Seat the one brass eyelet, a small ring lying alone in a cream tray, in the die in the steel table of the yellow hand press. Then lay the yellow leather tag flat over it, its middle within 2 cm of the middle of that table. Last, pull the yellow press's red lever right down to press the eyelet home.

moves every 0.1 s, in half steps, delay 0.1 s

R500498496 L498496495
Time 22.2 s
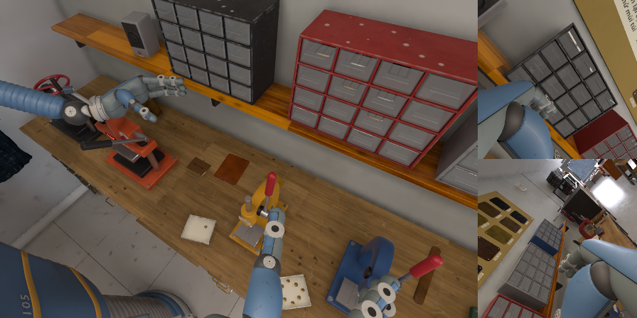C553 R534602281555515582581514443154t526483696i537667699m507668700r478668694e388522240 L437640422593504462462501407153t526517696i537333699m507332700r478331694e260610418

E510495
E534485
E564472
R498496495 L497494496 E583463
E581464
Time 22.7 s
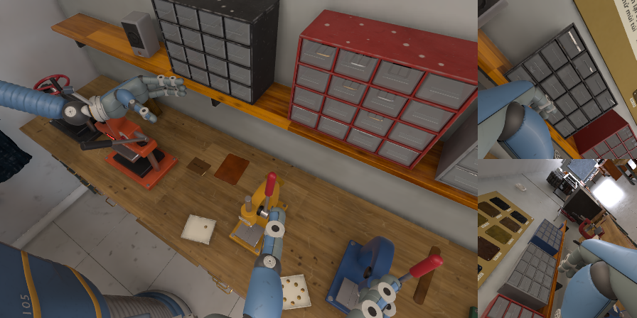C553 R534602281555515582581514443154t526483696i537667699m507668700r478668694e388522240 L437640422593504462462501407153t526517696i537333699m507332700r478331694e260610418

E557474
R498498496
hold
hold
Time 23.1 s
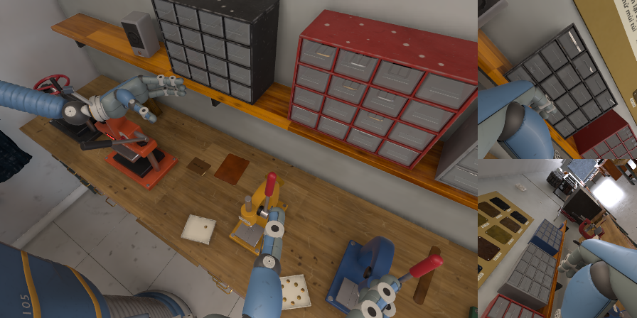C553 R534602281555515582581514443154t526483696i537667699m507668700r478668694e388522239 L437640422593504462462501407153t526517696i537333699m507332700r478331694e260610418

hold
hold
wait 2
Li498500500m500510500r500502500
Li495500500m500541492r500531500
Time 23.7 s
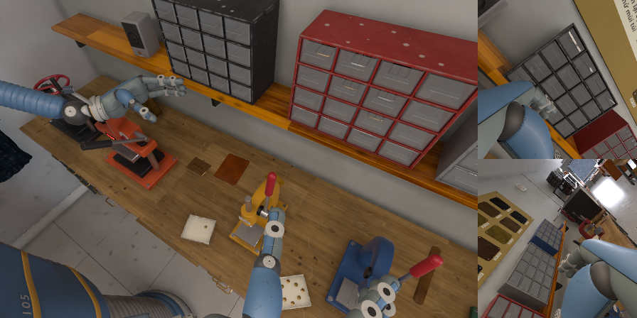C553 R534602281555515582581514443154t526483696i537667699m507668700r478668694e388522240 L437640422593504462462501407153t526517696i537333699m507333700r478331694e260610418

Li492500499m501579463r501581479
Li492500499m503579430r503595432
Lm504546440r503560419
Lr503518442
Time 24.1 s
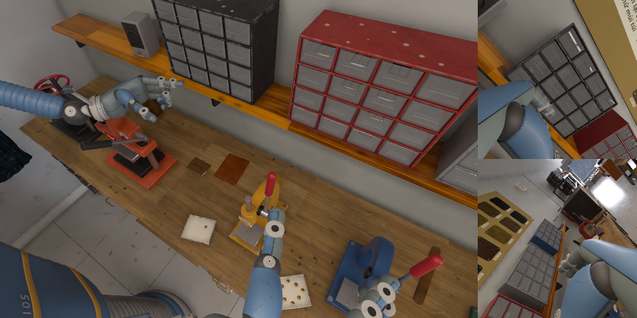C553 R534602281555515582581514443154t526483696i537667699m507668700r478668694e388522240 L437640422593504462462501407111t526517696i528337699m509424643r480431645e260610418

Lm501504489r501502483
Lm500501492r500500494
L499496496t500496501i500505501
L500498492501502501500t500488502i500513501r500499497
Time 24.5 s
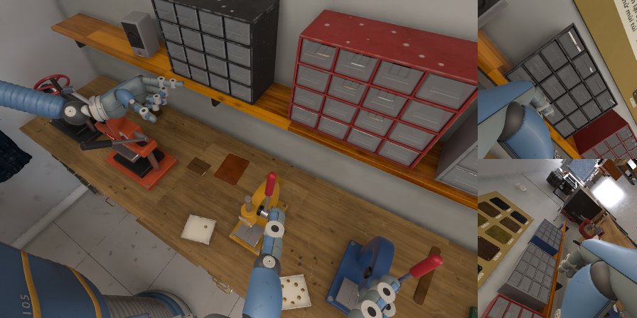C553 R534602281555515582581514443154t526483696i537667699m507668700r478668694e388522240 L437640422593504462462501407108t527518696i527337699m511430621r481436608e260610418

L502500487504504504500
L505504479505508509500t500487500i500506498
L508510471507512513500t500489500i500508499
L513516458509516519500t500489500i500512500
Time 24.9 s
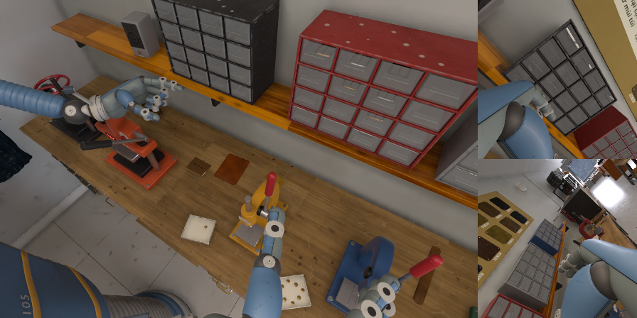C553 R534602281555515582581514443154t526483696i537667699m507668700r478668694e388522240 L438641420591507460460502409085t527501698i527352700m510430620r482435607e261609418

L516524450513520523500t500489500i500513500
L518528440516522529500t500489500i500513500
L519534436519526532500t500490500i500512500
L517538430519526535500t500490500i500512496
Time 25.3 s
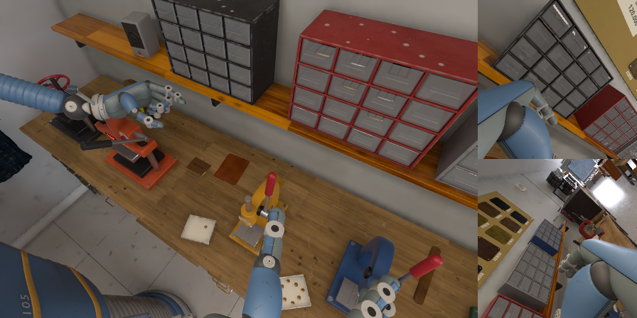C553 R534602281555515582581514443154t526483696i537667699m507668700r478668694e388522240 L440647412584522451449502414062t527487698i527369700m510430620r482435607e264602418

L518544428519526535500t500491500i501512489
L515550426520522536500t500491499i503512480
L517554424521520538500t500491493i503510484
L515560423524516538500t501490487i502510492e627362461
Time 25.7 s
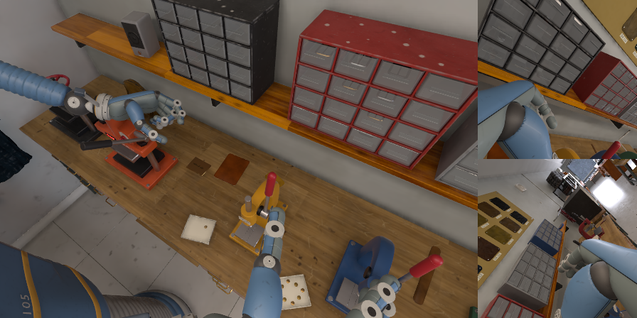C553 R534602281555515582581514443154t526483696i537667699m507668700r478668694e388522240 L443656400570543443437499423041t527475697i530387683m510430620r482435607e274586417

L515562423524510538500t501493487i501510498e639366450
L512564425524504535500t501497493i501506500e649372437
L509562431524500532500t501491490i500504500e654382425
L508560435527498529500t501488492i500502500e659390412
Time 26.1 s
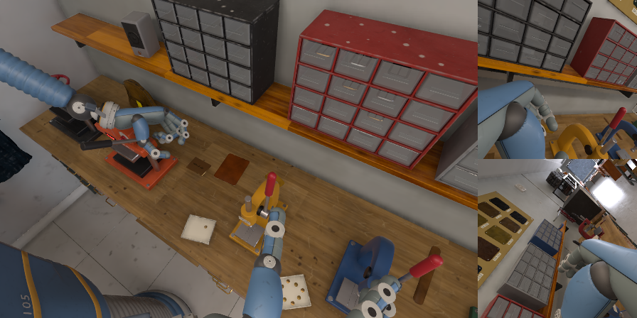C553 R534602281555515582581514443154t526483696i537667699m507668700r478668694e387522240 L445668388556563446433496426027t528466684i531397679m511430620r482435607e295564409

L505558438529496528500t501489494e660404402
L505556438530494527500t500493499e662416392
L504556434532496528500t500496500e664430383
L501558431532498528500e661444374
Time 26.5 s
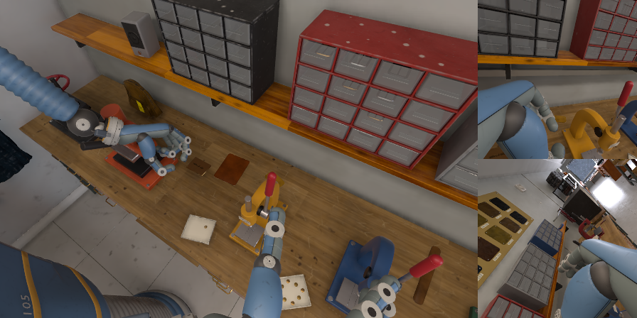C553 R534602281556515582581514443154t526483696i537667699m507668700r478668694e387522240 L445680379546579459436497423013t529453676i531398679m511430620r482435607e320546393

L498556431530502527500e650458374
L497550435526504522500e633472376
L496540443521506519500e607484395
L496532452514508515500e579494418
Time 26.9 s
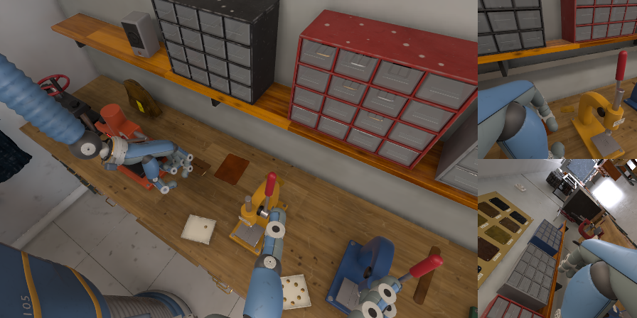C553 R534602281556516582581514443154t526483696i537667699m507668700r478668694e387522240 L444690369534590473436501423012t529452676i531398679m511430620r482435607e344537373

L497520465508508512500e551500452
L497514476e532506478
L496504487500504503500e514506498
hold
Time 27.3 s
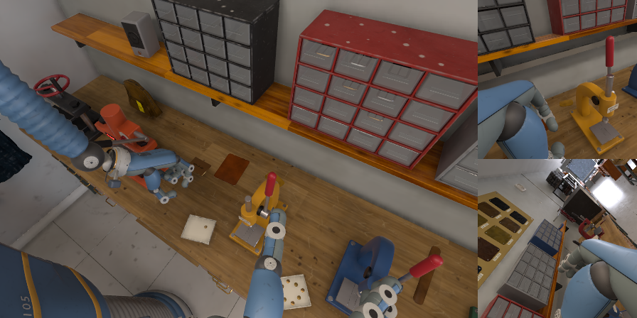C553 R534602280555515582581514443154t526483696i537667699m507668700r478668694e387522240 L444694363527593477433501426012t529452676i531398679m511430620r482435607e354536361

hold
hold
hold
hold
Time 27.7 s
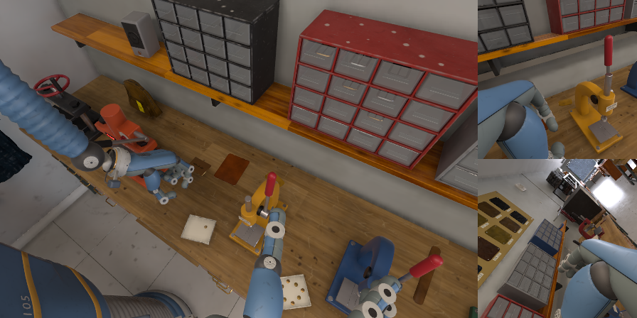C553 R534602281555515582581514443154t526483696i537667699m507668700r478668694e387522240 L443694363527593476432500426012t529452676i531398679m511430620r482435607e354536361

L499498499
L499496499
L497496497
hold
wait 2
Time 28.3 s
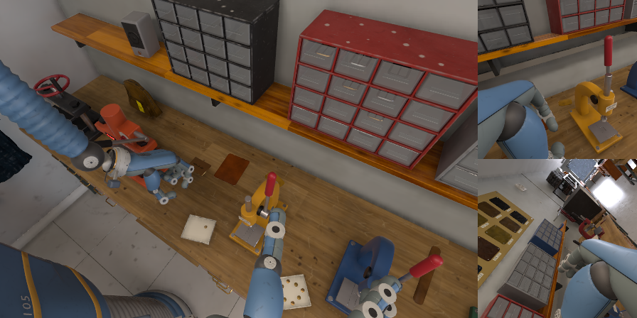C553 R534602281555515582581514443154t526483696i537667699m507668700r478668694e387522240 L443694363527593476432500426012t529452676i531398679m511430620r482435607e354536361

hold
R497498497 L499500499
R497504497e512512508 L499506499e506514503
R497514497e512520508 L499514499e506522503
R499526499e512534508 L497526500e504534502
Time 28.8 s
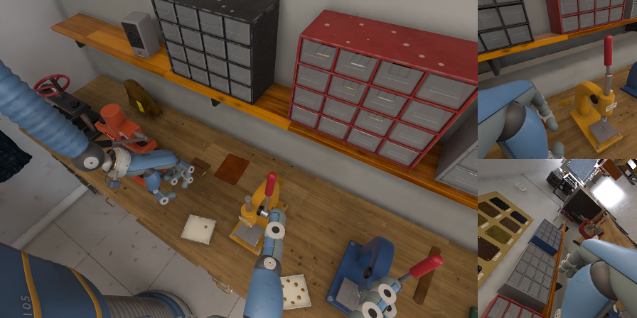C553 R534602281555515582581514443154t526483696i537667699m507668700r478668694e387522240 L444695363527593476432500426012t529452676i531398679m511430620r482435607e354536361

R497536500e512544508 L497536500e506544503
R497546500e514552509 L497546500e507554504
R496556498e518558511 L499556499e511562509
R497562497e521560513 L499562499e514568512
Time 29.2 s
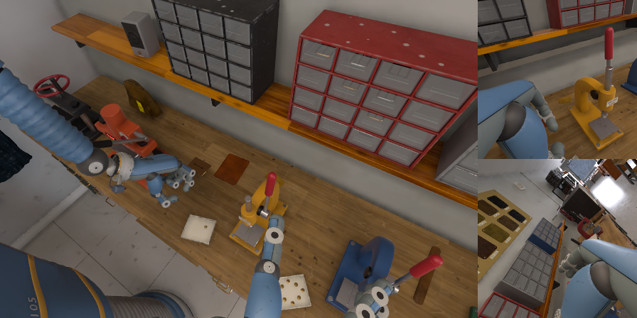C553 R534609281555516582581514443154t526483696i537667699m507668700r478668694e387528240 L443702363527593476432500426012t529452676i531398679m511430620r482435607e354542361

R497558497e518560511 L499558499e511564509
R499556499e517558509 L497556497e510562507
R497548497e511556506 L497548497e504556502
R496550498e511556506 L496550496e506558503
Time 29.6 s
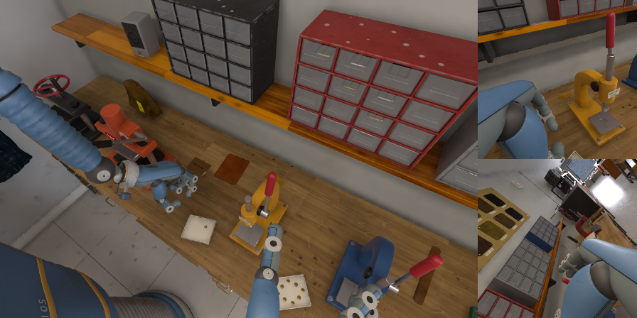C553 R534620281555515582581514443154t526483696i537667699m507668700r478668694e388538241 L444712363527593476432500426012t529452676i531398679m511430620r482435607e355552362

R497550497e510558507 L497550497e506558503
R496552498e512558508 L497554500e508560503
R499550499e512558508 L497552500e507558502
R499548499e511556506 L500548500e504556502
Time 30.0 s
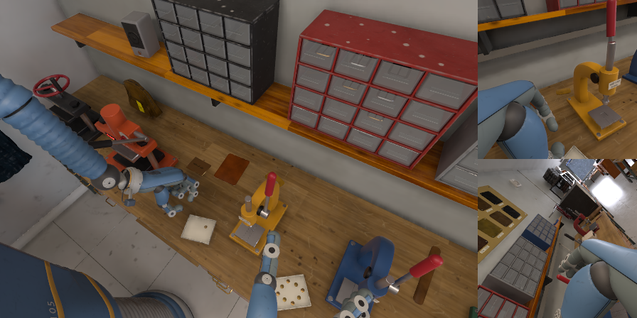C553 R534629281555515582581514443154t526483696i537667699m507668700r478668694e388547241 L443721363527593476432500426012t529452676i531398679m511430620r482435607e355561362

R499550499e512556508 L499550499e506558503
R497550497e511556506 L499548499e506558503
R496548498e510556507 L497550497e504558502
R496550498e510558507 L499550499e506558503
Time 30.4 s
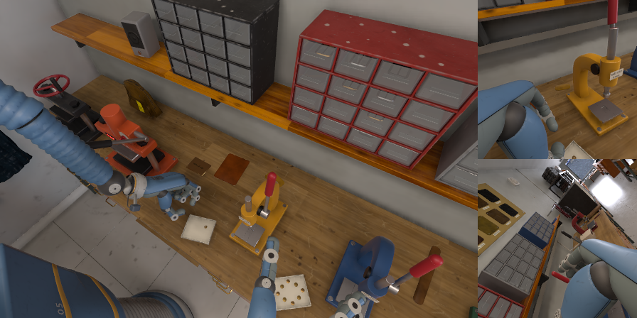C553 R534639281555515582581514443154t526483696i537667699m507668700r478668694e389558241 L444731363527593476432500426012t529452676i531398679m511430620r482435607e355573362

R497548500e510556507 L499550499e504558502
R499550499e512558508 L497550500e507558502
R499552499e512556508 L497552500e506558503
R497552497e512558508 L497552500e506558503
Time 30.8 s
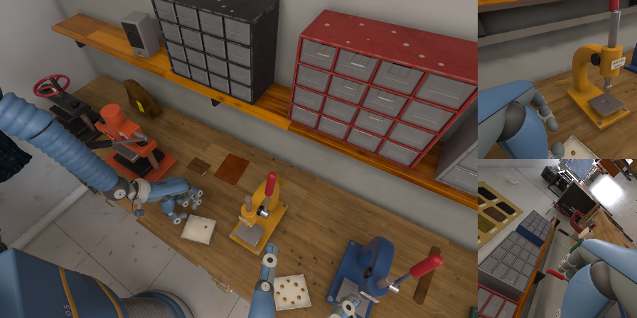C553 R534646281555515582581514443154t526483696i537667699m507668700r478668694e388565241 L444739363527593476432500426012t529452676i531398679m511430620r482435607e355579362

R497552497e511558506 L499552499e506560503
R497552497e511558506 L499552499e506560503
R499550499e510558505 L497550497e504558502
R499550499e510558507 L497550497e506558500
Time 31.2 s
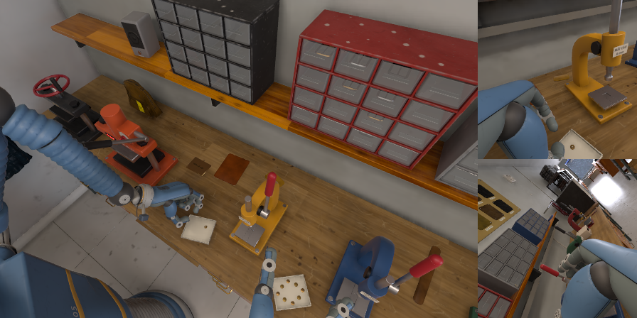C553 R534656281555515582581514443154t526483696i537667699m507668700r478668694e389574241 L443748363527593476432500426012t529452676i531398679m511430620r482435607e355589362

R497550500e510558507 L499550499e506558500
R496550498e510558507 L499552499e507558502
R496550498e508556506 L499550499e506558503
R497544497e506554503 L497546500e501554499
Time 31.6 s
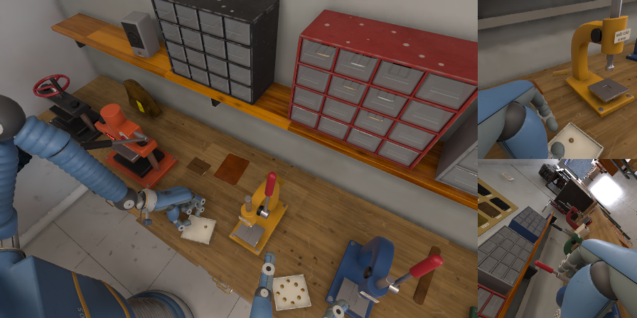C553 R534665281555515582581514443154t526483696i537667699m507668700r478668694e389583241 L443757363527593476432500426012t529452676i531398679m511430620r482435607e355598362

R499536499e501552499 L497536500e495548494
R499524499e503540500 L497524500e497536494
R499512499e506526503 L499512499e500522497
Le506512500
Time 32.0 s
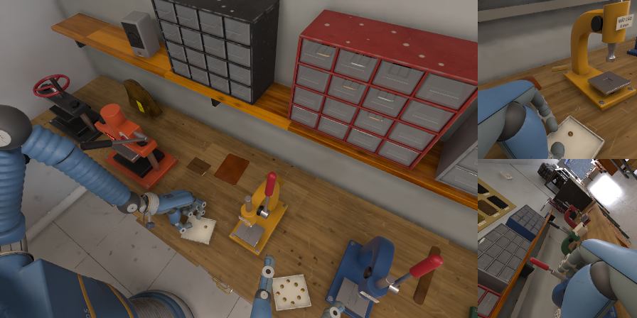C553 R534671281555515582581514443154t526483696i537667699m507668700r478668694e388591240 L443764363527593476432500426012t529452676i531398679m511430620r482435607e354605361

hold
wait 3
R496498498 Lt500501500i500501500
L503500497501502501500t500493500i500505500
L509504497t500496500
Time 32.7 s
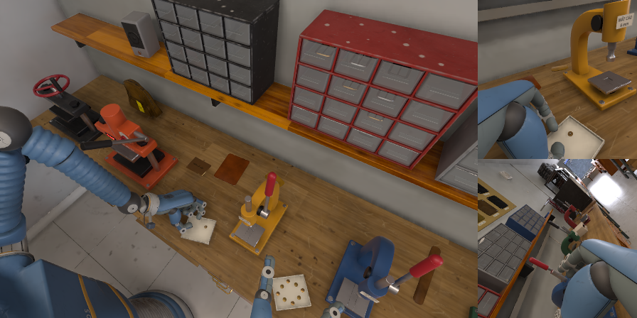C553 R534672281555515582581514443154t526483696i537667699m507668700r478668694e387592240 L443764363527593476432500426012t529452676i531398679m511430620r482435607e354606361

L519510494506504503500t501496500i501506500
L526514492507506504500t500498500i500505500
L533518491510508505500i500504500
L539518491510508505500t500497500
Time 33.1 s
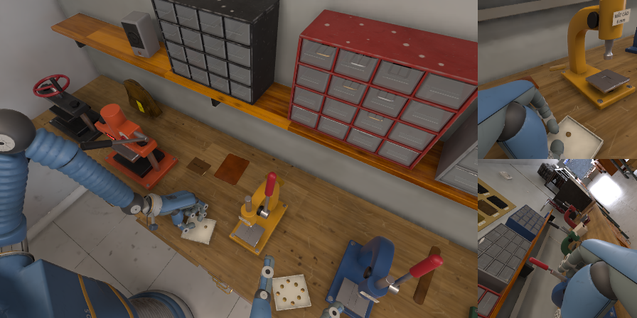C553 R534672281555515582581514443154t526483696i537667699m507668700r478668694e387592240 L446766362525594477431500428003t530447676i532405679m511430620r482435607e358607358

L536520491510506505500t500500499i500502499
L536516491508506503500t501496498i501505498m500500497r500500497
L526512492506504503500t500498500i500500499m500500499r500501500
L520508495504504502500i500499500m500500501r500500501
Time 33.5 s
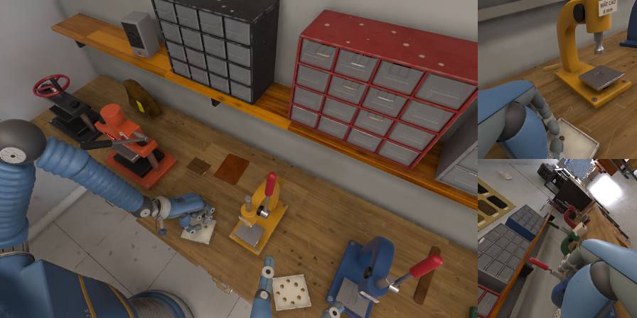C553 R534672281555515582581514443154t526483696i537667699m507668700r478668694e387592240 L452770361520596481428502431000t530444676i533408678m511430619r482435606e366609351

hold
hold
L497498500501500499500
hold
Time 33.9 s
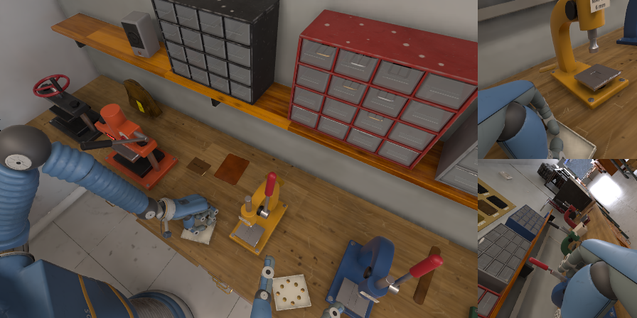C553 R534672281555515582581514443154t526483696i537667699m507668700r478668694e387592240 L455771361519597482427502432000t530443676i533407678m511430620r482435607e369611349

hold
hold
L499500499
L499504499
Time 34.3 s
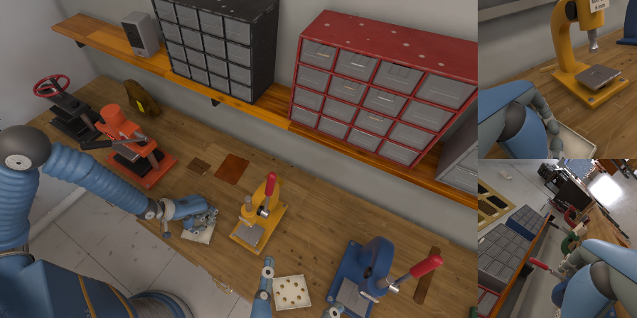C553 R534672280555515582581514443154t526483696i537667699m507668700r478668694e387592240 L455771361519597483427503432000t530443676i533407678m511430620r482435607e369611349

L499510499
L499514501
L499514501
L497510500
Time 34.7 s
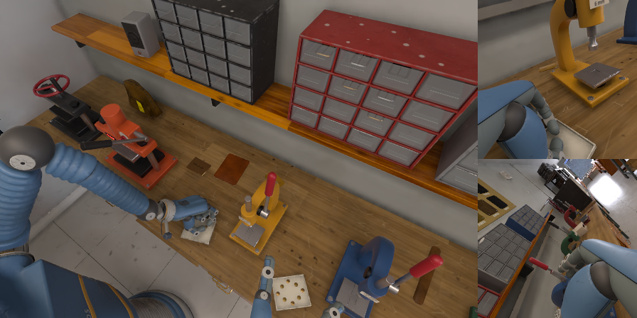C553 R534672280555515582581514443154t526483696i537667699m507668700r478668694e387592240 L455773361520597483427503432000t530443676i533407678m511430620r482435607e370612349

Lt500501500
Lt500497500i500503501
Lt499496501i500504501
Li500504500
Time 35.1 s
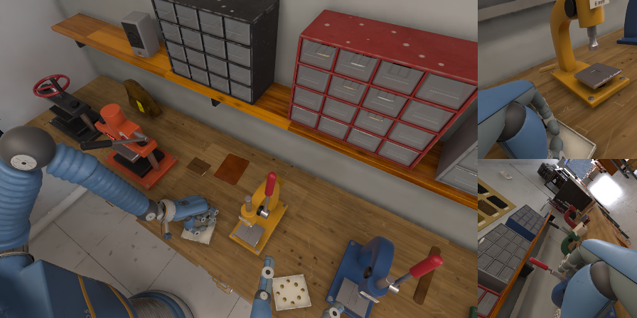C553 R534672280555515582581514443154t526483696i537667699m507668700r478668694e387592240 L455773361520597483427504432000t530441676i533408679m511430620r482435607e371612350

Lt500501500i500501500
Lt500499499i500503498m500500498r500500498
Lt500498499m500501495r500500495
Lt500497499i500504498m500501495
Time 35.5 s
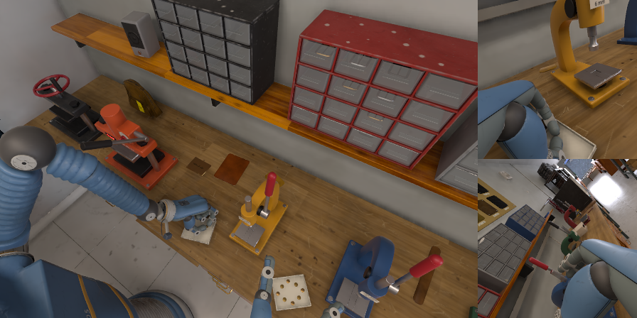C553 R534672280555515582581514443154t526483696i537667699m507668700r478668694e387592240 L455773361520597484427504432000t530441676i533409679m511430618r481435606e371612350

Lm500500495r500500495
Lm500500495r500500495
Lm500500495r500499495
Lm500500495r500499496
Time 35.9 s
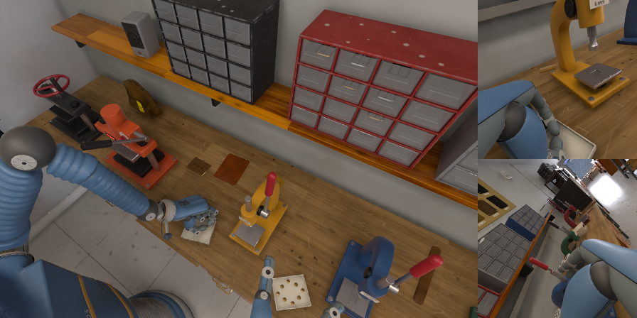C553 R534672280555515582581514443154t526483696i537667699m507668700r478668694e387592240 L455773361520597484427504432000t530441676i533409679m511431610r482435598e371612350

Lm500500495r500499496
hold
Lm500499497r500498497
L494506497
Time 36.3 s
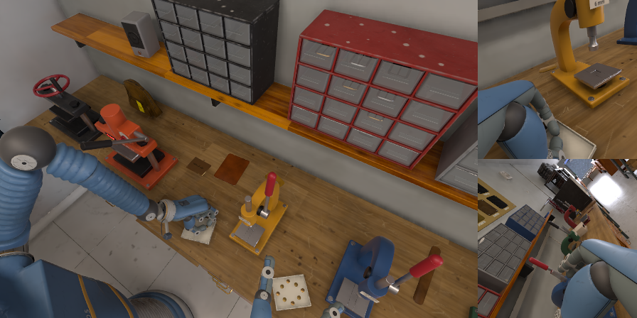C553 R534672280555515582581514443154t526483696i537667699m507668700r478668694e387592240 L455773361520597484427504432000t530441676i533409679m511431606r481434594e371612350

L494500497
L494492497
L497480497499498501500
L502468496497496500500m500499500
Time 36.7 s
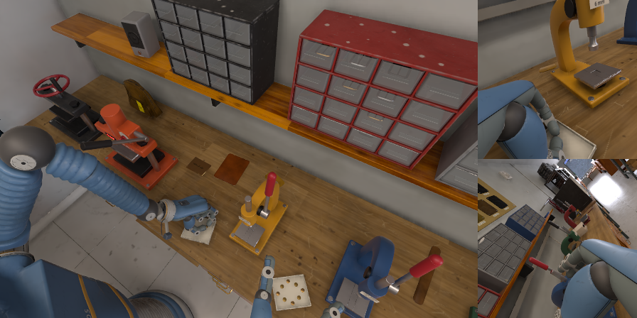C553 R534672281555515582581514443154t526483696i537667699m507668700r478668694e387592240 L455773361520597483427503432000t530441676i533409679m511430604r481432592e371612350

L510456493497490497500t500498499i500502499m500499501r500500501
L519454491497484494500m500500503r500501503
L530458485496474490500
L540464482495468488500t500497499
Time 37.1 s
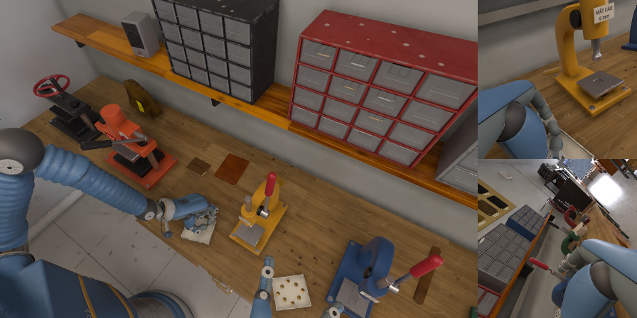C553 R534672281555515582581514443154t526483696i537667699m507668700r478668694e387592240 L457766360523596483431503428000t530441676i533409679m511429606r481433594e368608344

L550470478493460487500i500503499e536506409
L556472475493458484500m500500499r500500499e537512419
L558474474493456484500m500500498r500499498e535516435
L556476475492456483500i501504498e531520452
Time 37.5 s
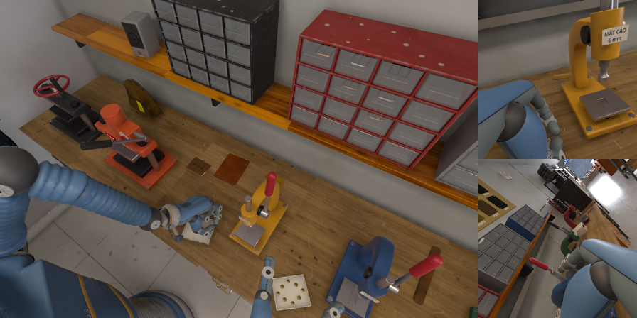C553 R534672280555515582581514443154t526483696i537667699m507668700r478668694e387592240 L467761357534593485450505414000t529441676i533409679m511429606r481433595e372608330

L556474475492456483500t501496498m500499498e531522471
L556474475492456483500e530524497
L555476474492456483500e531528518
L556478475492458486500e534534531
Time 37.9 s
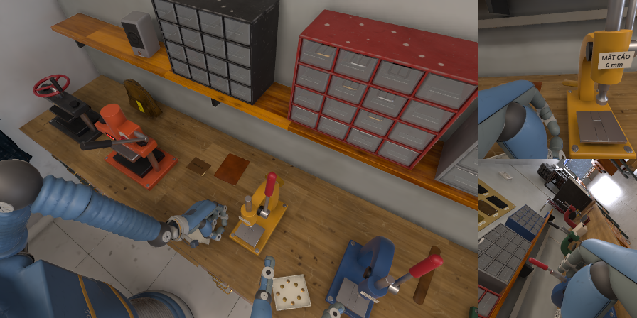C553 R534672280555515582581514443154t526483696i537667699m507668700r478668694e387592240 L477757353546589492475505403000t530441676i533409679m511428604r481432593e376610322

L552480476492462486500e534536539
L543482479493468487500e534538548
L532484484495474488500e529536549
L522488491495482491500e523530545
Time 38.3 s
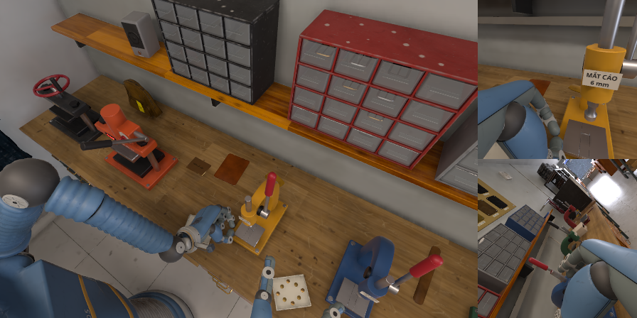C553 R534672280555515582581514443154t526483696i537667699m507668700r478668694e387592240 L486754349553585501498502400000t530441676i533409679m511428604r481432593e381615327

L513492496e516522535
Le511514523
hold
Lt500497499i500503499m500501501
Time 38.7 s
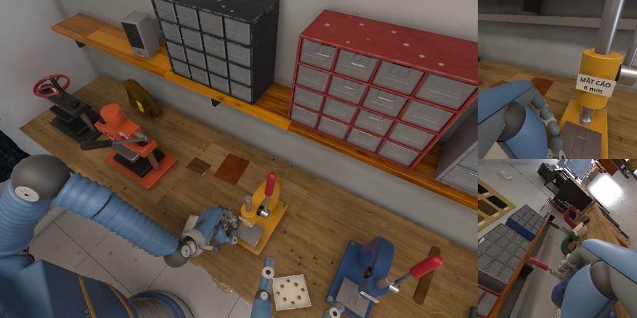C553 R534672280555515582581514443154t526483696i537667699m507668700r478668694e387592240 L489753348555583503504500400000t530441676i533409679m511428604r481432593e383618332

L497496500500500497500t500498499i500502499m500501503r500501502
Lm500501504r500501503
Lr500501503
Lm500500502
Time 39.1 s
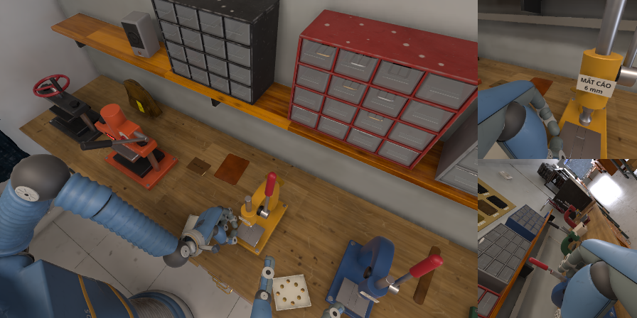C553 R534672280555515582581514443154t526483696i537667699m507668700r478668694e387592240 L489753348556583503504500400000t530441676i533409679m511430607r481433596e383618332

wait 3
L497496503
hold
hold
L504498502e509516522
L514500500e514524533
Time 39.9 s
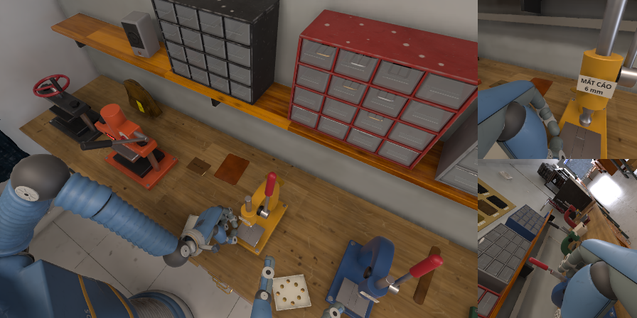C553 R534672280555515582581514443154t526483696i537667699m507668700r478668694e387592240 L489753349556583503504500400000t530441676i533409679m511430609r482433597e383618332

L531504501e524540546
L544508503e533546541
L554512502e538556544
L555512503e537560545
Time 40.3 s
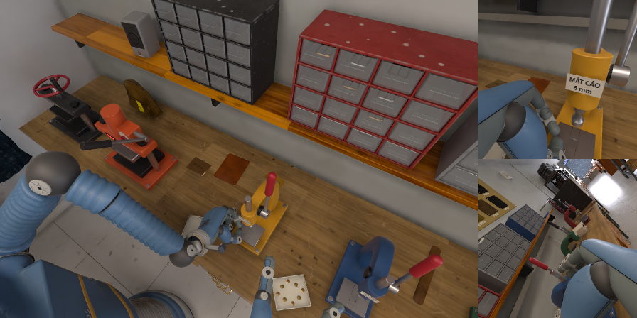C553 R534672280555515582581514443154t526483696i537667699m507668700r478668694e387592240 L496754349555583503504500400000t530441676i533409679m511430609r482433597e387624339

L545514502e533556538
L531514504t500497499i500503499e526544522
L515514502m500500499r500500499
L506512500m500500498r500500498
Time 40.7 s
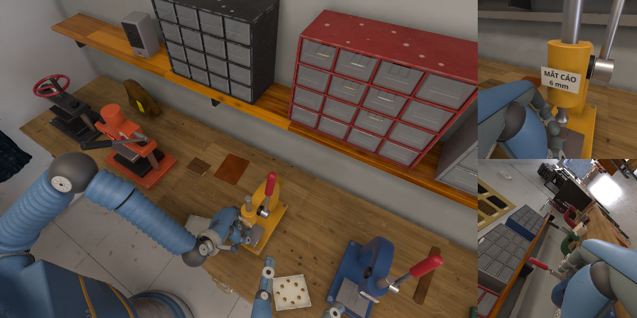C553 R534672280555515582581514443154t526483696i537667699m507668700r478668694e387592240 L503757349555583503505500400000t530441676i533409679m511430609r482433597e391630343

L500510500t501496498i501504498m500499497r500499497
L497506500t501497499i501503499r500499499
Lt500498499m500500501r500500501
Lm500501503r500501502
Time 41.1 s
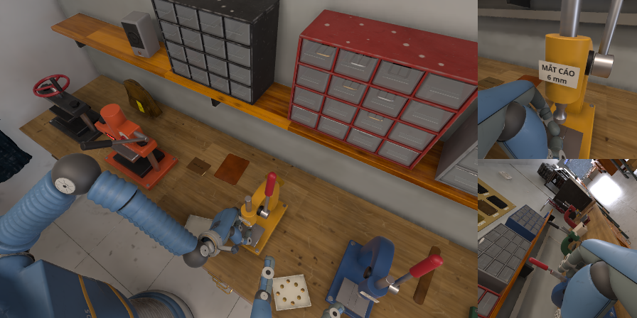C553 R534672280555515582581514443154t526483696i537667699m507668700r478668694e387592240 L503759349556583503504500400000t530440676i533409679m511429606r481433594e392632343

Lr500501502
Lt500498499i500503498
Lt500497499i500504498m500500499r500500499
Lm500499498r500499498
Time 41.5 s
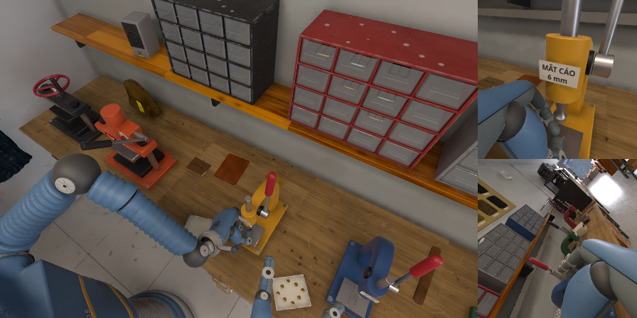C553 R534672280555515582581514443154t526483696i537667699m507668700r478668694e387592240 L503759349556583502504500400000t530440676i533409679m511430608r482434596e392632343

Lt500498500i501502499m500500499r500500499
Lt500499500i501500500m500500501r500500501
L497498500t500502500i500498500
Lt500504500i499497500
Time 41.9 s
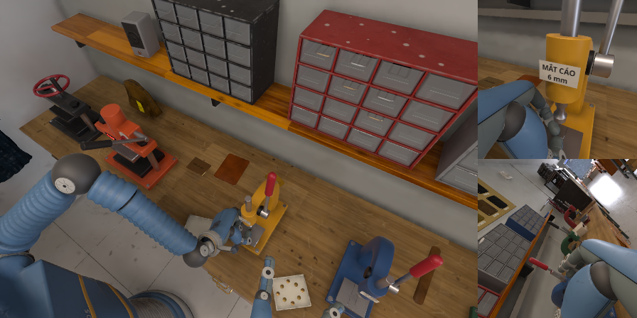C553 R534672280555515582581514443154t526483696i537667699m507668700r478668694e387592240 L503759349556583502504500400000t530440676i533408679m511430608r482433596e392632343

L499496501i499496500
L497494500
L496490501t500502500
L490484501t500501500
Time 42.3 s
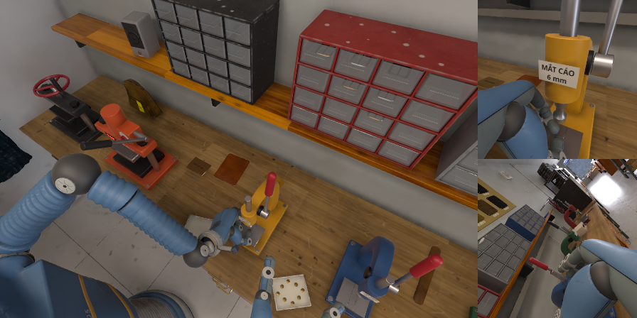C553 R534672280555515582581514443154t526483696i537667699m507668700r478668694e387592240 L503758349556583503504500400001t530444676i532405679m511429608r482433596e392632343

L484478501m500501504r500501504
L473474500t499500500m500501507r500502507
L466474502500502500500i500500499m500500508r500502507
L461472509503504500500i500501499m500501505r500501505
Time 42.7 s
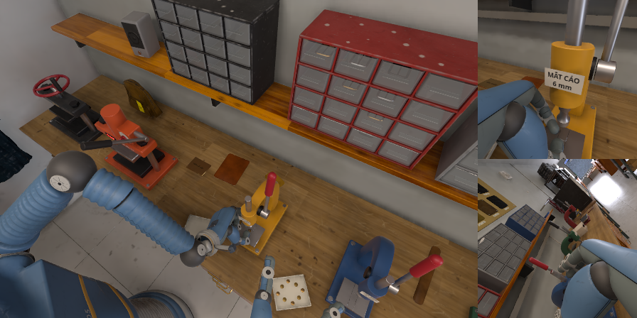C553 R534672280555515582581514443154t526483696i537667699m507668700r478668694e387592240 L501756349556583503504500400001t530445676i532404679m511431614r482435602e390629343

L463474519507510499500t500508500i499492499m500500504r500500503
L469474531513514496500t500517502i498484500r500500502
L481478545517518495500t499519509i495478514
L494480555520522495500t498516515i496483516r500500501
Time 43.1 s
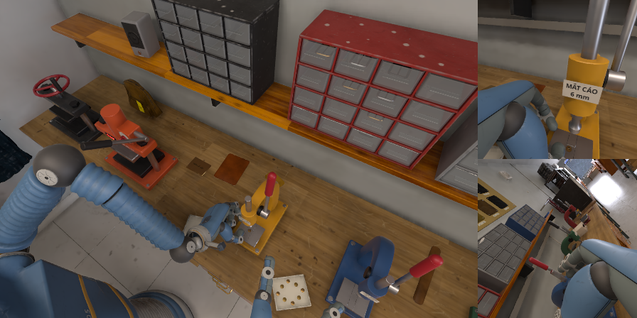C553 R534672280555515582581514443154t526483696i537667699m507668700r478668694e387592240 L496751352557582503498505400019t530457677i531392679m511431619r482436606e385624344

L506482562523526495500t497510513i497491511m500499501
L510482567524528497500t497507508
L513484567524530497500t497504503
L515484566524530499500t499502501
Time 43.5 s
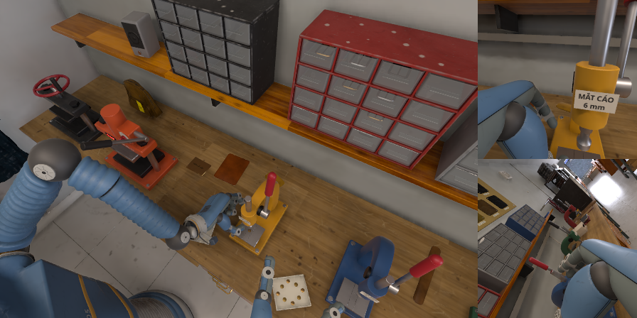C553 R534672280555515582581514443154t526483696i537667699m507668700r478668694e387592240 L497749363560580504483518403041t526471693i527379694m511430620r482436606e382622347

L516484564524530502500t501500500
L519486564522530506500t502499499
L522488564521530511500
L526490566518530513500
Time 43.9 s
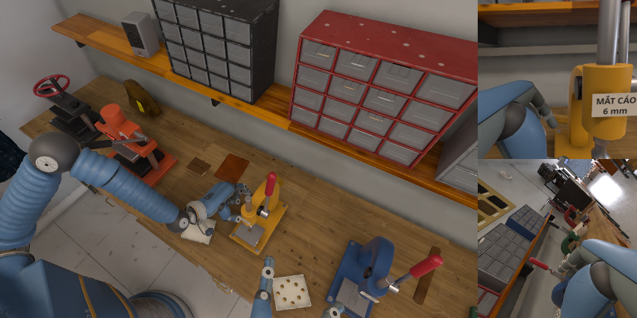C553 R534672280555515582581514443154t526483696i537667699m507668700r478668694e387592240 L500747373559581504465530411041t527471693i527379695m511430620r482436606e380622353

L529494566516530518500
L533496568515528519500
L537502569512528522500
L544506574509528522500
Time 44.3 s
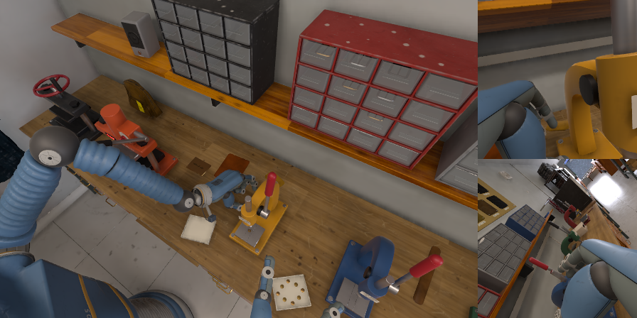C553 R534672281555515582581514443154t526483696i537667699m507668700r478668694e387592240 L505747384550587502446533422041t527471693i527379695m511430620r482436606e377622359

L550512580505526523500
L555516585502526520500
L561522591498522518500
L563526597495520513500
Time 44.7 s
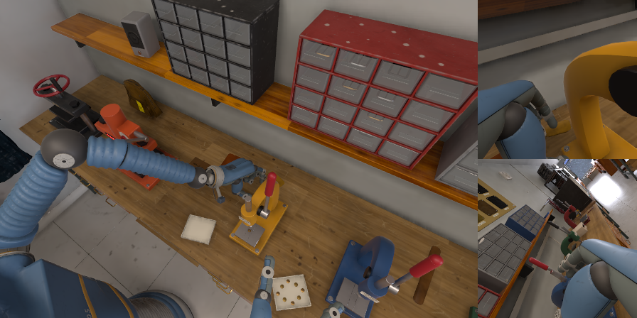C553 R534672281555515582581514443154t526483696i537667699m507668700r478668694e387592240 L513751397536593495429524433041t527471693i527379695m511430620r482436606e381627360

L563530600488514508500
L565534598483508502500
L561534591479502501500
L557530581477496496500
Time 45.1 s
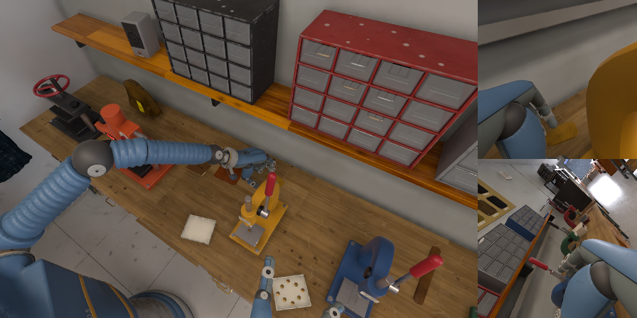C553 R534672281555515582581514443154t526483696i537667699m507668700r478668694e386592240 L523757413528595484422512439041t527471693i527379695m511430620r482436606e390642363

L549524567477492496500
L541518552479488495500
L531512536482490495500
L523508522486490494500
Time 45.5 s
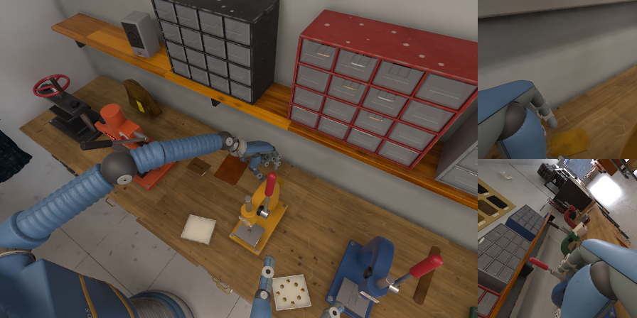C553 R534672281555515582581514443154t526483696i537667699m507668700r478668694e386592240 L531762424527592471423502436041t527471693i527379695m511430620r482436606e397665370

L514502512
hold
L499496499500498497500
hold
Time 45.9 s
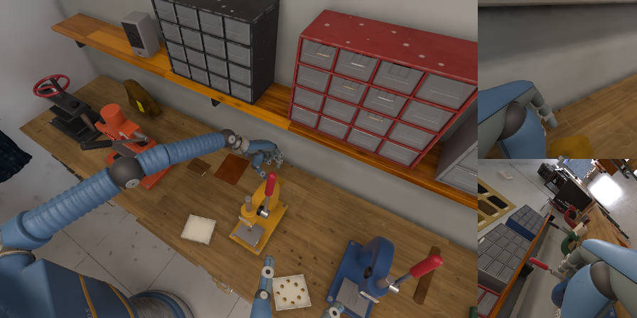C553 R534672281555515582581514443154t526483696i537667699m507668700r478668694e386592240 L534763427529590467425500434041t527471693i527379695m511430620r482436606e399676372

hold
hold
L496500496t500499499i501503495
L496504493t501496493i502505492
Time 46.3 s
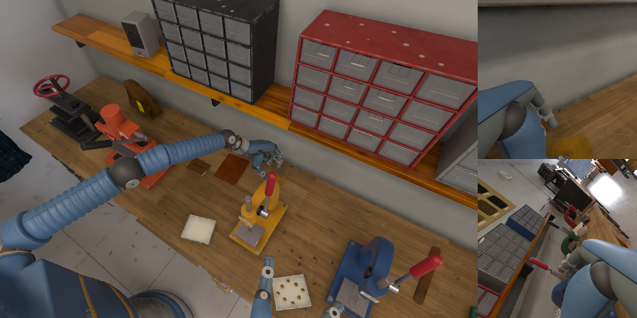C553 R534672281555515582581514443154t526483696i537667699m507668700r478668694e386592240 L534763427529590467425500433040t527471693i527379694m511430620r482436606e399676372

L499512487500502500500t500496497i500502500m500500499
L501520483500504500500t501492497i501506501m500500496r500499497
L502526479500506500500t500499498i500500499m499500500r500500501
L501528477500506497500t500496499i501506496m500501499r500500498
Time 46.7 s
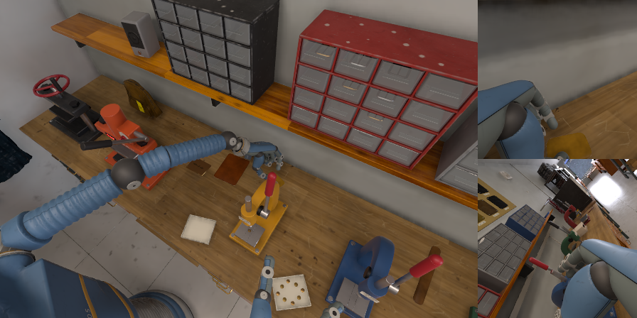C553 R534672281555515582581514443154t526483696i537667699m507668700r478668694e386592240 L535766425529590466425499434030t528464688i528386691m511430617r482435605e399678372

L498528480t501491499i502510496m500500495r500500495
L498522486500502497500t501487497i502513496m500501495r500500495
L496514493t500505499i499494500m500500503r500500503
L495508494500502500500t500506499i499494500m500500502r500500502
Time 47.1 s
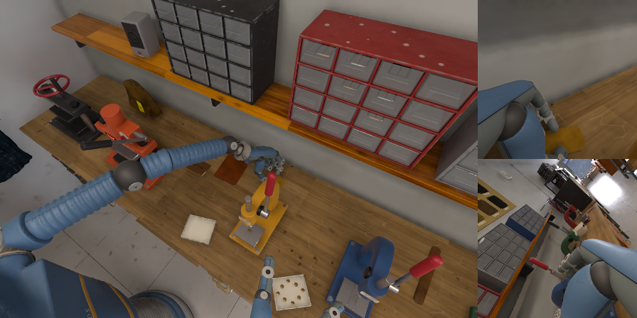C553 R534672281555515582581514443154t526483696i537667699m507668700r478668694e386592240 L536771422529590466423500436014t529454685i530396685m511430614r482435601e400681372

L493508496t501500498i500499499m500499497r500499497
L492512497t501488495i501509495m500500495r500500495
L492516497t501490495i501508495m500500495r500500495
L492514497t500502493i500496496m500500507r500501507
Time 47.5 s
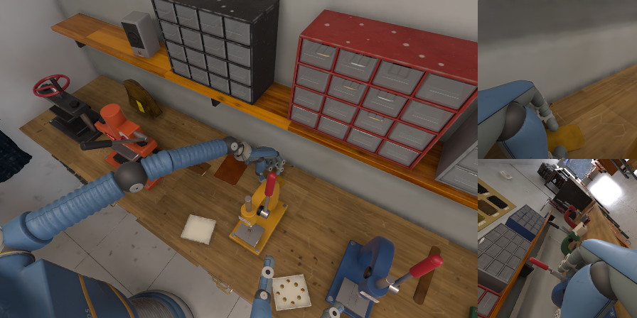C553 R534672281555515582581514443154t526483696i537667699m507668700r478668694e387592240 L536772422528590466422500437015t529454682i531398682m511430612r482435600e400683373

Lt499512496i498485500m500502506
Lt499514499i497483502m500501505r500500506
Lt500507502i498484504m500499502
Lt501496498i500502500
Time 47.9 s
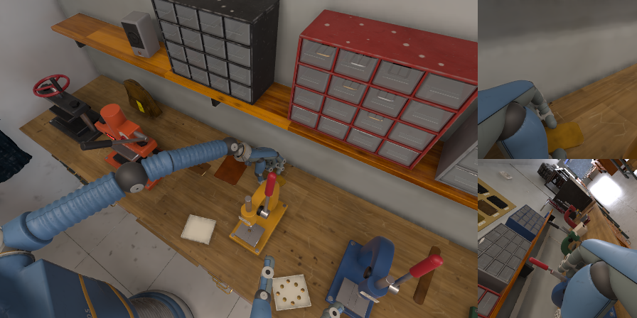C553 R534672280555515582581514443154t526483696i537667699m507668700r478668694e387592240 L537772422529590466422501437029t529465678i530388679m511431618r482436606e400684373

Lt501492498
hold
Li501505500
Lt500498500i501505501
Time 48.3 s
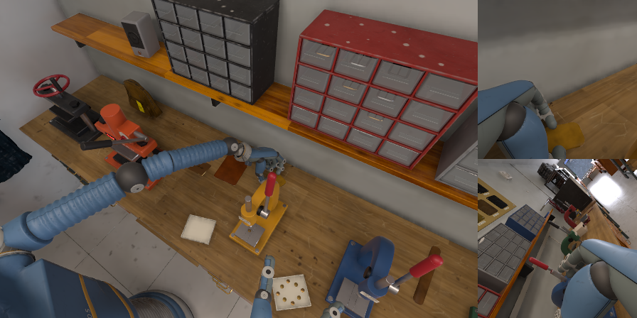C553 R534672281555515582581514443154t526483696i537667699m507668700r478668694e387592240 L537773423529590466422501437022t530458676i531392678m511430619r482436606e400684373

Lt500492500
Lt500494500i500504501
Lt500500499i500505500
Lt500502499i500504500
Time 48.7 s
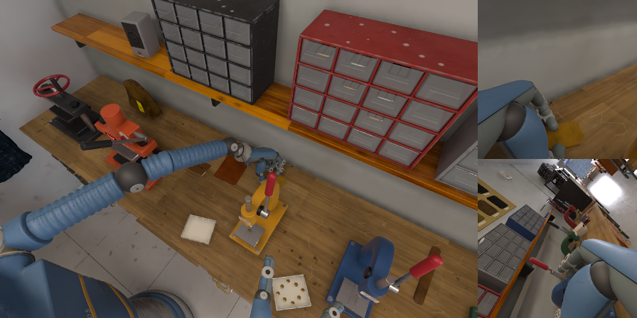C553 R534672281555515582581514443154t526483696i537667699m507668700r478668694e387592240 L536773422528590466422501437014t530454677i532398678m511430619r482436606e400684373

L490502495i500504500
Li500504501
Li500504501
Li500504501
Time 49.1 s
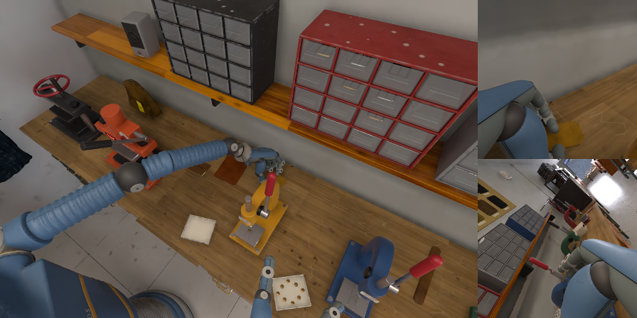C553 R534672281555515582581514443154t526483696i537667699m507668700r478668694e387592240 L536773422528590466422501437014t530456676i532403678m511430619r482436606e400684373

Li501504500
Li501504500
Li500504501
Li500504501
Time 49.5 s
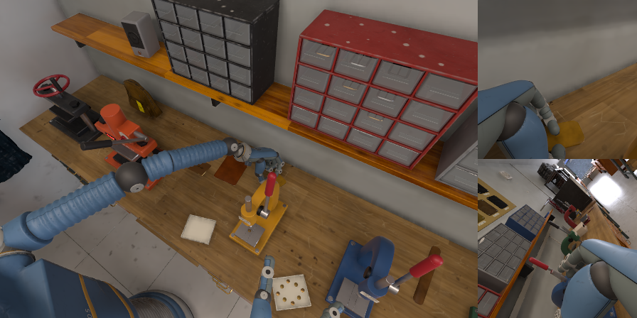C553 R534672281555515582581514443154t526483696i537667699m507668700r478668694e387592240 L536773422528590466422500437011t530456676i533409678m511430619r482436606e400684373

Li500504501
Li501504500
Lt500492499i500502499
Lt501486498i501506497m500500496r500499496
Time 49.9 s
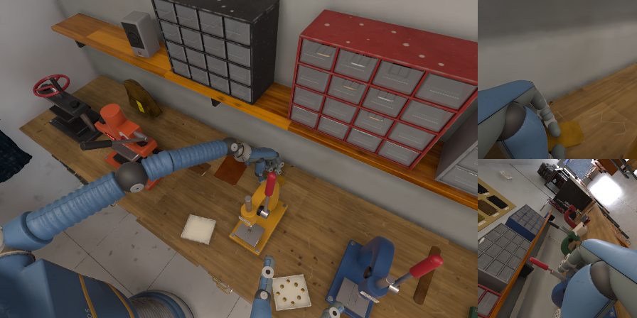C553 R534672281555515582581514443154t526483696i537667699m507668700r478668694e387592240 L536773422528590466422500437008t530456676i534414678m511430619r482436606e400684373

Lt501483496i501510495m500501495r500500495
Lm500501495r500500495
Lt500492498i501507498m500500495r500500495
Lt500491498i501507498m500500495r500500495
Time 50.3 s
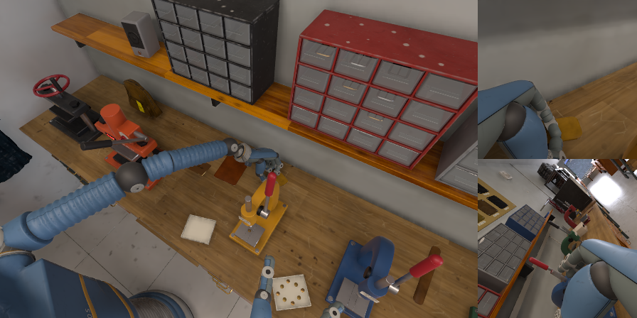C553 R534672281555515582581514443154t526483696i537667699m507668700r478668694e387592240 L536774422528590466422500437000t530441673i535420675m511431614r482435601e400684373

Lt499498503i499495504m500499507r500500507
Lt500497502
Lt500495501r500500507
Lt500494500
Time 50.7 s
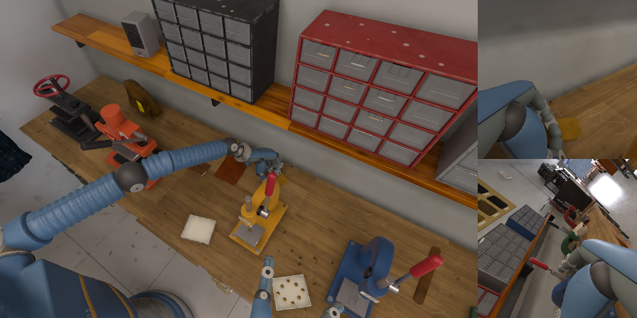C553 R534672281555515582581514443154t526483696i537667699m507668700r478668694e386592240 L536773422528590466422500437000t529440676i534417678m511430619r482435606e400684373

Lt500505499i498487500
L492498497t501515499i497476499
L492492497t501523499i496468498
L492484497t499521508i493461513
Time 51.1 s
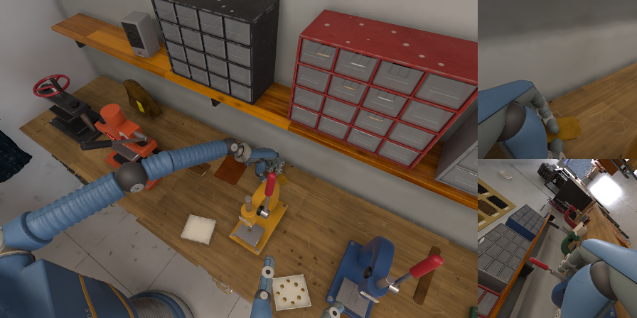C553 R534672281555515582581514443154t526483696i537667699m507668700r478668694e387592240 L536773422528590466422500437008t530448676i532399677m511430620r482435607e400684373

L493478498t497521519i493466521
L492478497t501526520i495460518
L492492497t500521512i498473509
L496494496497498503500t500516504i501494503
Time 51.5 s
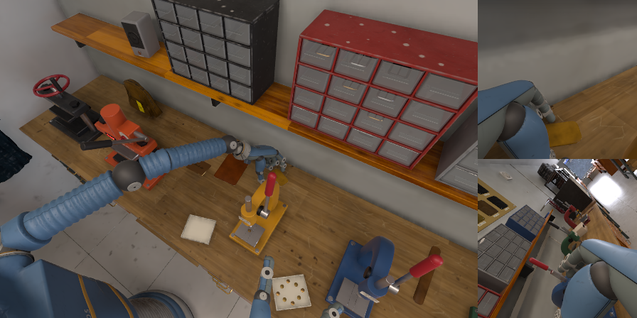C553 R533672280555515582581514443154t526483696i537667699m507668700r478668694e387592240 L536768422529590466423501437061t531477696i524351698m511430620r482435607e400681373

L496494496t498511500i502512502
L495492494500496500500t497507499i501514501
L495490494t497499500i501508501m500500499r500500499
L496490496501496499500t498485500i501514500m500501495r500500495
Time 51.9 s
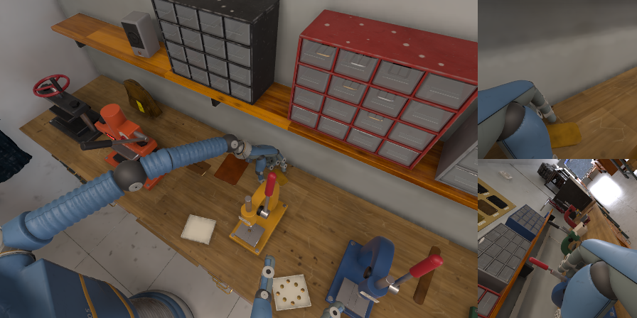C553 R534672281555515582581514443154t526483696i537667699m507668700r478668694e387592240 L537768422528590466423500436070t529491698i526359700m511430620r482435607e400680372

L496490498500496500500t500475499i502520500
L496492498500496500500t500479499i501519499m500501495r500500495
L496492498499496499500t499512500i499491499m500500504r500500504
hold
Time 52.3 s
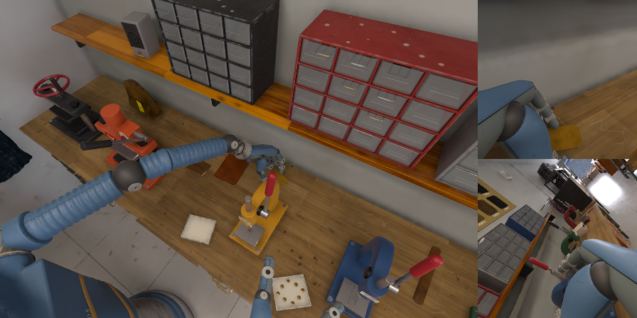C553 R534672281555515582581514443154t526483696i537667699m507668700r478668694e386592240 L537767422529590466425500434037t528468697i528379700m511431614r482435601e400679371

L496492498500496500500i499487500
L496492498500496500500
L497490497500496500500
L497492497501496499500
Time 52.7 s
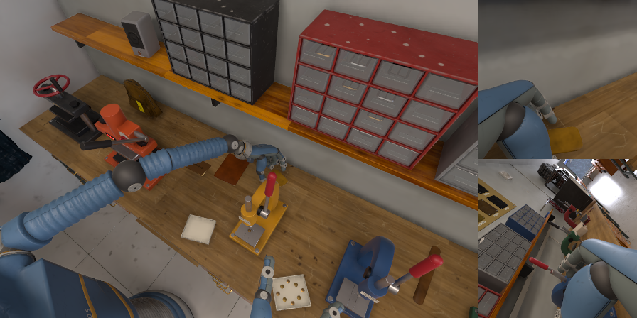C553 R534672281555515582581514443154t526483696i537667699m507668700r478668694e386592240 L538766422530589467426500432065t526488698i526362700m511430619r482435606e400679370

L496492498501496499500
L496492498
L496490498500496500500
L496490498500496500500
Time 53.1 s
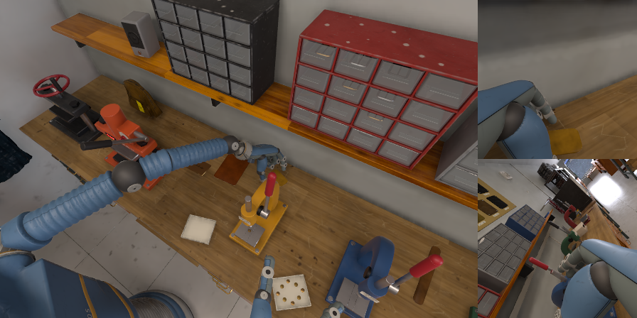C553 R534672281555515582581514443154t526483696i537667699m507668700r478668694e386592240 L538766422531589468428500431066t526488698i526362700m511430619r482435606e401677369

L496492498500496500500
L496492498
L496494498500498500500
L496494498500498500500
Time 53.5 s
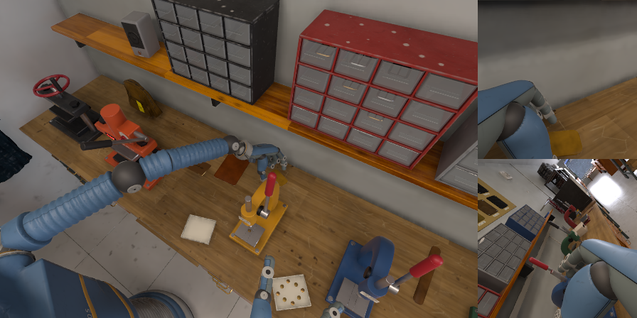C553 R534672281555515582581514443154t526483696i537667699m507668700r478668694e386592240 L538765423532589468429500430066t526488698i526362700m511430619r482435606e401677368

hold
hold
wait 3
L493494496
L492494494
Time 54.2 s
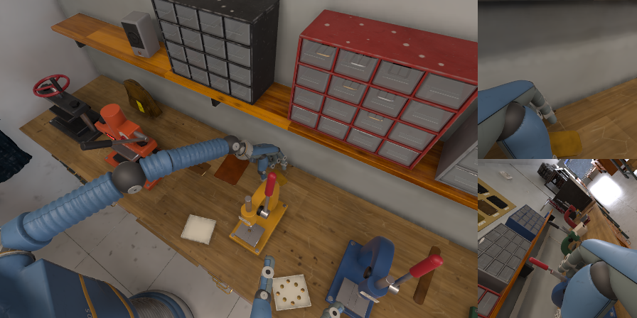C553 R534672281555515582581514443154t526483696i537667699m507668700r478668694e386592240 L539765423532589468430500429066t526488698i526362700m511430619r482435606e401677368

hold
L492496497
hold
hold
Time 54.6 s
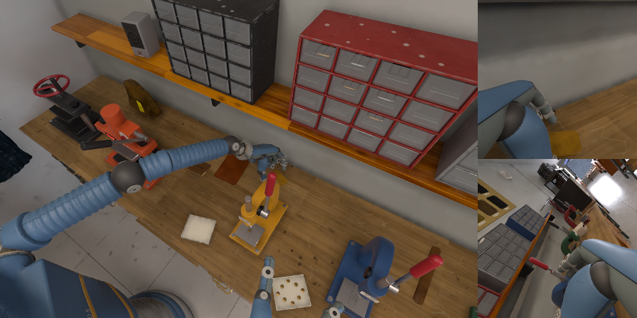C553 R534672281555515582581514443154t526483696i537667699m507668700r478668694e386592240 L539764422532589468430500429066t526488698i526362700m511430619r482435606e401676368

L493500498
L492504497
L489512497
L489518497
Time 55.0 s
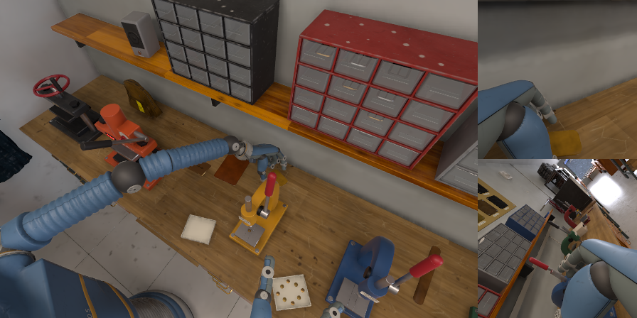C553 R534672281555515582581514443154t526483696i537667699m507668700r478668694e387592240 L538765422532589468430500429066t526488698i526362700m511430619r482435606e401676368

L490518498
L492516500
L493510498
L492510497t500497500i500503500
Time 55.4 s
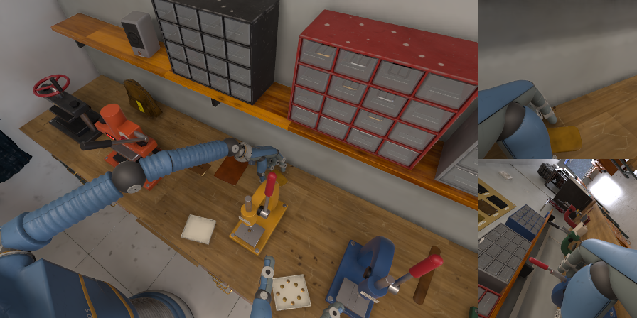C553 R534672281555515582581514443154t526483696i537667699m507668700r478668694e387592240 L538768422532589468429500429066t527488698i527362700m511430619r482435606e401677368

Lt499491500i500507500m500500498r500500499
Lt500483500i501514500m500500495r500500495
L492510494t500475499i501522499m500501495
L490512493t500476498i502521498m500500495r500500495
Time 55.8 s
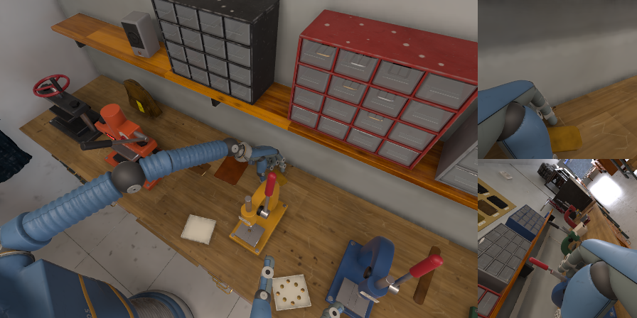C553 R534672280555515582581514443154t526483696i537667699m507668700r478668694e387592240 L538768422532589468429500429058t528483698i527368700m511430617r482435604e401677369

Li501515498m500500495r500500495
L489510494t498496499i500504499m500500496
L490510495t497502501i499496501m500501500r500499500
L492510494t496507501i498492501m500500506r500500506
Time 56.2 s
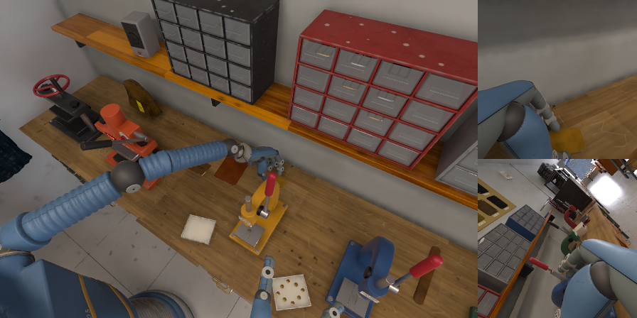C553 R534672280555515582581514443154t526483696i537667699m507668700r478668694e387592240 L537768421532589468430500429028t530463697i529388698m511431610r482435598e401676368

L492512494t496511502i498489502m499499509r500500508
L490514493500500500500t497510499i498492498r500501507
L489516491t497506501i499497500m500499503r500500503
L489518491t498498500i500505499m500500497r500500497
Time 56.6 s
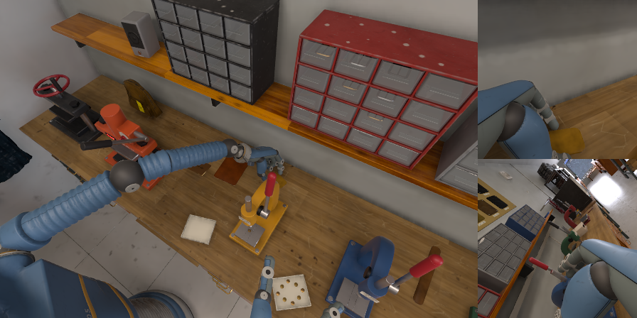C553 R534672280555515582581514443154t526483696i537667699m507668700r478668694e387592240 L537768421532589468430500429035t529466697i527380699m510430619r482435606e401675368

L490516493t498493500i501512499m500501495r500500495
Lt498493499i501512498m500501495r500500495
L495516494t498495499i501507499m500500495r500500495
Lt497497499i500501499m500500495r500500495
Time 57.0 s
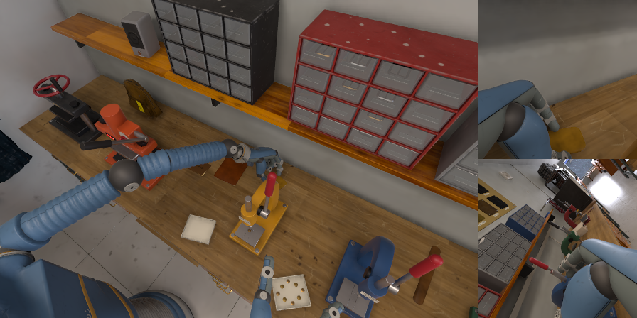C553 R534672281555515582581514443154t526483696i537667699m507668700r478668694e387592240 L536768420532589467430499429026t530462696i528389697m511431614r482435602e401674368

Lt497498500i500499500m500500495r500499495
Lt497499500m500500495r500499496
Lt498493499i500505499m501500495r500499496
L497516497t498490498i501508498m501499496r500499496
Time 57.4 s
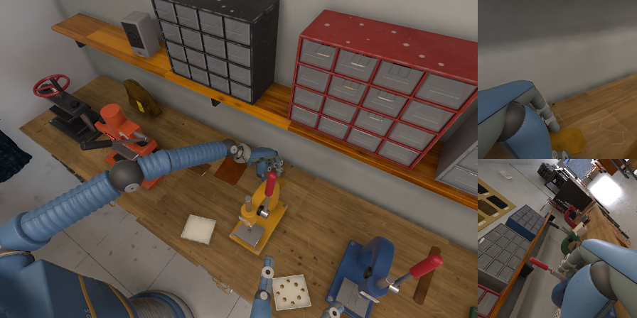C553 R534672280555515582581514443154t526483696i537667699m507668700r478668694e387592240 L536769420531589467430499429025t530462696i528390696m511431608r482434595e401675368

L497518497m500499497r500498497
Lm500498497
L496518498r499498499
hold
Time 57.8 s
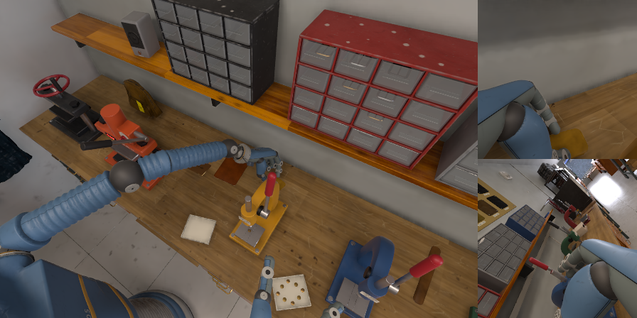C553 R534672280555515582581514443154t526483696i537667699m507668700r478668694e387592240 L536769420531589467429498429019t531458695i529397695m511429602r482432591e401675368

Lm500499499r500499499
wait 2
L499514499
L499512499
L497506497
L496502498
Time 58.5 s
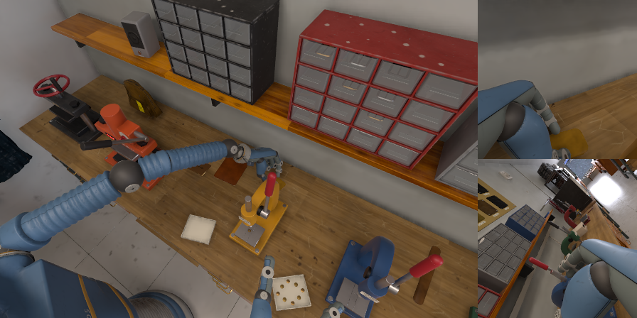C553 R534672281555515582581514443154t526483696i537667699m507668700r478668694e387592240 L536769420531589467430498429019t531458695i529397695m511428601r481431590e401675368

L496498498
L496492498
L496486498
L496482498t499495499
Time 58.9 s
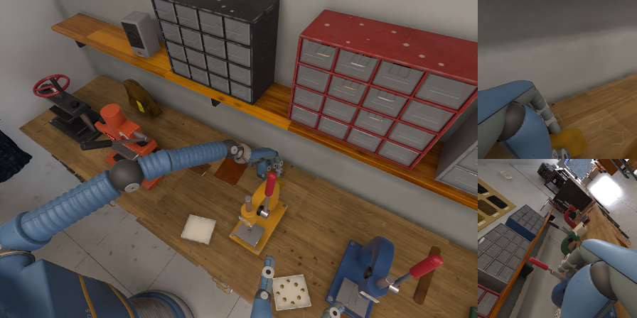C553 R534672281555515582581514443154t526483696i537667699m507668700r478668694e387592240 L536769420532589467430499429019t529456695i529396695m511428601r481431590e401674368

L496476498
L496472498
L494472500t501496499
L494474500
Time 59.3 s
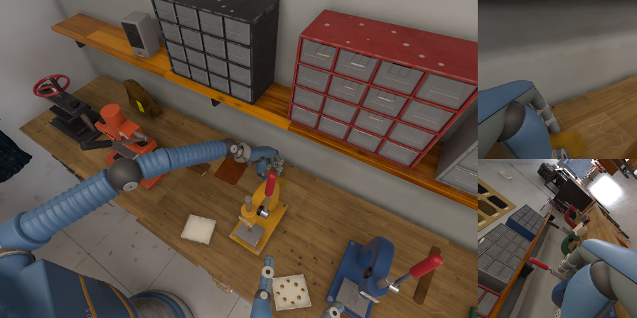C553 R534672281555515582581514443154t526483696i537667699m507668700r478668694e386592240 L537765420532589468430500429019t528456695i529395695m511428601r481431590e401671367

hold
L496488498
Lt501496499
hold
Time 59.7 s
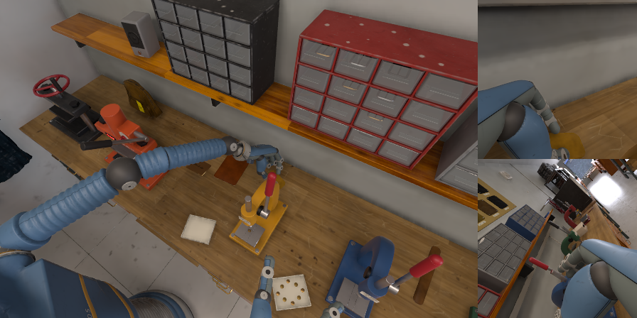C553 R534672281555515582581514443154t526483696i537667699m507668700r478668694e387592240 L536763420532589468430500429019t529456695i529395695m511428601r481431590e400670367

hold
L493502498
L493510498
L493516498
L496520498t501496499
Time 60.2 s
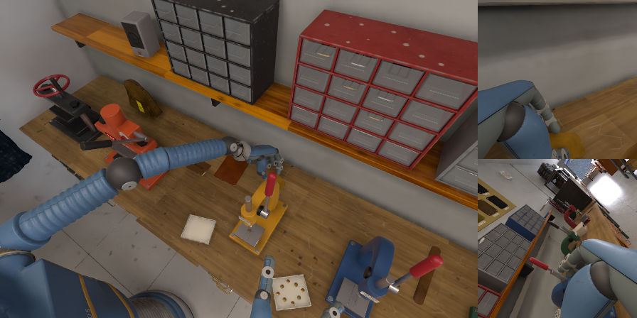C553 R534672281555515582581514443154t526483696i537667699m507668700r478668694e386592240 L536764420532589468430500429019t529456695i529395695m511428601r481431590e400670367

L496518498
L496514498
L494510500
L494508500t500497499
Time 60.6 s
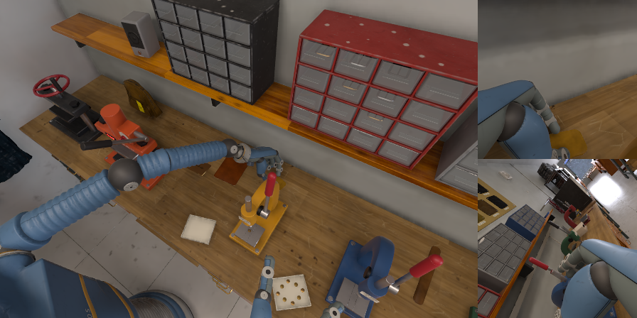C553 R534672281555515582581514443154t526483696i537667699m507668700r478668694e387592240 L536767420532589468430500429019t530456695i529395695m511428601r481431590e401672368

Lt500499500i500501500
Lt500501501i500499502
Lt500502501i500498503
Lt500503501
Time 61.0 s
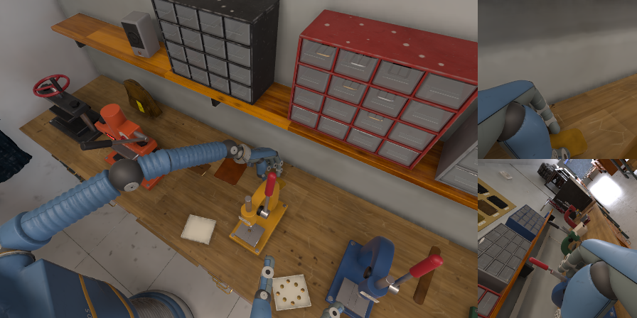C553 R534672281555515582581514443154t526483696i537667699m507668700r478668694e387592240 L536769420532589468430500429019t530456695i529395696m511428601r481431590e401673368

Li500499501
Li500498501
Lt499502500
Li499497501
hold
hold
Li500496501
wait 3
Li499496501
hold
hold
Lt500499500i499496501
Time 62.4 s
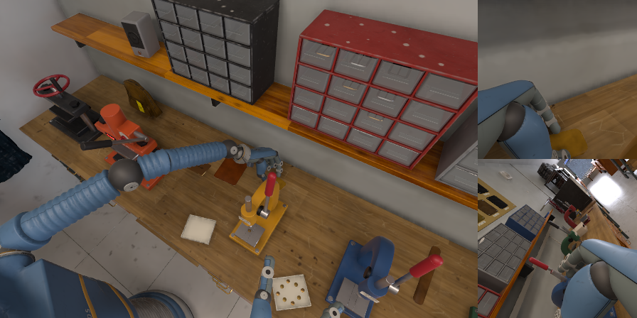C553 R534672281555515582581514443154t526483696i537667699m507668700r478668694e387592240 L536768420532589468430500429022t530459696i529393699m511428601r481431590e401673368

Li499495500
hold
hold
hold
hold
Li500497501
Li500498501
hold
hold
hold
Li499498501
hold
hold
hold
hold
Li500498500
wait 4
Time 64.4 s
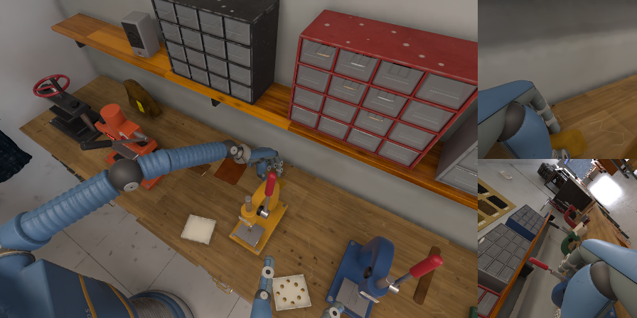C553 R534672281555515582581514443154t526483696i537667699m507668700r478668694e387592240 L537768420532589468430500429022t530458696i528392698m511428601r481431590e401673368

hold
hold
Li499499500
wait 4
Li500499501
hold
hold
Li500499500
hold
hold
hold
L493498498
L493492498
L492488497
L490482498t499507500i499488495m499502519r500504517
L487482498501502501500t498512496i499488496
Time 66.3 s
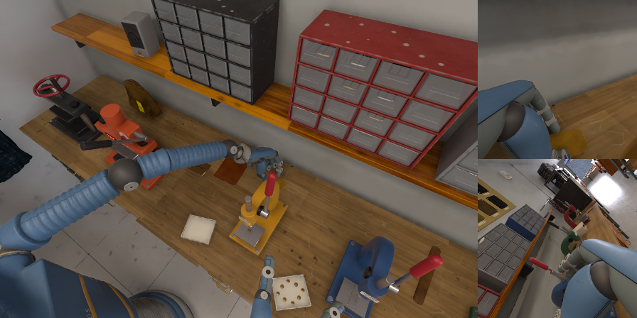C553 R534672281555515582581514443154t526483696i537667699m507668700r478668694e387592240 L536768420532589468430500429023t530458696i528391698m511428602r481431591e400672368

L486486500t498508501i499493501m500501512r500502511
Lt498508500i499497498m500500503r500500503
Lt499501499i499500500m500500501
Lt500495501i501507498m500500498r500500498
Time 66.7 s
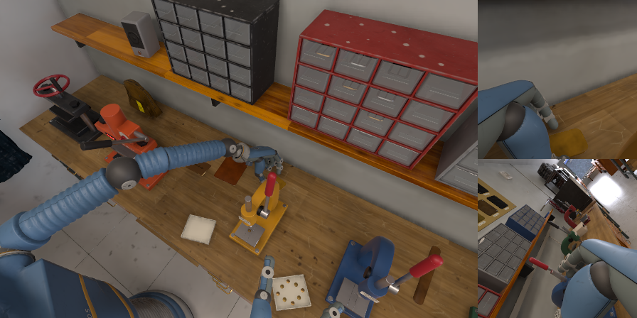C553 R534672281555515582581514443154t526483696i537667699m507668700r478668694e387592240 L535766420531590468429500430038t527470695i527381695m511430619r481435606e400670368

Lt501485500i502515497m500501495r500500495
Lt501483500i503517496m500501495
Lm500500495r500500495
L496498498t500513496i499489494m500499505r500500505
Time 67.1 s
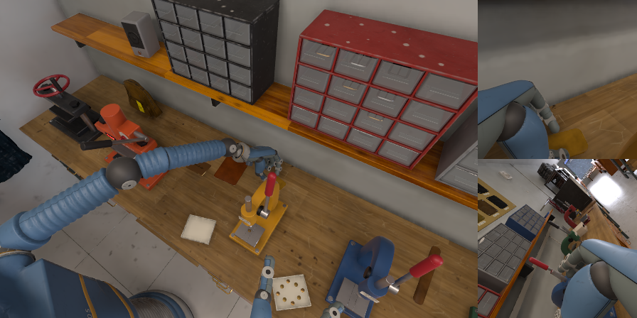C553 R534672281555515582581514443154t526483696i537667699m507668700r478668694e387592240 L535766420531590468429500430015t528455695i530397692m511431614r482435602e400670368

L497500497t500515493r500500506
L502502496t500513495
L504506493t499505498
L504506493t500499496
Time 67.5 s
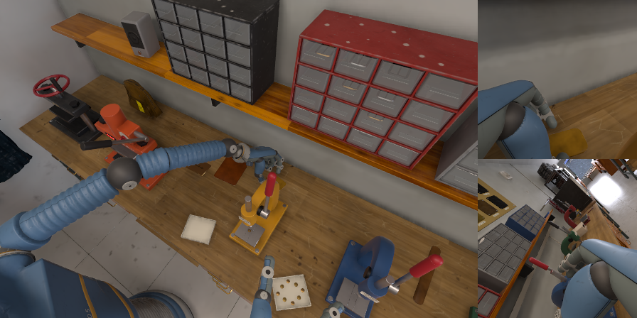C553 R534672281555515582581514443154t526483696i537667699m507668700r478668694e387592240 L536767420531590468429500430035t528468689i529384686m511430619r481435607e400671368

L503506494t500498496
L502502496
hold
Lt500500499
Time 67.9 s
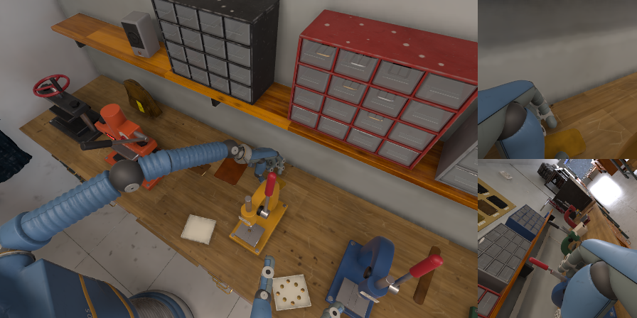C553 R534672281555515582581514443154t526483696i537667699m507668700r478668694e386592240 L537768419531590468429500430033t528466685i529384686m511430619r481435607e401673367

L494496497501502499500
hold
hold
hold
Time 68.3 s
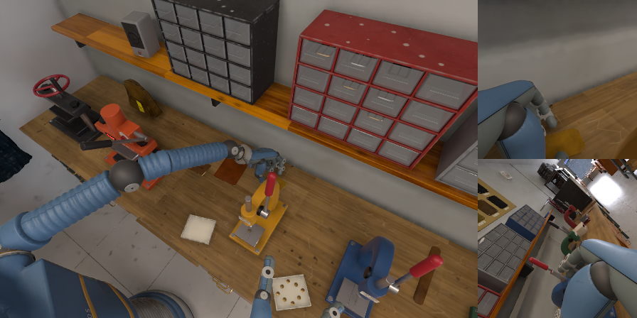C553 R534672281555515582581514443154t526483696i537667699m507668700r478668694e386592240 L537768419531590469428500430033t528466684i529384686m511430619r481435607e401673367

L494500500t500502504i499497505
L494506500t499503505
L494512500
L494516500
L494512500
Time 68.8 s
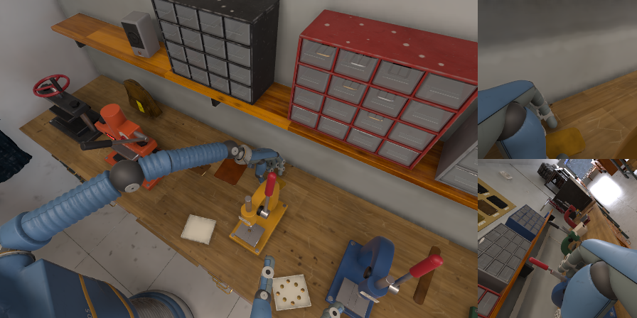C553 R534672281555515582581514443154t526483696i537667699m507668700r478668694e387592240 L537770419531590468428500430038t527469689i527381691m511430619r481435607e401674368

L494516500t498500500
Lt499501500
hold
hold
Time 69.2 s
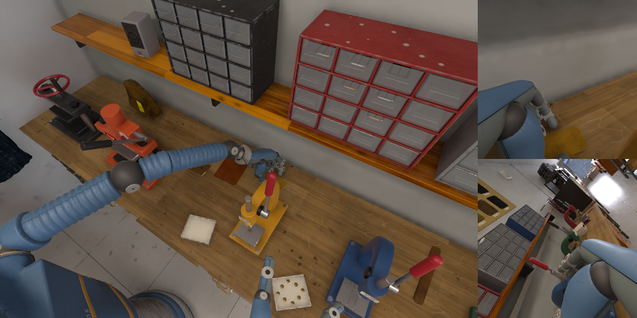C553 R534672280555515582581514443154t526483696i537667699m507668700r478668694e387592240 L537770420531590468428500430037t528468689i528381691m511430619r481435607e401676368

Lt498501501
hold
L494514497500498500500t497501501
hold
Li499499500
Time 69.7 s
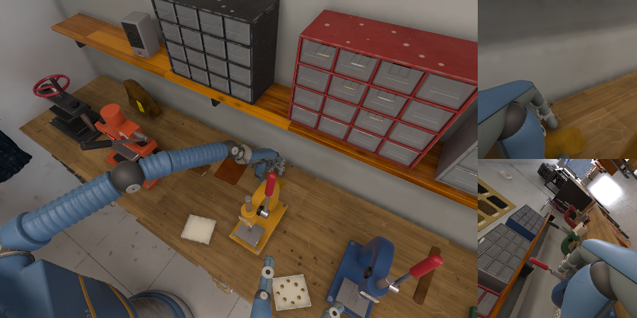C553 R534672280555515582581514443154t526483696i537667699m507668700r478668694e387592240 L537770420531590468428500430037t528469689i528382691m511430619r481435607e401676368

Lt497502501
L495516494
hold
L493520493t499499499i500501500
Lt500494499i501506499m500500498r500500498
L492524494t501487497i502512497m500501495r500500495
L493524496t501482496i503517496m500501495
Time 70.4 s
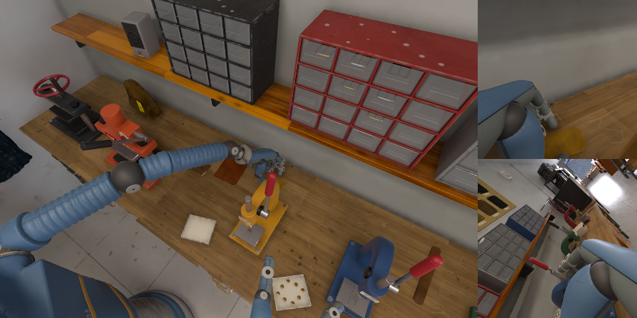C553 R534672281555515582581514443154t526483696i537667699m507668700r478668694e387592240 L537770420531590468429500430036t529468688i528382690m511430619r481435606e401676368

Li502512497m500500495r500500495
L496520498m500500495r500500495
Lt498490497i500506498m500500495r500499495
Lt498488496i501506497m500500495r500499496
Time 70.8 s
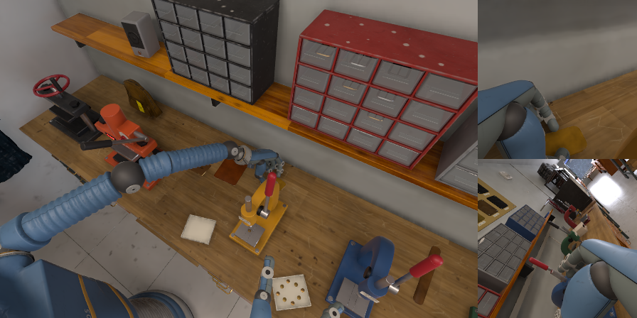C553 R534672280555515582581514443154t526483696i537667699m507668700r478668694e387592240 L537771419531589467428499430023t532461686i530393688m511430612r482435599e401677368

L496520498t498487495i501507496m500500495r500499496
Lt498486494i501507495m500500495r500499496
Lm500499496r500499496
hold
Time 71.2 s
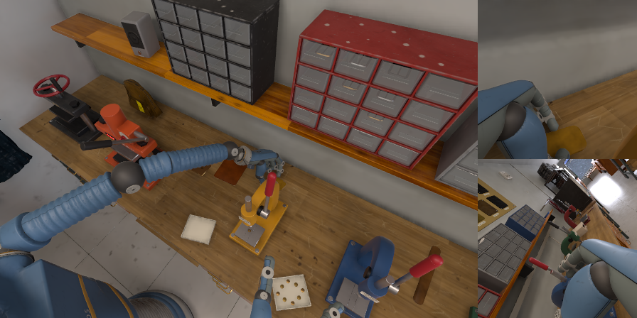C553 R534672280555515582581514443154t526483696i537667699m507668700r478668694e387592240 L537771419531589468429499430025t532463684i530392685m511430604r481433593e401677368

Lt498486495i502508496m500498498r500498498
hold
hold
Lt498485494i501509495
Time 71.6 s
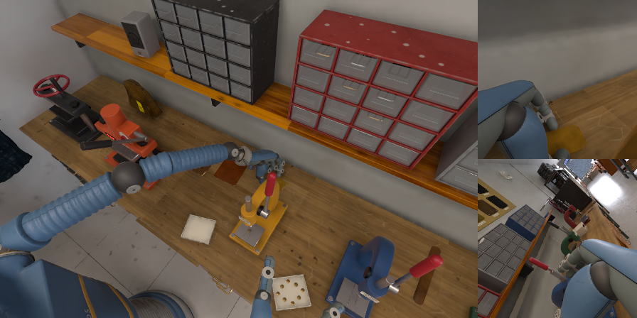C553 R534672280555515582581514443154t526483696i537667699m507668700r478668694e387592240 L537772419531589468429500430028t532463682i530392684m511428602r481431590e401677368

hold
L494508500
L493504501
L493500501
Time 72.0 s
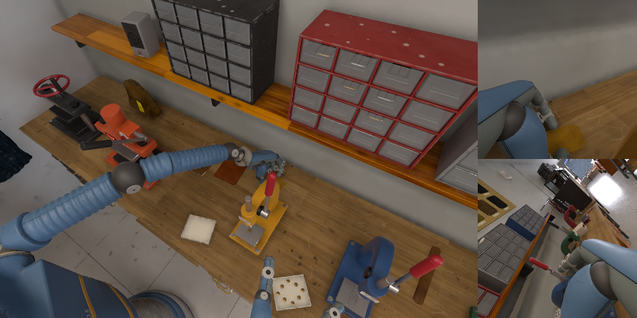C553 R534672280555515582581514443154t526483696i537667699m507668700r478668694e387592240 L537772419531590468429500430028t532463681i530390682m511428602r481431590e401677368

L492494500
L492490500
L493484498
L494476500
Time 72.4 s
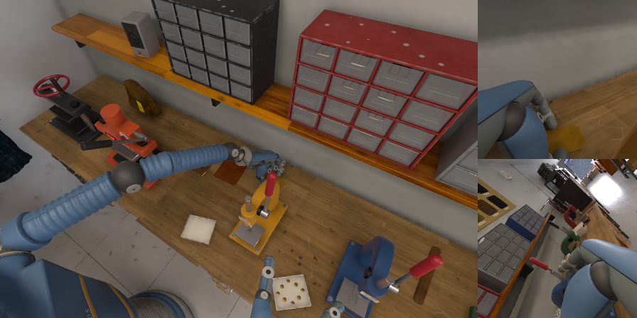C553 R534672281555515582581514443154t526483696i537667699m507668700r478668694e387592240 L537772419531590468429500430028t530463681i530389683m511428602r481431590e401676368

L496472498
L496470498e506518495
L494470497e507516496
Le507520496
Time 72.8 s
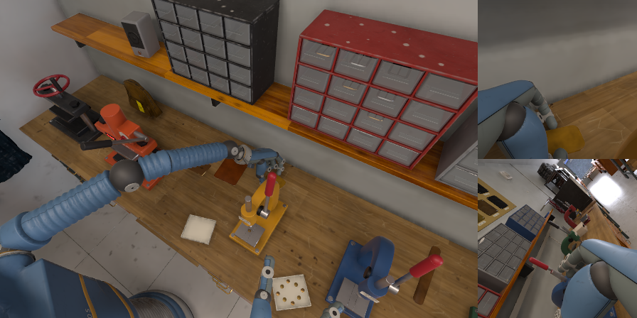C553 R534672281555515582581514443154t526483696i537667699m507668700r478668694e386592240 L537769419531590468429500430028t530462681i530389683m511428602r481431590e401673368

L494486497t501487496m500500499
hold
hold
Lt502487495i502513494
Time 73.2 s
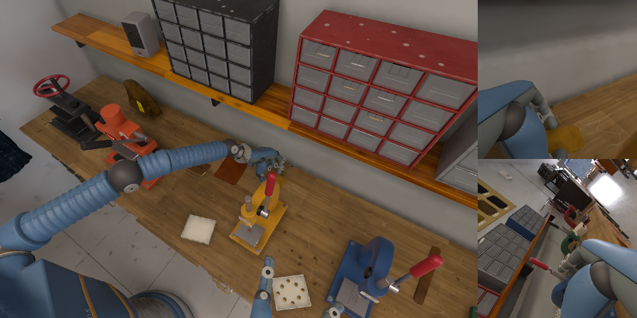C553 R534672280555515582581514443154t526483696i537667699m507668700r478668694e387592240 L537766419531590468429500430028t530462681i530389683m511428601r481431590e401672366

hold
hold
R498496504500498500500t500504501i500496501m500496500r500496500 L494492500
R501494510499494499500t500511502i500489501m500488500r500488500 L492490500
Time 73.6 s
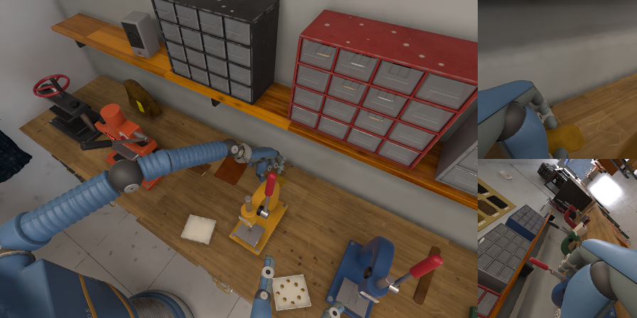C553 R534672281555515582581514443154t526483696i537667699m507668700r478668694e387592240 L537766419531590468429500430028t531463680i530389682m511428601r481431590e401672366

R504492521499490499500i500488501m500488500r500488500e546492476 L487484498501498499500
R506490530497486497500t500513500i500489500m500488500r500488500e561484454 L476480495503494497500
R508486541497480497500t500510500i500489500m500488500r500488500e573484440 L462472489504490496500
R510484551496472496500t500510500i500489500m500488500r500488500e583488439 L447466484506484495500
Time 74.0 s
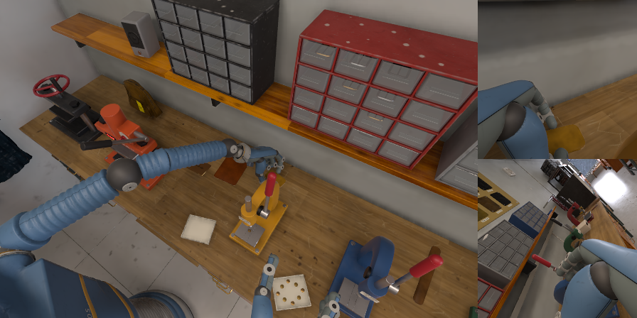C553 R535671284552516584583513447132t527496698i537653700m507654700r478654694e390590235 L536765419532590469429501429029t531463680i530389682m511428601r481431590e401668366

R512480563495466494500t500511500i500489500m500488500r500488500e588494448 L430464478506480495500
R512478571495462494500t500511500i500489500m500488500r500488500e594500451 L416466474504476493500
R513478578493460493500t500510500i500489500m500488500r500488500e600504445 L406470470504472493500
R511478582493458493500t500509500i500489500m500488500r500488500e607510439 L399474465502470493500
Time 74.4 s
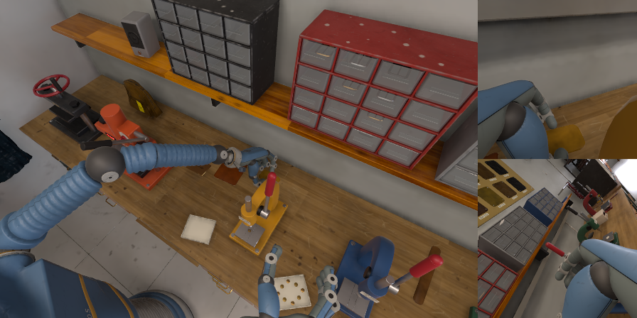C553 R536669296533517593593509465098t527512698i537636700m507636700r478636694e406588222 L525759415541589479440509420029t531463680i530389682m511428601r481431590e390643364

R508478582493458493500t500509500i500489500m500488500r500488500e611516432 L401480458499468493500
R507478578493458493500t500509500i500488500m500488500r500488500e611522432 L403484454496468493500
R506480574493458493500t500509500i500488500m500488500r500488500e614530432 L410490447495468494500
R505478572495458491500t500510500i500487500m500488500r500489500e615538436 L416490439493468496500
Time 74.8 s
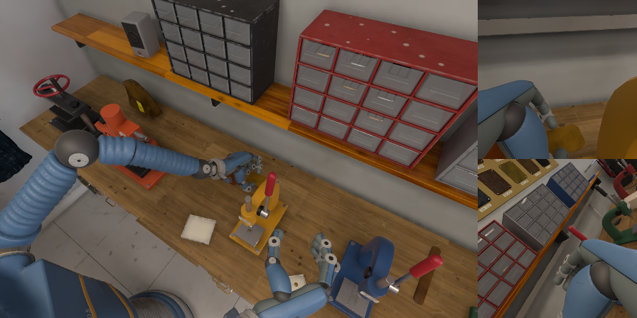C553 R537666309513520597599505486075t527522698i537623700m507622700r478622694e418589212 L512755410550586488456514411029t531463680i530389682m511428601r481431590e382632365

R503480568495458491500t500510500i500494500m500495500r500495500e615544442 L425490431493468496500
R502480567495458491500t500511500i500496500m500496500r500497500 L433486423495468494500
R499480564495458491500t500502499i500496499 L442486415496470496500
R499482561495460491500t501511498i500491498m500495499 L447484408497470497500e518472396
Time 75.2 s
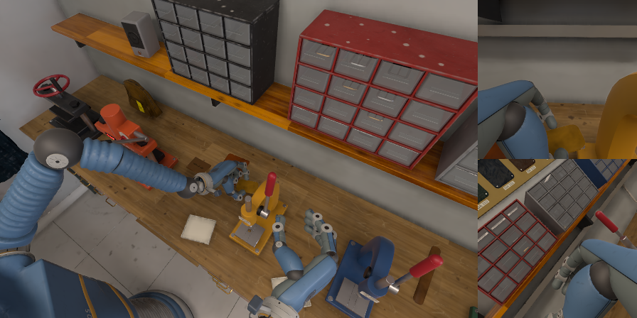C553 R537664321489523597599500512052t527534698i537612700m507612700r478612694e436595199 L499752399556583497475513404029t531463680i530389682m511428601r481431590e379622356

R499482558495460491500t500502500i500499500m500499500 L452486402497472500500e511480421
R498482557495460491500t500511498i500496499m500498499 L455486397496474501500e506486439
R497484558492460491500t499499501i500505501m500502500 L460488392493478504500e502494476
R495486556492460491500 L463492390491480505500e502496479
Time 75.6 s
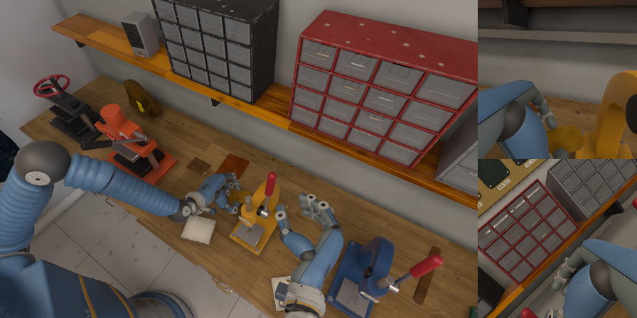C553 R536661330466527590593497536040t527541697i537606699m507609699r478611694e449603198 L491749383558581506492513401029t531463680i530389682m511428601r481431590e380617341

R494488552495460491500i500504501 L466496390488484508500
R494488546496460493500 L466502390488486511500
R496490542496460493500 L468504396485488511500e507508504
R496488539496462493500 L472504406485490511500e508514526
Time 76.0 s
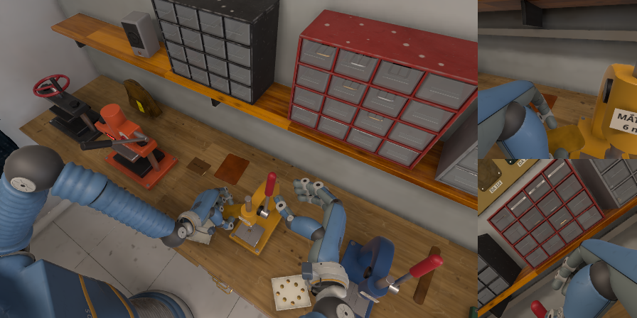C553 R534660339446534577581495559045t526540698i537610700m507610699r478611694e458611211 L485749365555583509503509400029t531463680i530389682m511428601r481431590e379615335

R495490535496466493500 L476506421485494511500
R493492534497470494500 L481506438487496509500
R495492524499476496500 L485504454490498507500
R494492517500480497500 L490502469493498504500
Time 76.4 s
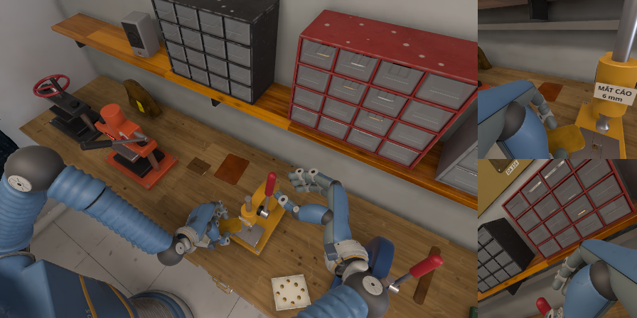C553 R534659344432539562565495576045t526540698i537610700m507610699r478611694e467623223 L480750351549587507509503400029t531463680i530389682m511428601r481431590e379615336

R494494511500486497500 L495500483
R494496508500492500500
R494498505500496500500
hold
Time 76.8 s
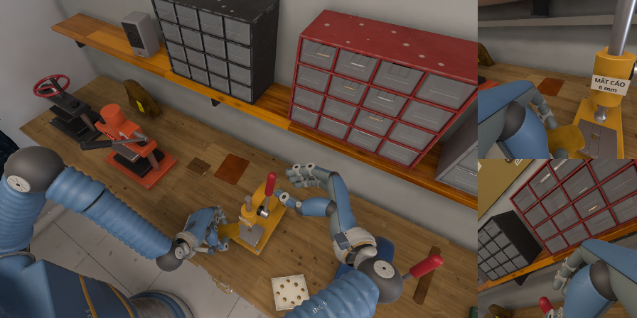C553 R533659346426541554557495582045t526540698i537610700m507610699r478611694e472632230 L479751347547588506510501400029t531463680i530389682m511428601r481431590e379615336

L497498500497500500500
hold
hold
hold
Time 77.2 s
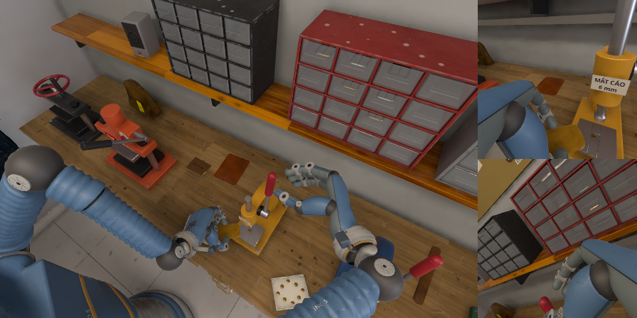C553 R533659346426541553556495583045t526540698i537610700m507610699r478611694e472633230 L479751346547588505510500400029t531463680i530389682m511428601r481431590e379615336

hold
hold
L498498504
hold
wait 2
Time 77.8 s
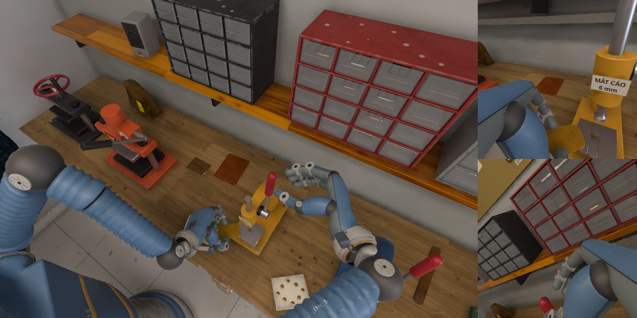C553 R533659346426541553556495582045t526540698i537610700m507610699r478611694e472633230 L479751347547588504510500400029t531463680i530389682m511428601r481431590e379615337

L497496500
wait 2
L503498500
L511498500
L527500502
L539502504
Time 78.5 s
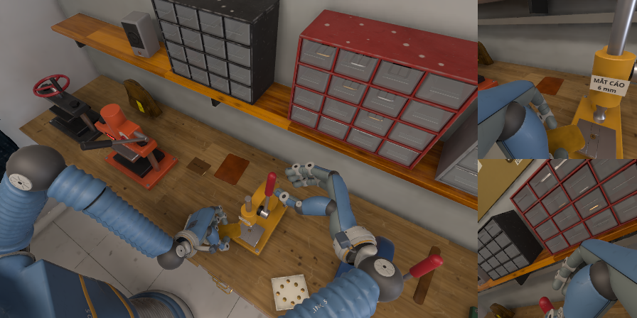C553 R533659346426541553556495582045t526540698i537610700m507610699r478611694e472633230 L480751347547588504510500400029t531463680i530389682m511428601r481431590e379615337

L554506505
L565506505
L568508505
L565508505e546558517
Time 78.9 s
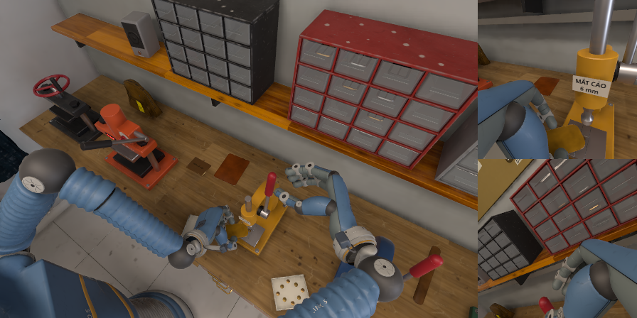C553 R533659346426541553557495582045t526540698i537610700m507610699r478611694e472633230 L489752348546588504510500400029t531463680i530389682m511428601r481431590e384620337

L551510505t502486497e541560533
L538512503e537556531
L524512502e528544521
L513512502
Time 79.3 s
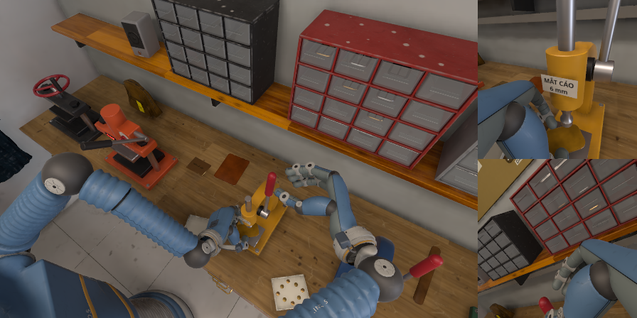C553 R533659346426541553557495582045t526540698i537610700m507610699r478611694e472632230 L499755348546589505510500400028t532463680i530389682m511428601r481431590e390628341

L504508499
L500504500
hold
hold
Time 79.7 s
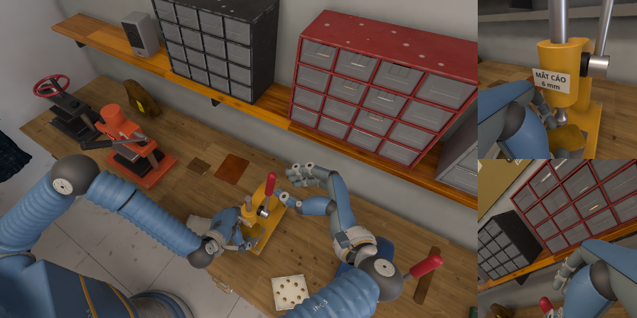C553 R533659346426541553556495582045t526540698i537610700m507610699r478611694e472632230 L501757348547588504510500400028t533463680i530389682m511428601r481431590e391630341

hold
Lt499490498i501509497
Rt500503500i500497500m500497501r500496500 Lt500497499i501503499
R491498503t501507499i500497499m500499500 L497492500t500501501i500499501
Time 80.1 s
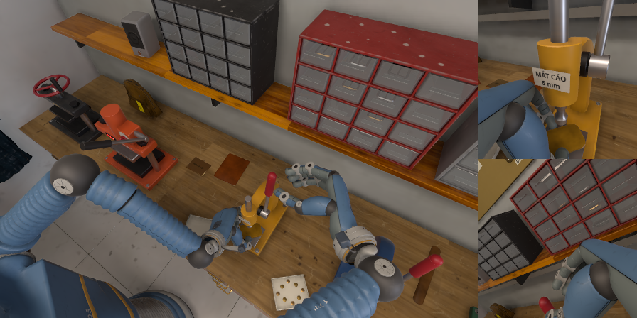C553 R533659346426541553556495582044t526540698i537610700m507610699r478611694e472633230 L501757348547588504510500400028t532463681i530389682m511428601r481431590e391630341

R487500507t500503500i500497500m500498500 L497490500t497503504i499498504
R477504513t500506498i500497499m500498499 L496488501t500505507i499499505
R468508519t501512497i500493499m500496499 L493488501t498504506i499497505m500501506r500502505
R458514525t500498500i500501500m500499500 L483484499t498505504i499496503m500502511r500504510
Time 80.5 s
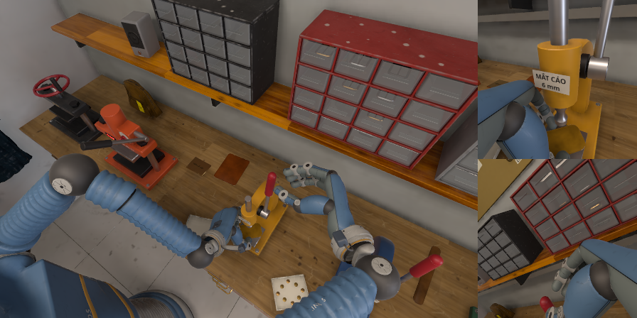C553 R531660348426540553556495582030t527549696i537604699m507606699r478607694e471631230 L501756348547588504510500400034t531468687i529387687m511429602r481432592e391630341

R454514530i500503501e494498511 L470480498t499503501m500502511r500503510
R455514528t499492502 L453478497t497500499m500500508
R460512524 L438474495500502500500i500499500m500500506r500500505
R470508517 L424474500500506500500t499499499m500500505r500500504
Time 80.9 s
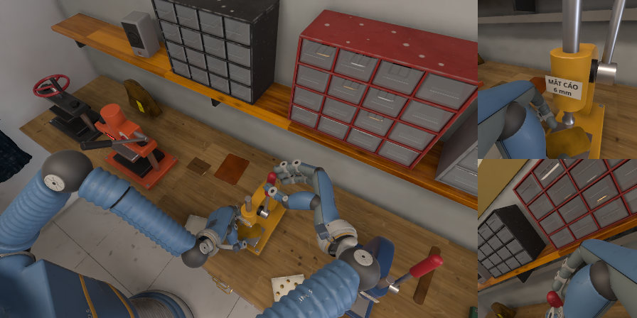C553 R525663352426540553556495582037t526543698i537607700m507606699r478607694e468628231 L496753348548588504509500400036t529469688i528383689m511430614r481435602e388627342

R477506513t500504500i500496500m500497500r500496500 L415472506501514501500i500499500m500500504r500500504
Rt500505500i500495500m500496500r500495500 L409472519501522501500
Rt500505500i500495500m500496500r500495500 L407470529500530503500
Rt500504500i500495500m500496500r500495500 L405468539499538501500
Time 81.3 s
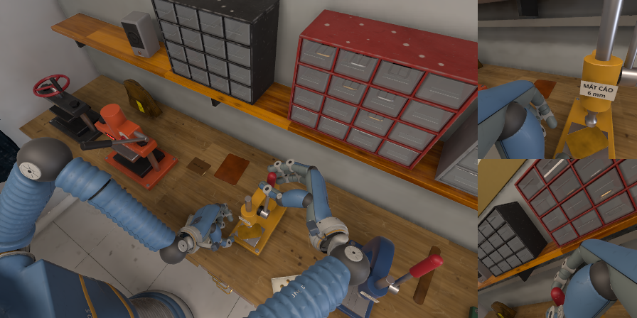C553 R522664354426540553556495582029t526548698i537602700m507603699r478603694e466626231 L481748350548588500498501400036t529469687i528382689m511430619r481435606e375615347

Rt500504500i500495500m500496500r500495500 L408468542499542501500
Rt500504500i500495500m500496500r500495500 L414470539499540501500t499500500
Rt500504500i500495500m500496500r500495500 L425474534500536503500
Rt500504500i500495500m500496500r500495500 L444480525500526503500
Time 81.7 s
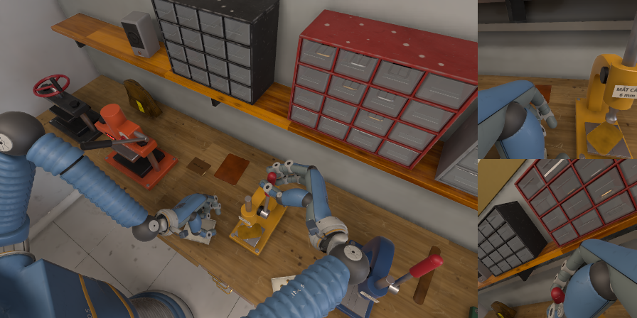C553 R522664354426541553556495582020t527551698i537597700m507598699r478597694e466626231 L468744355547587489477501403036t528469687i528382689m511430619r481435606e361609359

Rt500499500i500495500m500496500r500495500 L461486517500518503500
Rt500501500i500499500m500501500r500496500
Rt501514496i500493497m500498499 L490494504
Rt502527491i500487494m500494497
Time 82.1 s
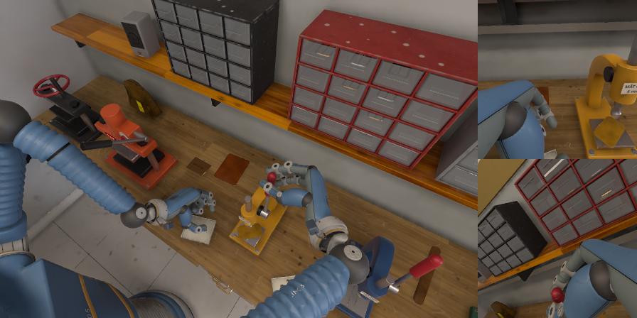C553 R522664354426541553556495582017t527552698i537594700m507596699r478591694e466626231 L462742358545588484466500406036t528469687i528382689m511430619r481435606e349607368

Rt503535487i499482493m500491496
Rt503532488r500495498
hold
Rt502530489m501492497
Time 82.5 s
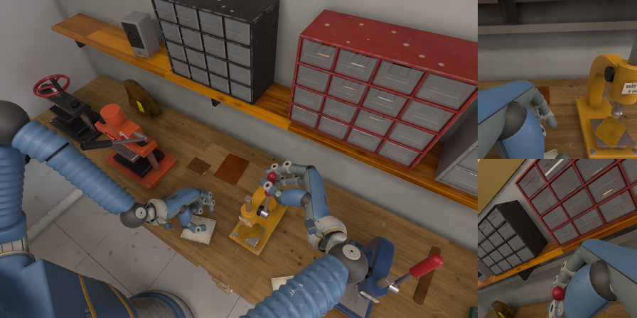C553 R521664355426541553556495583010t528557697i536591698m507595698r478590693e466626231 L461742358545588484467500406036t528469687i528382689m511430619r481435606e349607367

hold
L502498496
hold
hold
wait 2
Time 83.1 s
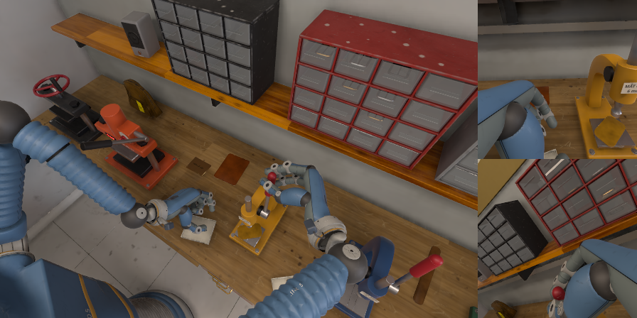C553 R521664355426541553556495583009t528557697i536590698m507595698r478590693e466626231 L462742358545588484467500406036t528469687i528382689m511430619r481435606e349607367

R499494490504500499500t500530489r501495498
R494494481507498496500
R481494465513494491500
R471494448517490486500
R458498432523486481500
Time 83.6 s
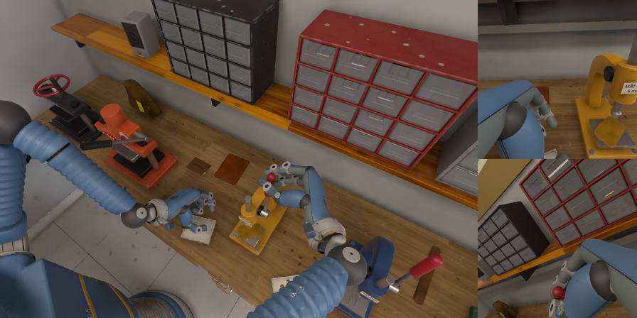C553 R520664353426541553555491583009t528558697i536591698m507595698r478590693e466625229 L462742358545588484466500406036t528469687i528382689m511430619r481435606e349607367

R452504422528482477500e522500433
R449510416531480474500
R449518413531478474500
R449526416528478474500
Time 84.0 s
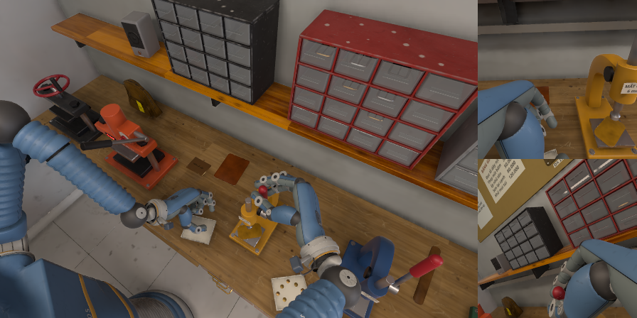C553 R512665343427543554545471584008t528558697i536589698m507595699r478591693e467621217 L462742358545588484466500406036t528469687i528382689m511430619r481435606e349607367

R449534416528478474500 L499498499
R452542419525478474500t499529489i500488496m500491497r501495498e532530449
R453548421524478473500e534534452
R457556425524480473500
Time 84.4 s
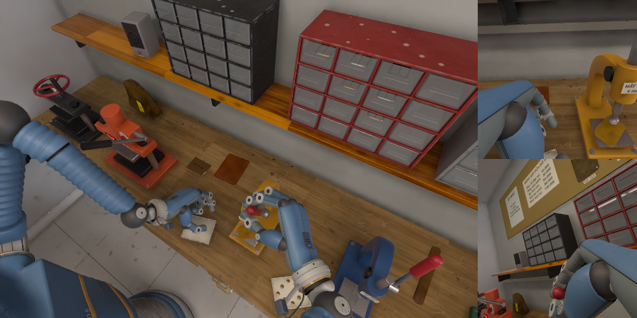C553 R504670330430547555529449581008t528558697i536588698m507595699r478592693e469621204 L462742358545588484466500406036t528469687i528382689m511430619r481435606e349607367

R459562429522480471500m500490496r501495498
R463568434521480472500
R467572438518480472500t498528489i500490496r501496499
R472570447515480475500
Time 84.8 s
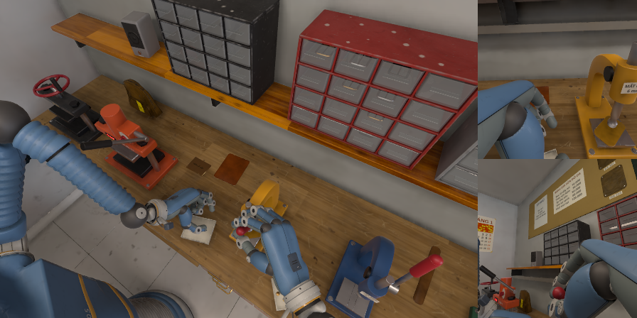C553 R496681319437552558508430571007t528558697i536587698m507596699r478594692e473625192 L462742357545588484466500406036t528469687i528382689m511430619r481435606e349607367

R476568454512482478500i500491496m501490495r501497500
R483562461508484482500e530542505
R488558467505486485500
R492552471505490485500t499525490i499493497m501488494r501490496
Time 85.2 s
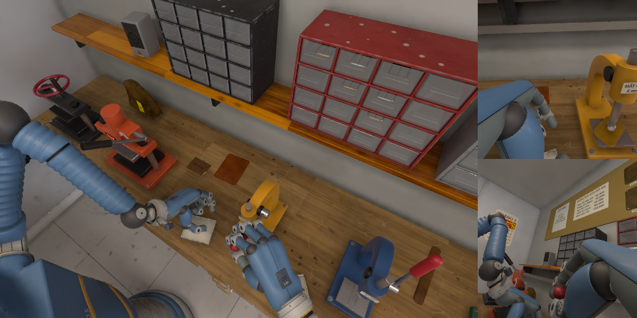C553 R491691313441555559493423564005t527561696i537586697m507597699r478600694e475628189 L462742357545588484466500406036t528469687i528382689m511430619r481435606e349607367

R495550474505492485500t503526490i499489496m500490496r500494498
R498546477503494486500r500494498
R498542480502494490500t503526490i500488496m500489496r500495499
R501536483499496493500r501494498
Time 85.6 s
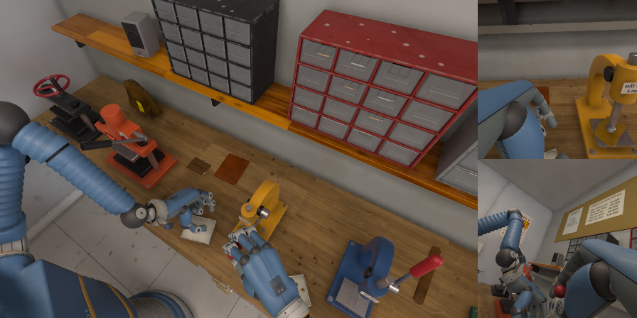C553 R489699310445557561480420557001t527565695i537587697m507598700r478605694e478633187 L462742358545588484467500406036t528469687i528382689m511430619r481435606e349607367

R503526486499498496500
Ri499485494r501493498
R505516487
Ri498483494m501490496r500493498
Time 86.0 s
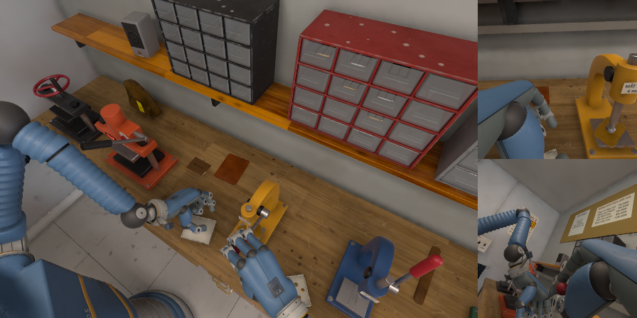C553 R488702310446559560475421555000t527571693i538589698m507595699r478608694e478633188 L462742358545588484467500406036t528469687i528382689m511430619r481435606e349607367

hold
hold
Rt503517493r501493498
R512508489497504506500m500491496
R513500491494504508500r501493498
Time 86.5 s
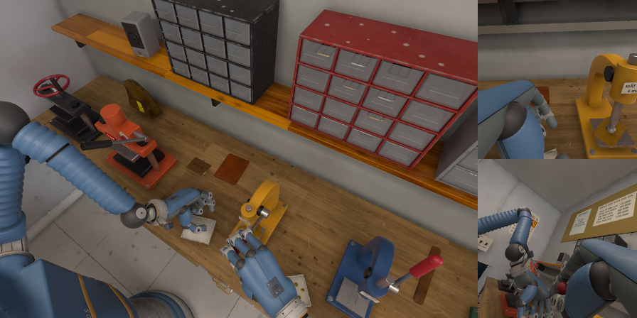C553 R488702310446560560475421556000t526572693i537590699m508594699r477609694e478633188 L462742358545588484467500406036t528469687i528382689m511430619r481435606e349607367

R516484496491506514500i499481493m500490496
R521464502487508521500r500493498e501498510
R529442511482512531500
R536424521479514536500t504518492
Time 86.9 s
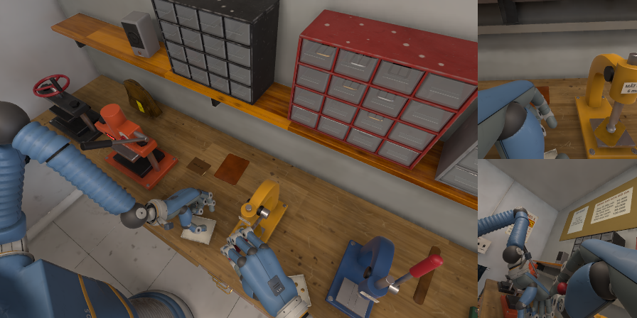C553 R489699310443559557481422560000t526572693i536589699m507593699r478609694e477631190 L462742358545588484467500406036t528469687i528382689m511430619r481435606e349607367

R543418528475516540500r501494498
R547416533475518540500r501494498
R552418539473520539500e486480535
R555424542473522539500
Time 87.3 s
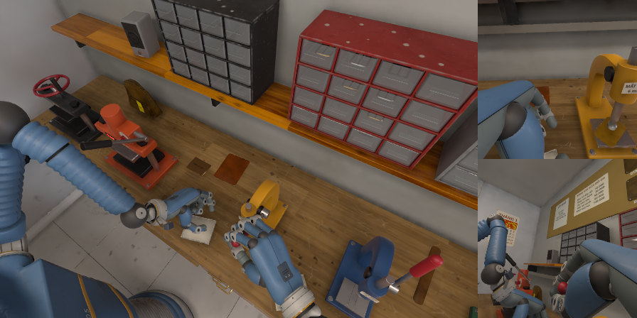C553 R492687316435554553497429570000t526572693i536590699m507592699r478607694e474627195 L461742358545588484467500406036t528469687i528382689m511430619r481435606e350607367

R561428545473524536500
R565434549473524536500i500481493
R568440552473526533500
R570446555473526533500m500493496
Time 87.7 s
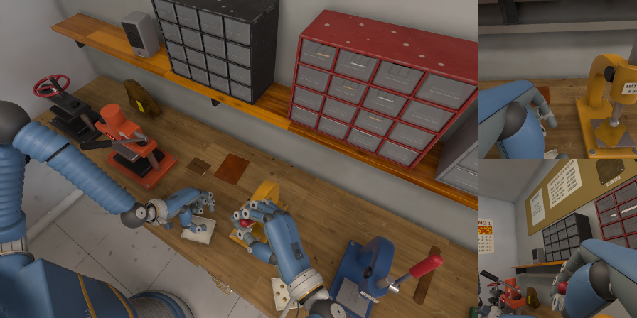C553 R498675325428549549517444581000t527573693i537590699m507591699r478606693e471623203 L461742358545588484467500406036t528469687i528382689m511430619r481435606e350607367

R572452556472528532500t501509497i499490497m500496498r500498500e492502556
R572460556473528530500t499500500i499500500m500500499r500501500
R569468553475528526500t500498500i499501500m500501500r500503500
R566476550478528523500t500497500i499501499m500502499r500504500
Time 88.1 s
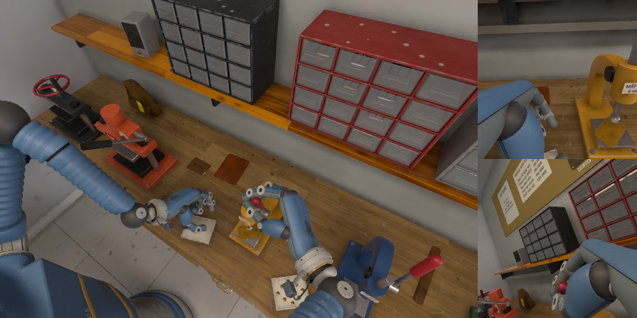C553 R506667337424544548534464587000t527572693i538592700m507592700r478605693e469622214 L461742358545588484467500406036t528469687i528382689m511430619r481435606e350607367

R559482549478526520500t500497500i499501499m500500498r500505500
R555488547480524519500t499490501i500505499m500504498r500508500
R548492543480520516500t498476502i500515499m500509497r500515500
R543492537481518515500t498465502i500520499m500518498r500517500
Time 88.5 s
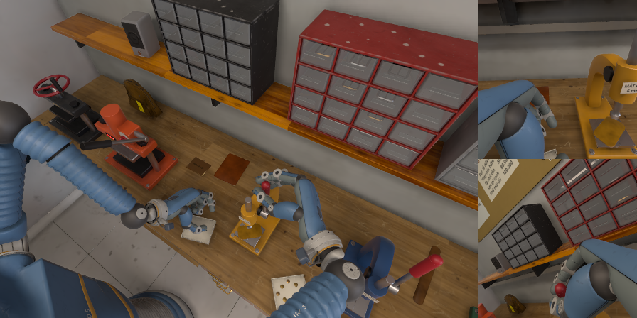C553 R515664347424541551548481586010t527564695i537598700m507601701r478612693e467624224 L462742357545588484467500406036t528469687i528382689m511430619r481435606e350607367

R532492528485514511500t500472502i500519499m500516498r500509500 L497496497
R523488519491510508500t500490501i500511500m500512499r500501500 L496496498
R524484502496506504500t501501501i500500501m500501500r500496500
R533478486i500495501m500496501r500494500
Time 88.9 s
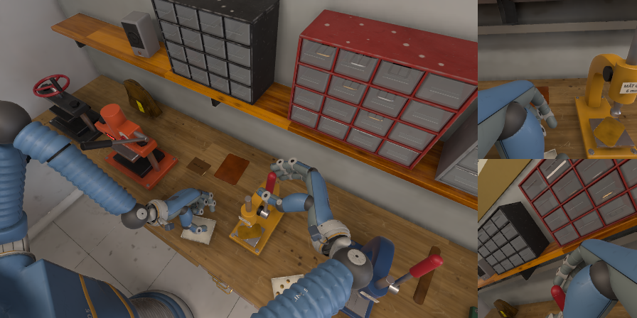C553 R522664352425541552555494583063t526531697i537620698m507620698r478626693e467626231 L462742357545588484467500406036t528469687i528382689m511430619r481435606e349606367

R545472469r500494500
R558464454m500497501r500493500
R563462450500502500500
R561462451
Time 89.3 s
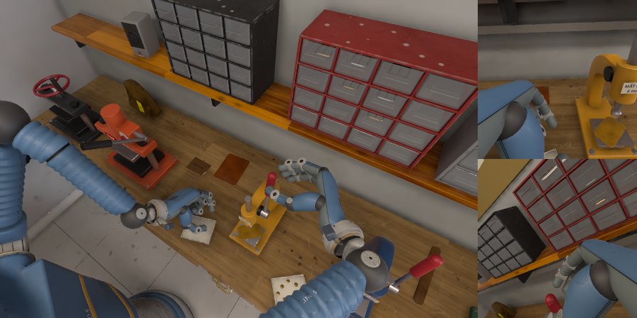C553 R529660349425541553556495583056t527534698i537616699m507616699r478619693e470631231 L462742357545588484467500406036t528469687i528382689m511430619r481435606e349607367

R548470461
R531478474 L496498501
R515486484
hold
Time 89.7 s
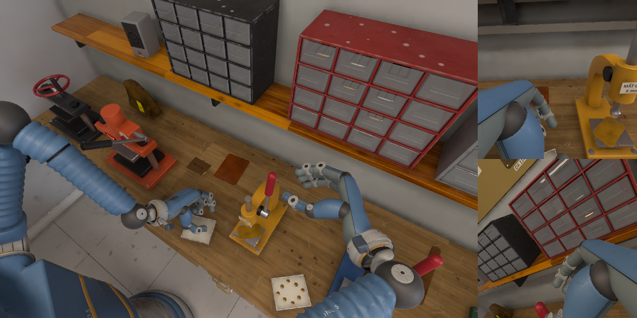C553 R540655342426541553556495582056t527534698i537616699m507615700r478616693e476639231 L462742357545588484467500406036t528469687i528382689m511430619r481435606e349606367

hold
hold
hold
hold
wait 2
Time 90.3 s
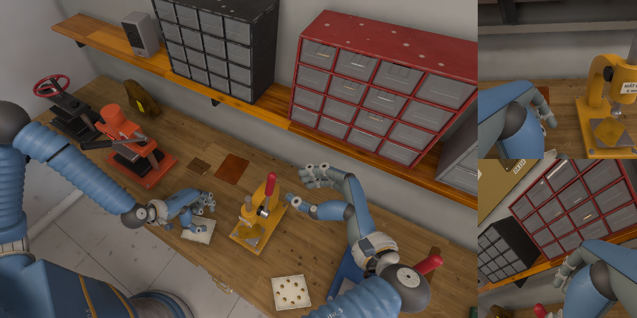C553 R541654341426541553556495582056t527534698i537616699m507615700r478616693e477641231 L462742357545588484466500406036t528469687i528382689m511430619r481435606e349607367

R490494498
R489494500
hold
L497496500
R492496500
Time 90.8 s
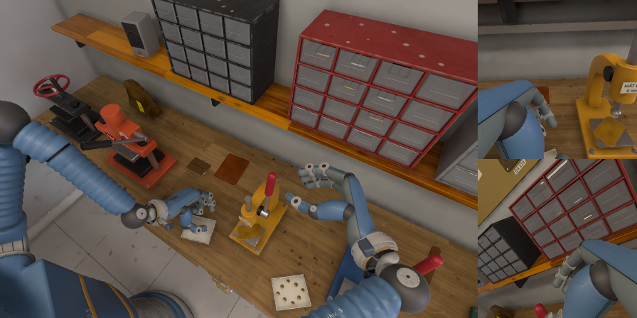C553 R540654341426540553556495582056t527534698i537616699m507615700r478616693e477640231 L462742357545588484467500406036t528469687i528382689m511430619r481435606e349607367

hold
hold
hold
hold
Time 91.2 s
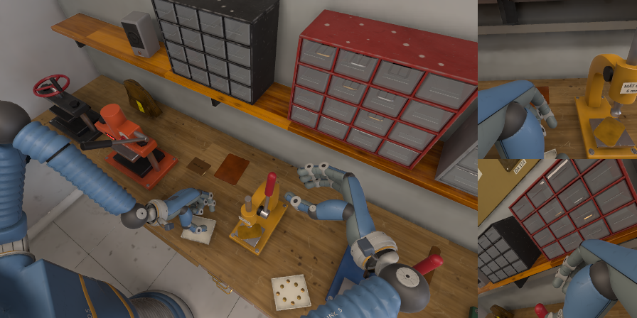C553 R540654341426540553556495582056t527534698i537616699m507615700r478616693e477640231 L462742357545588484467500406036t528469687i528382689m511430619r481435606e349606367

hold
hold
hold
hold
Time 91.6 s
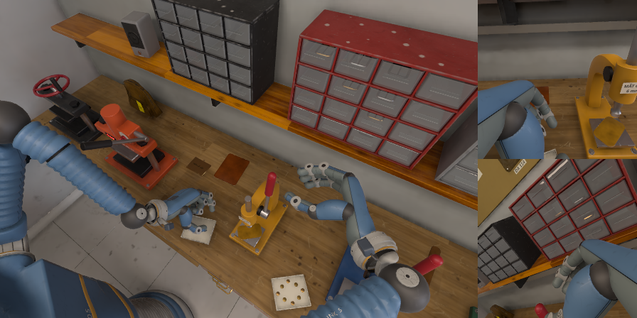C553 R540653341426540553556495582056t527534698i537616699m507615700r478616693e477640231 L462742357545588484467500406036t528469687i528382689m511430619r481435606e349606367

done
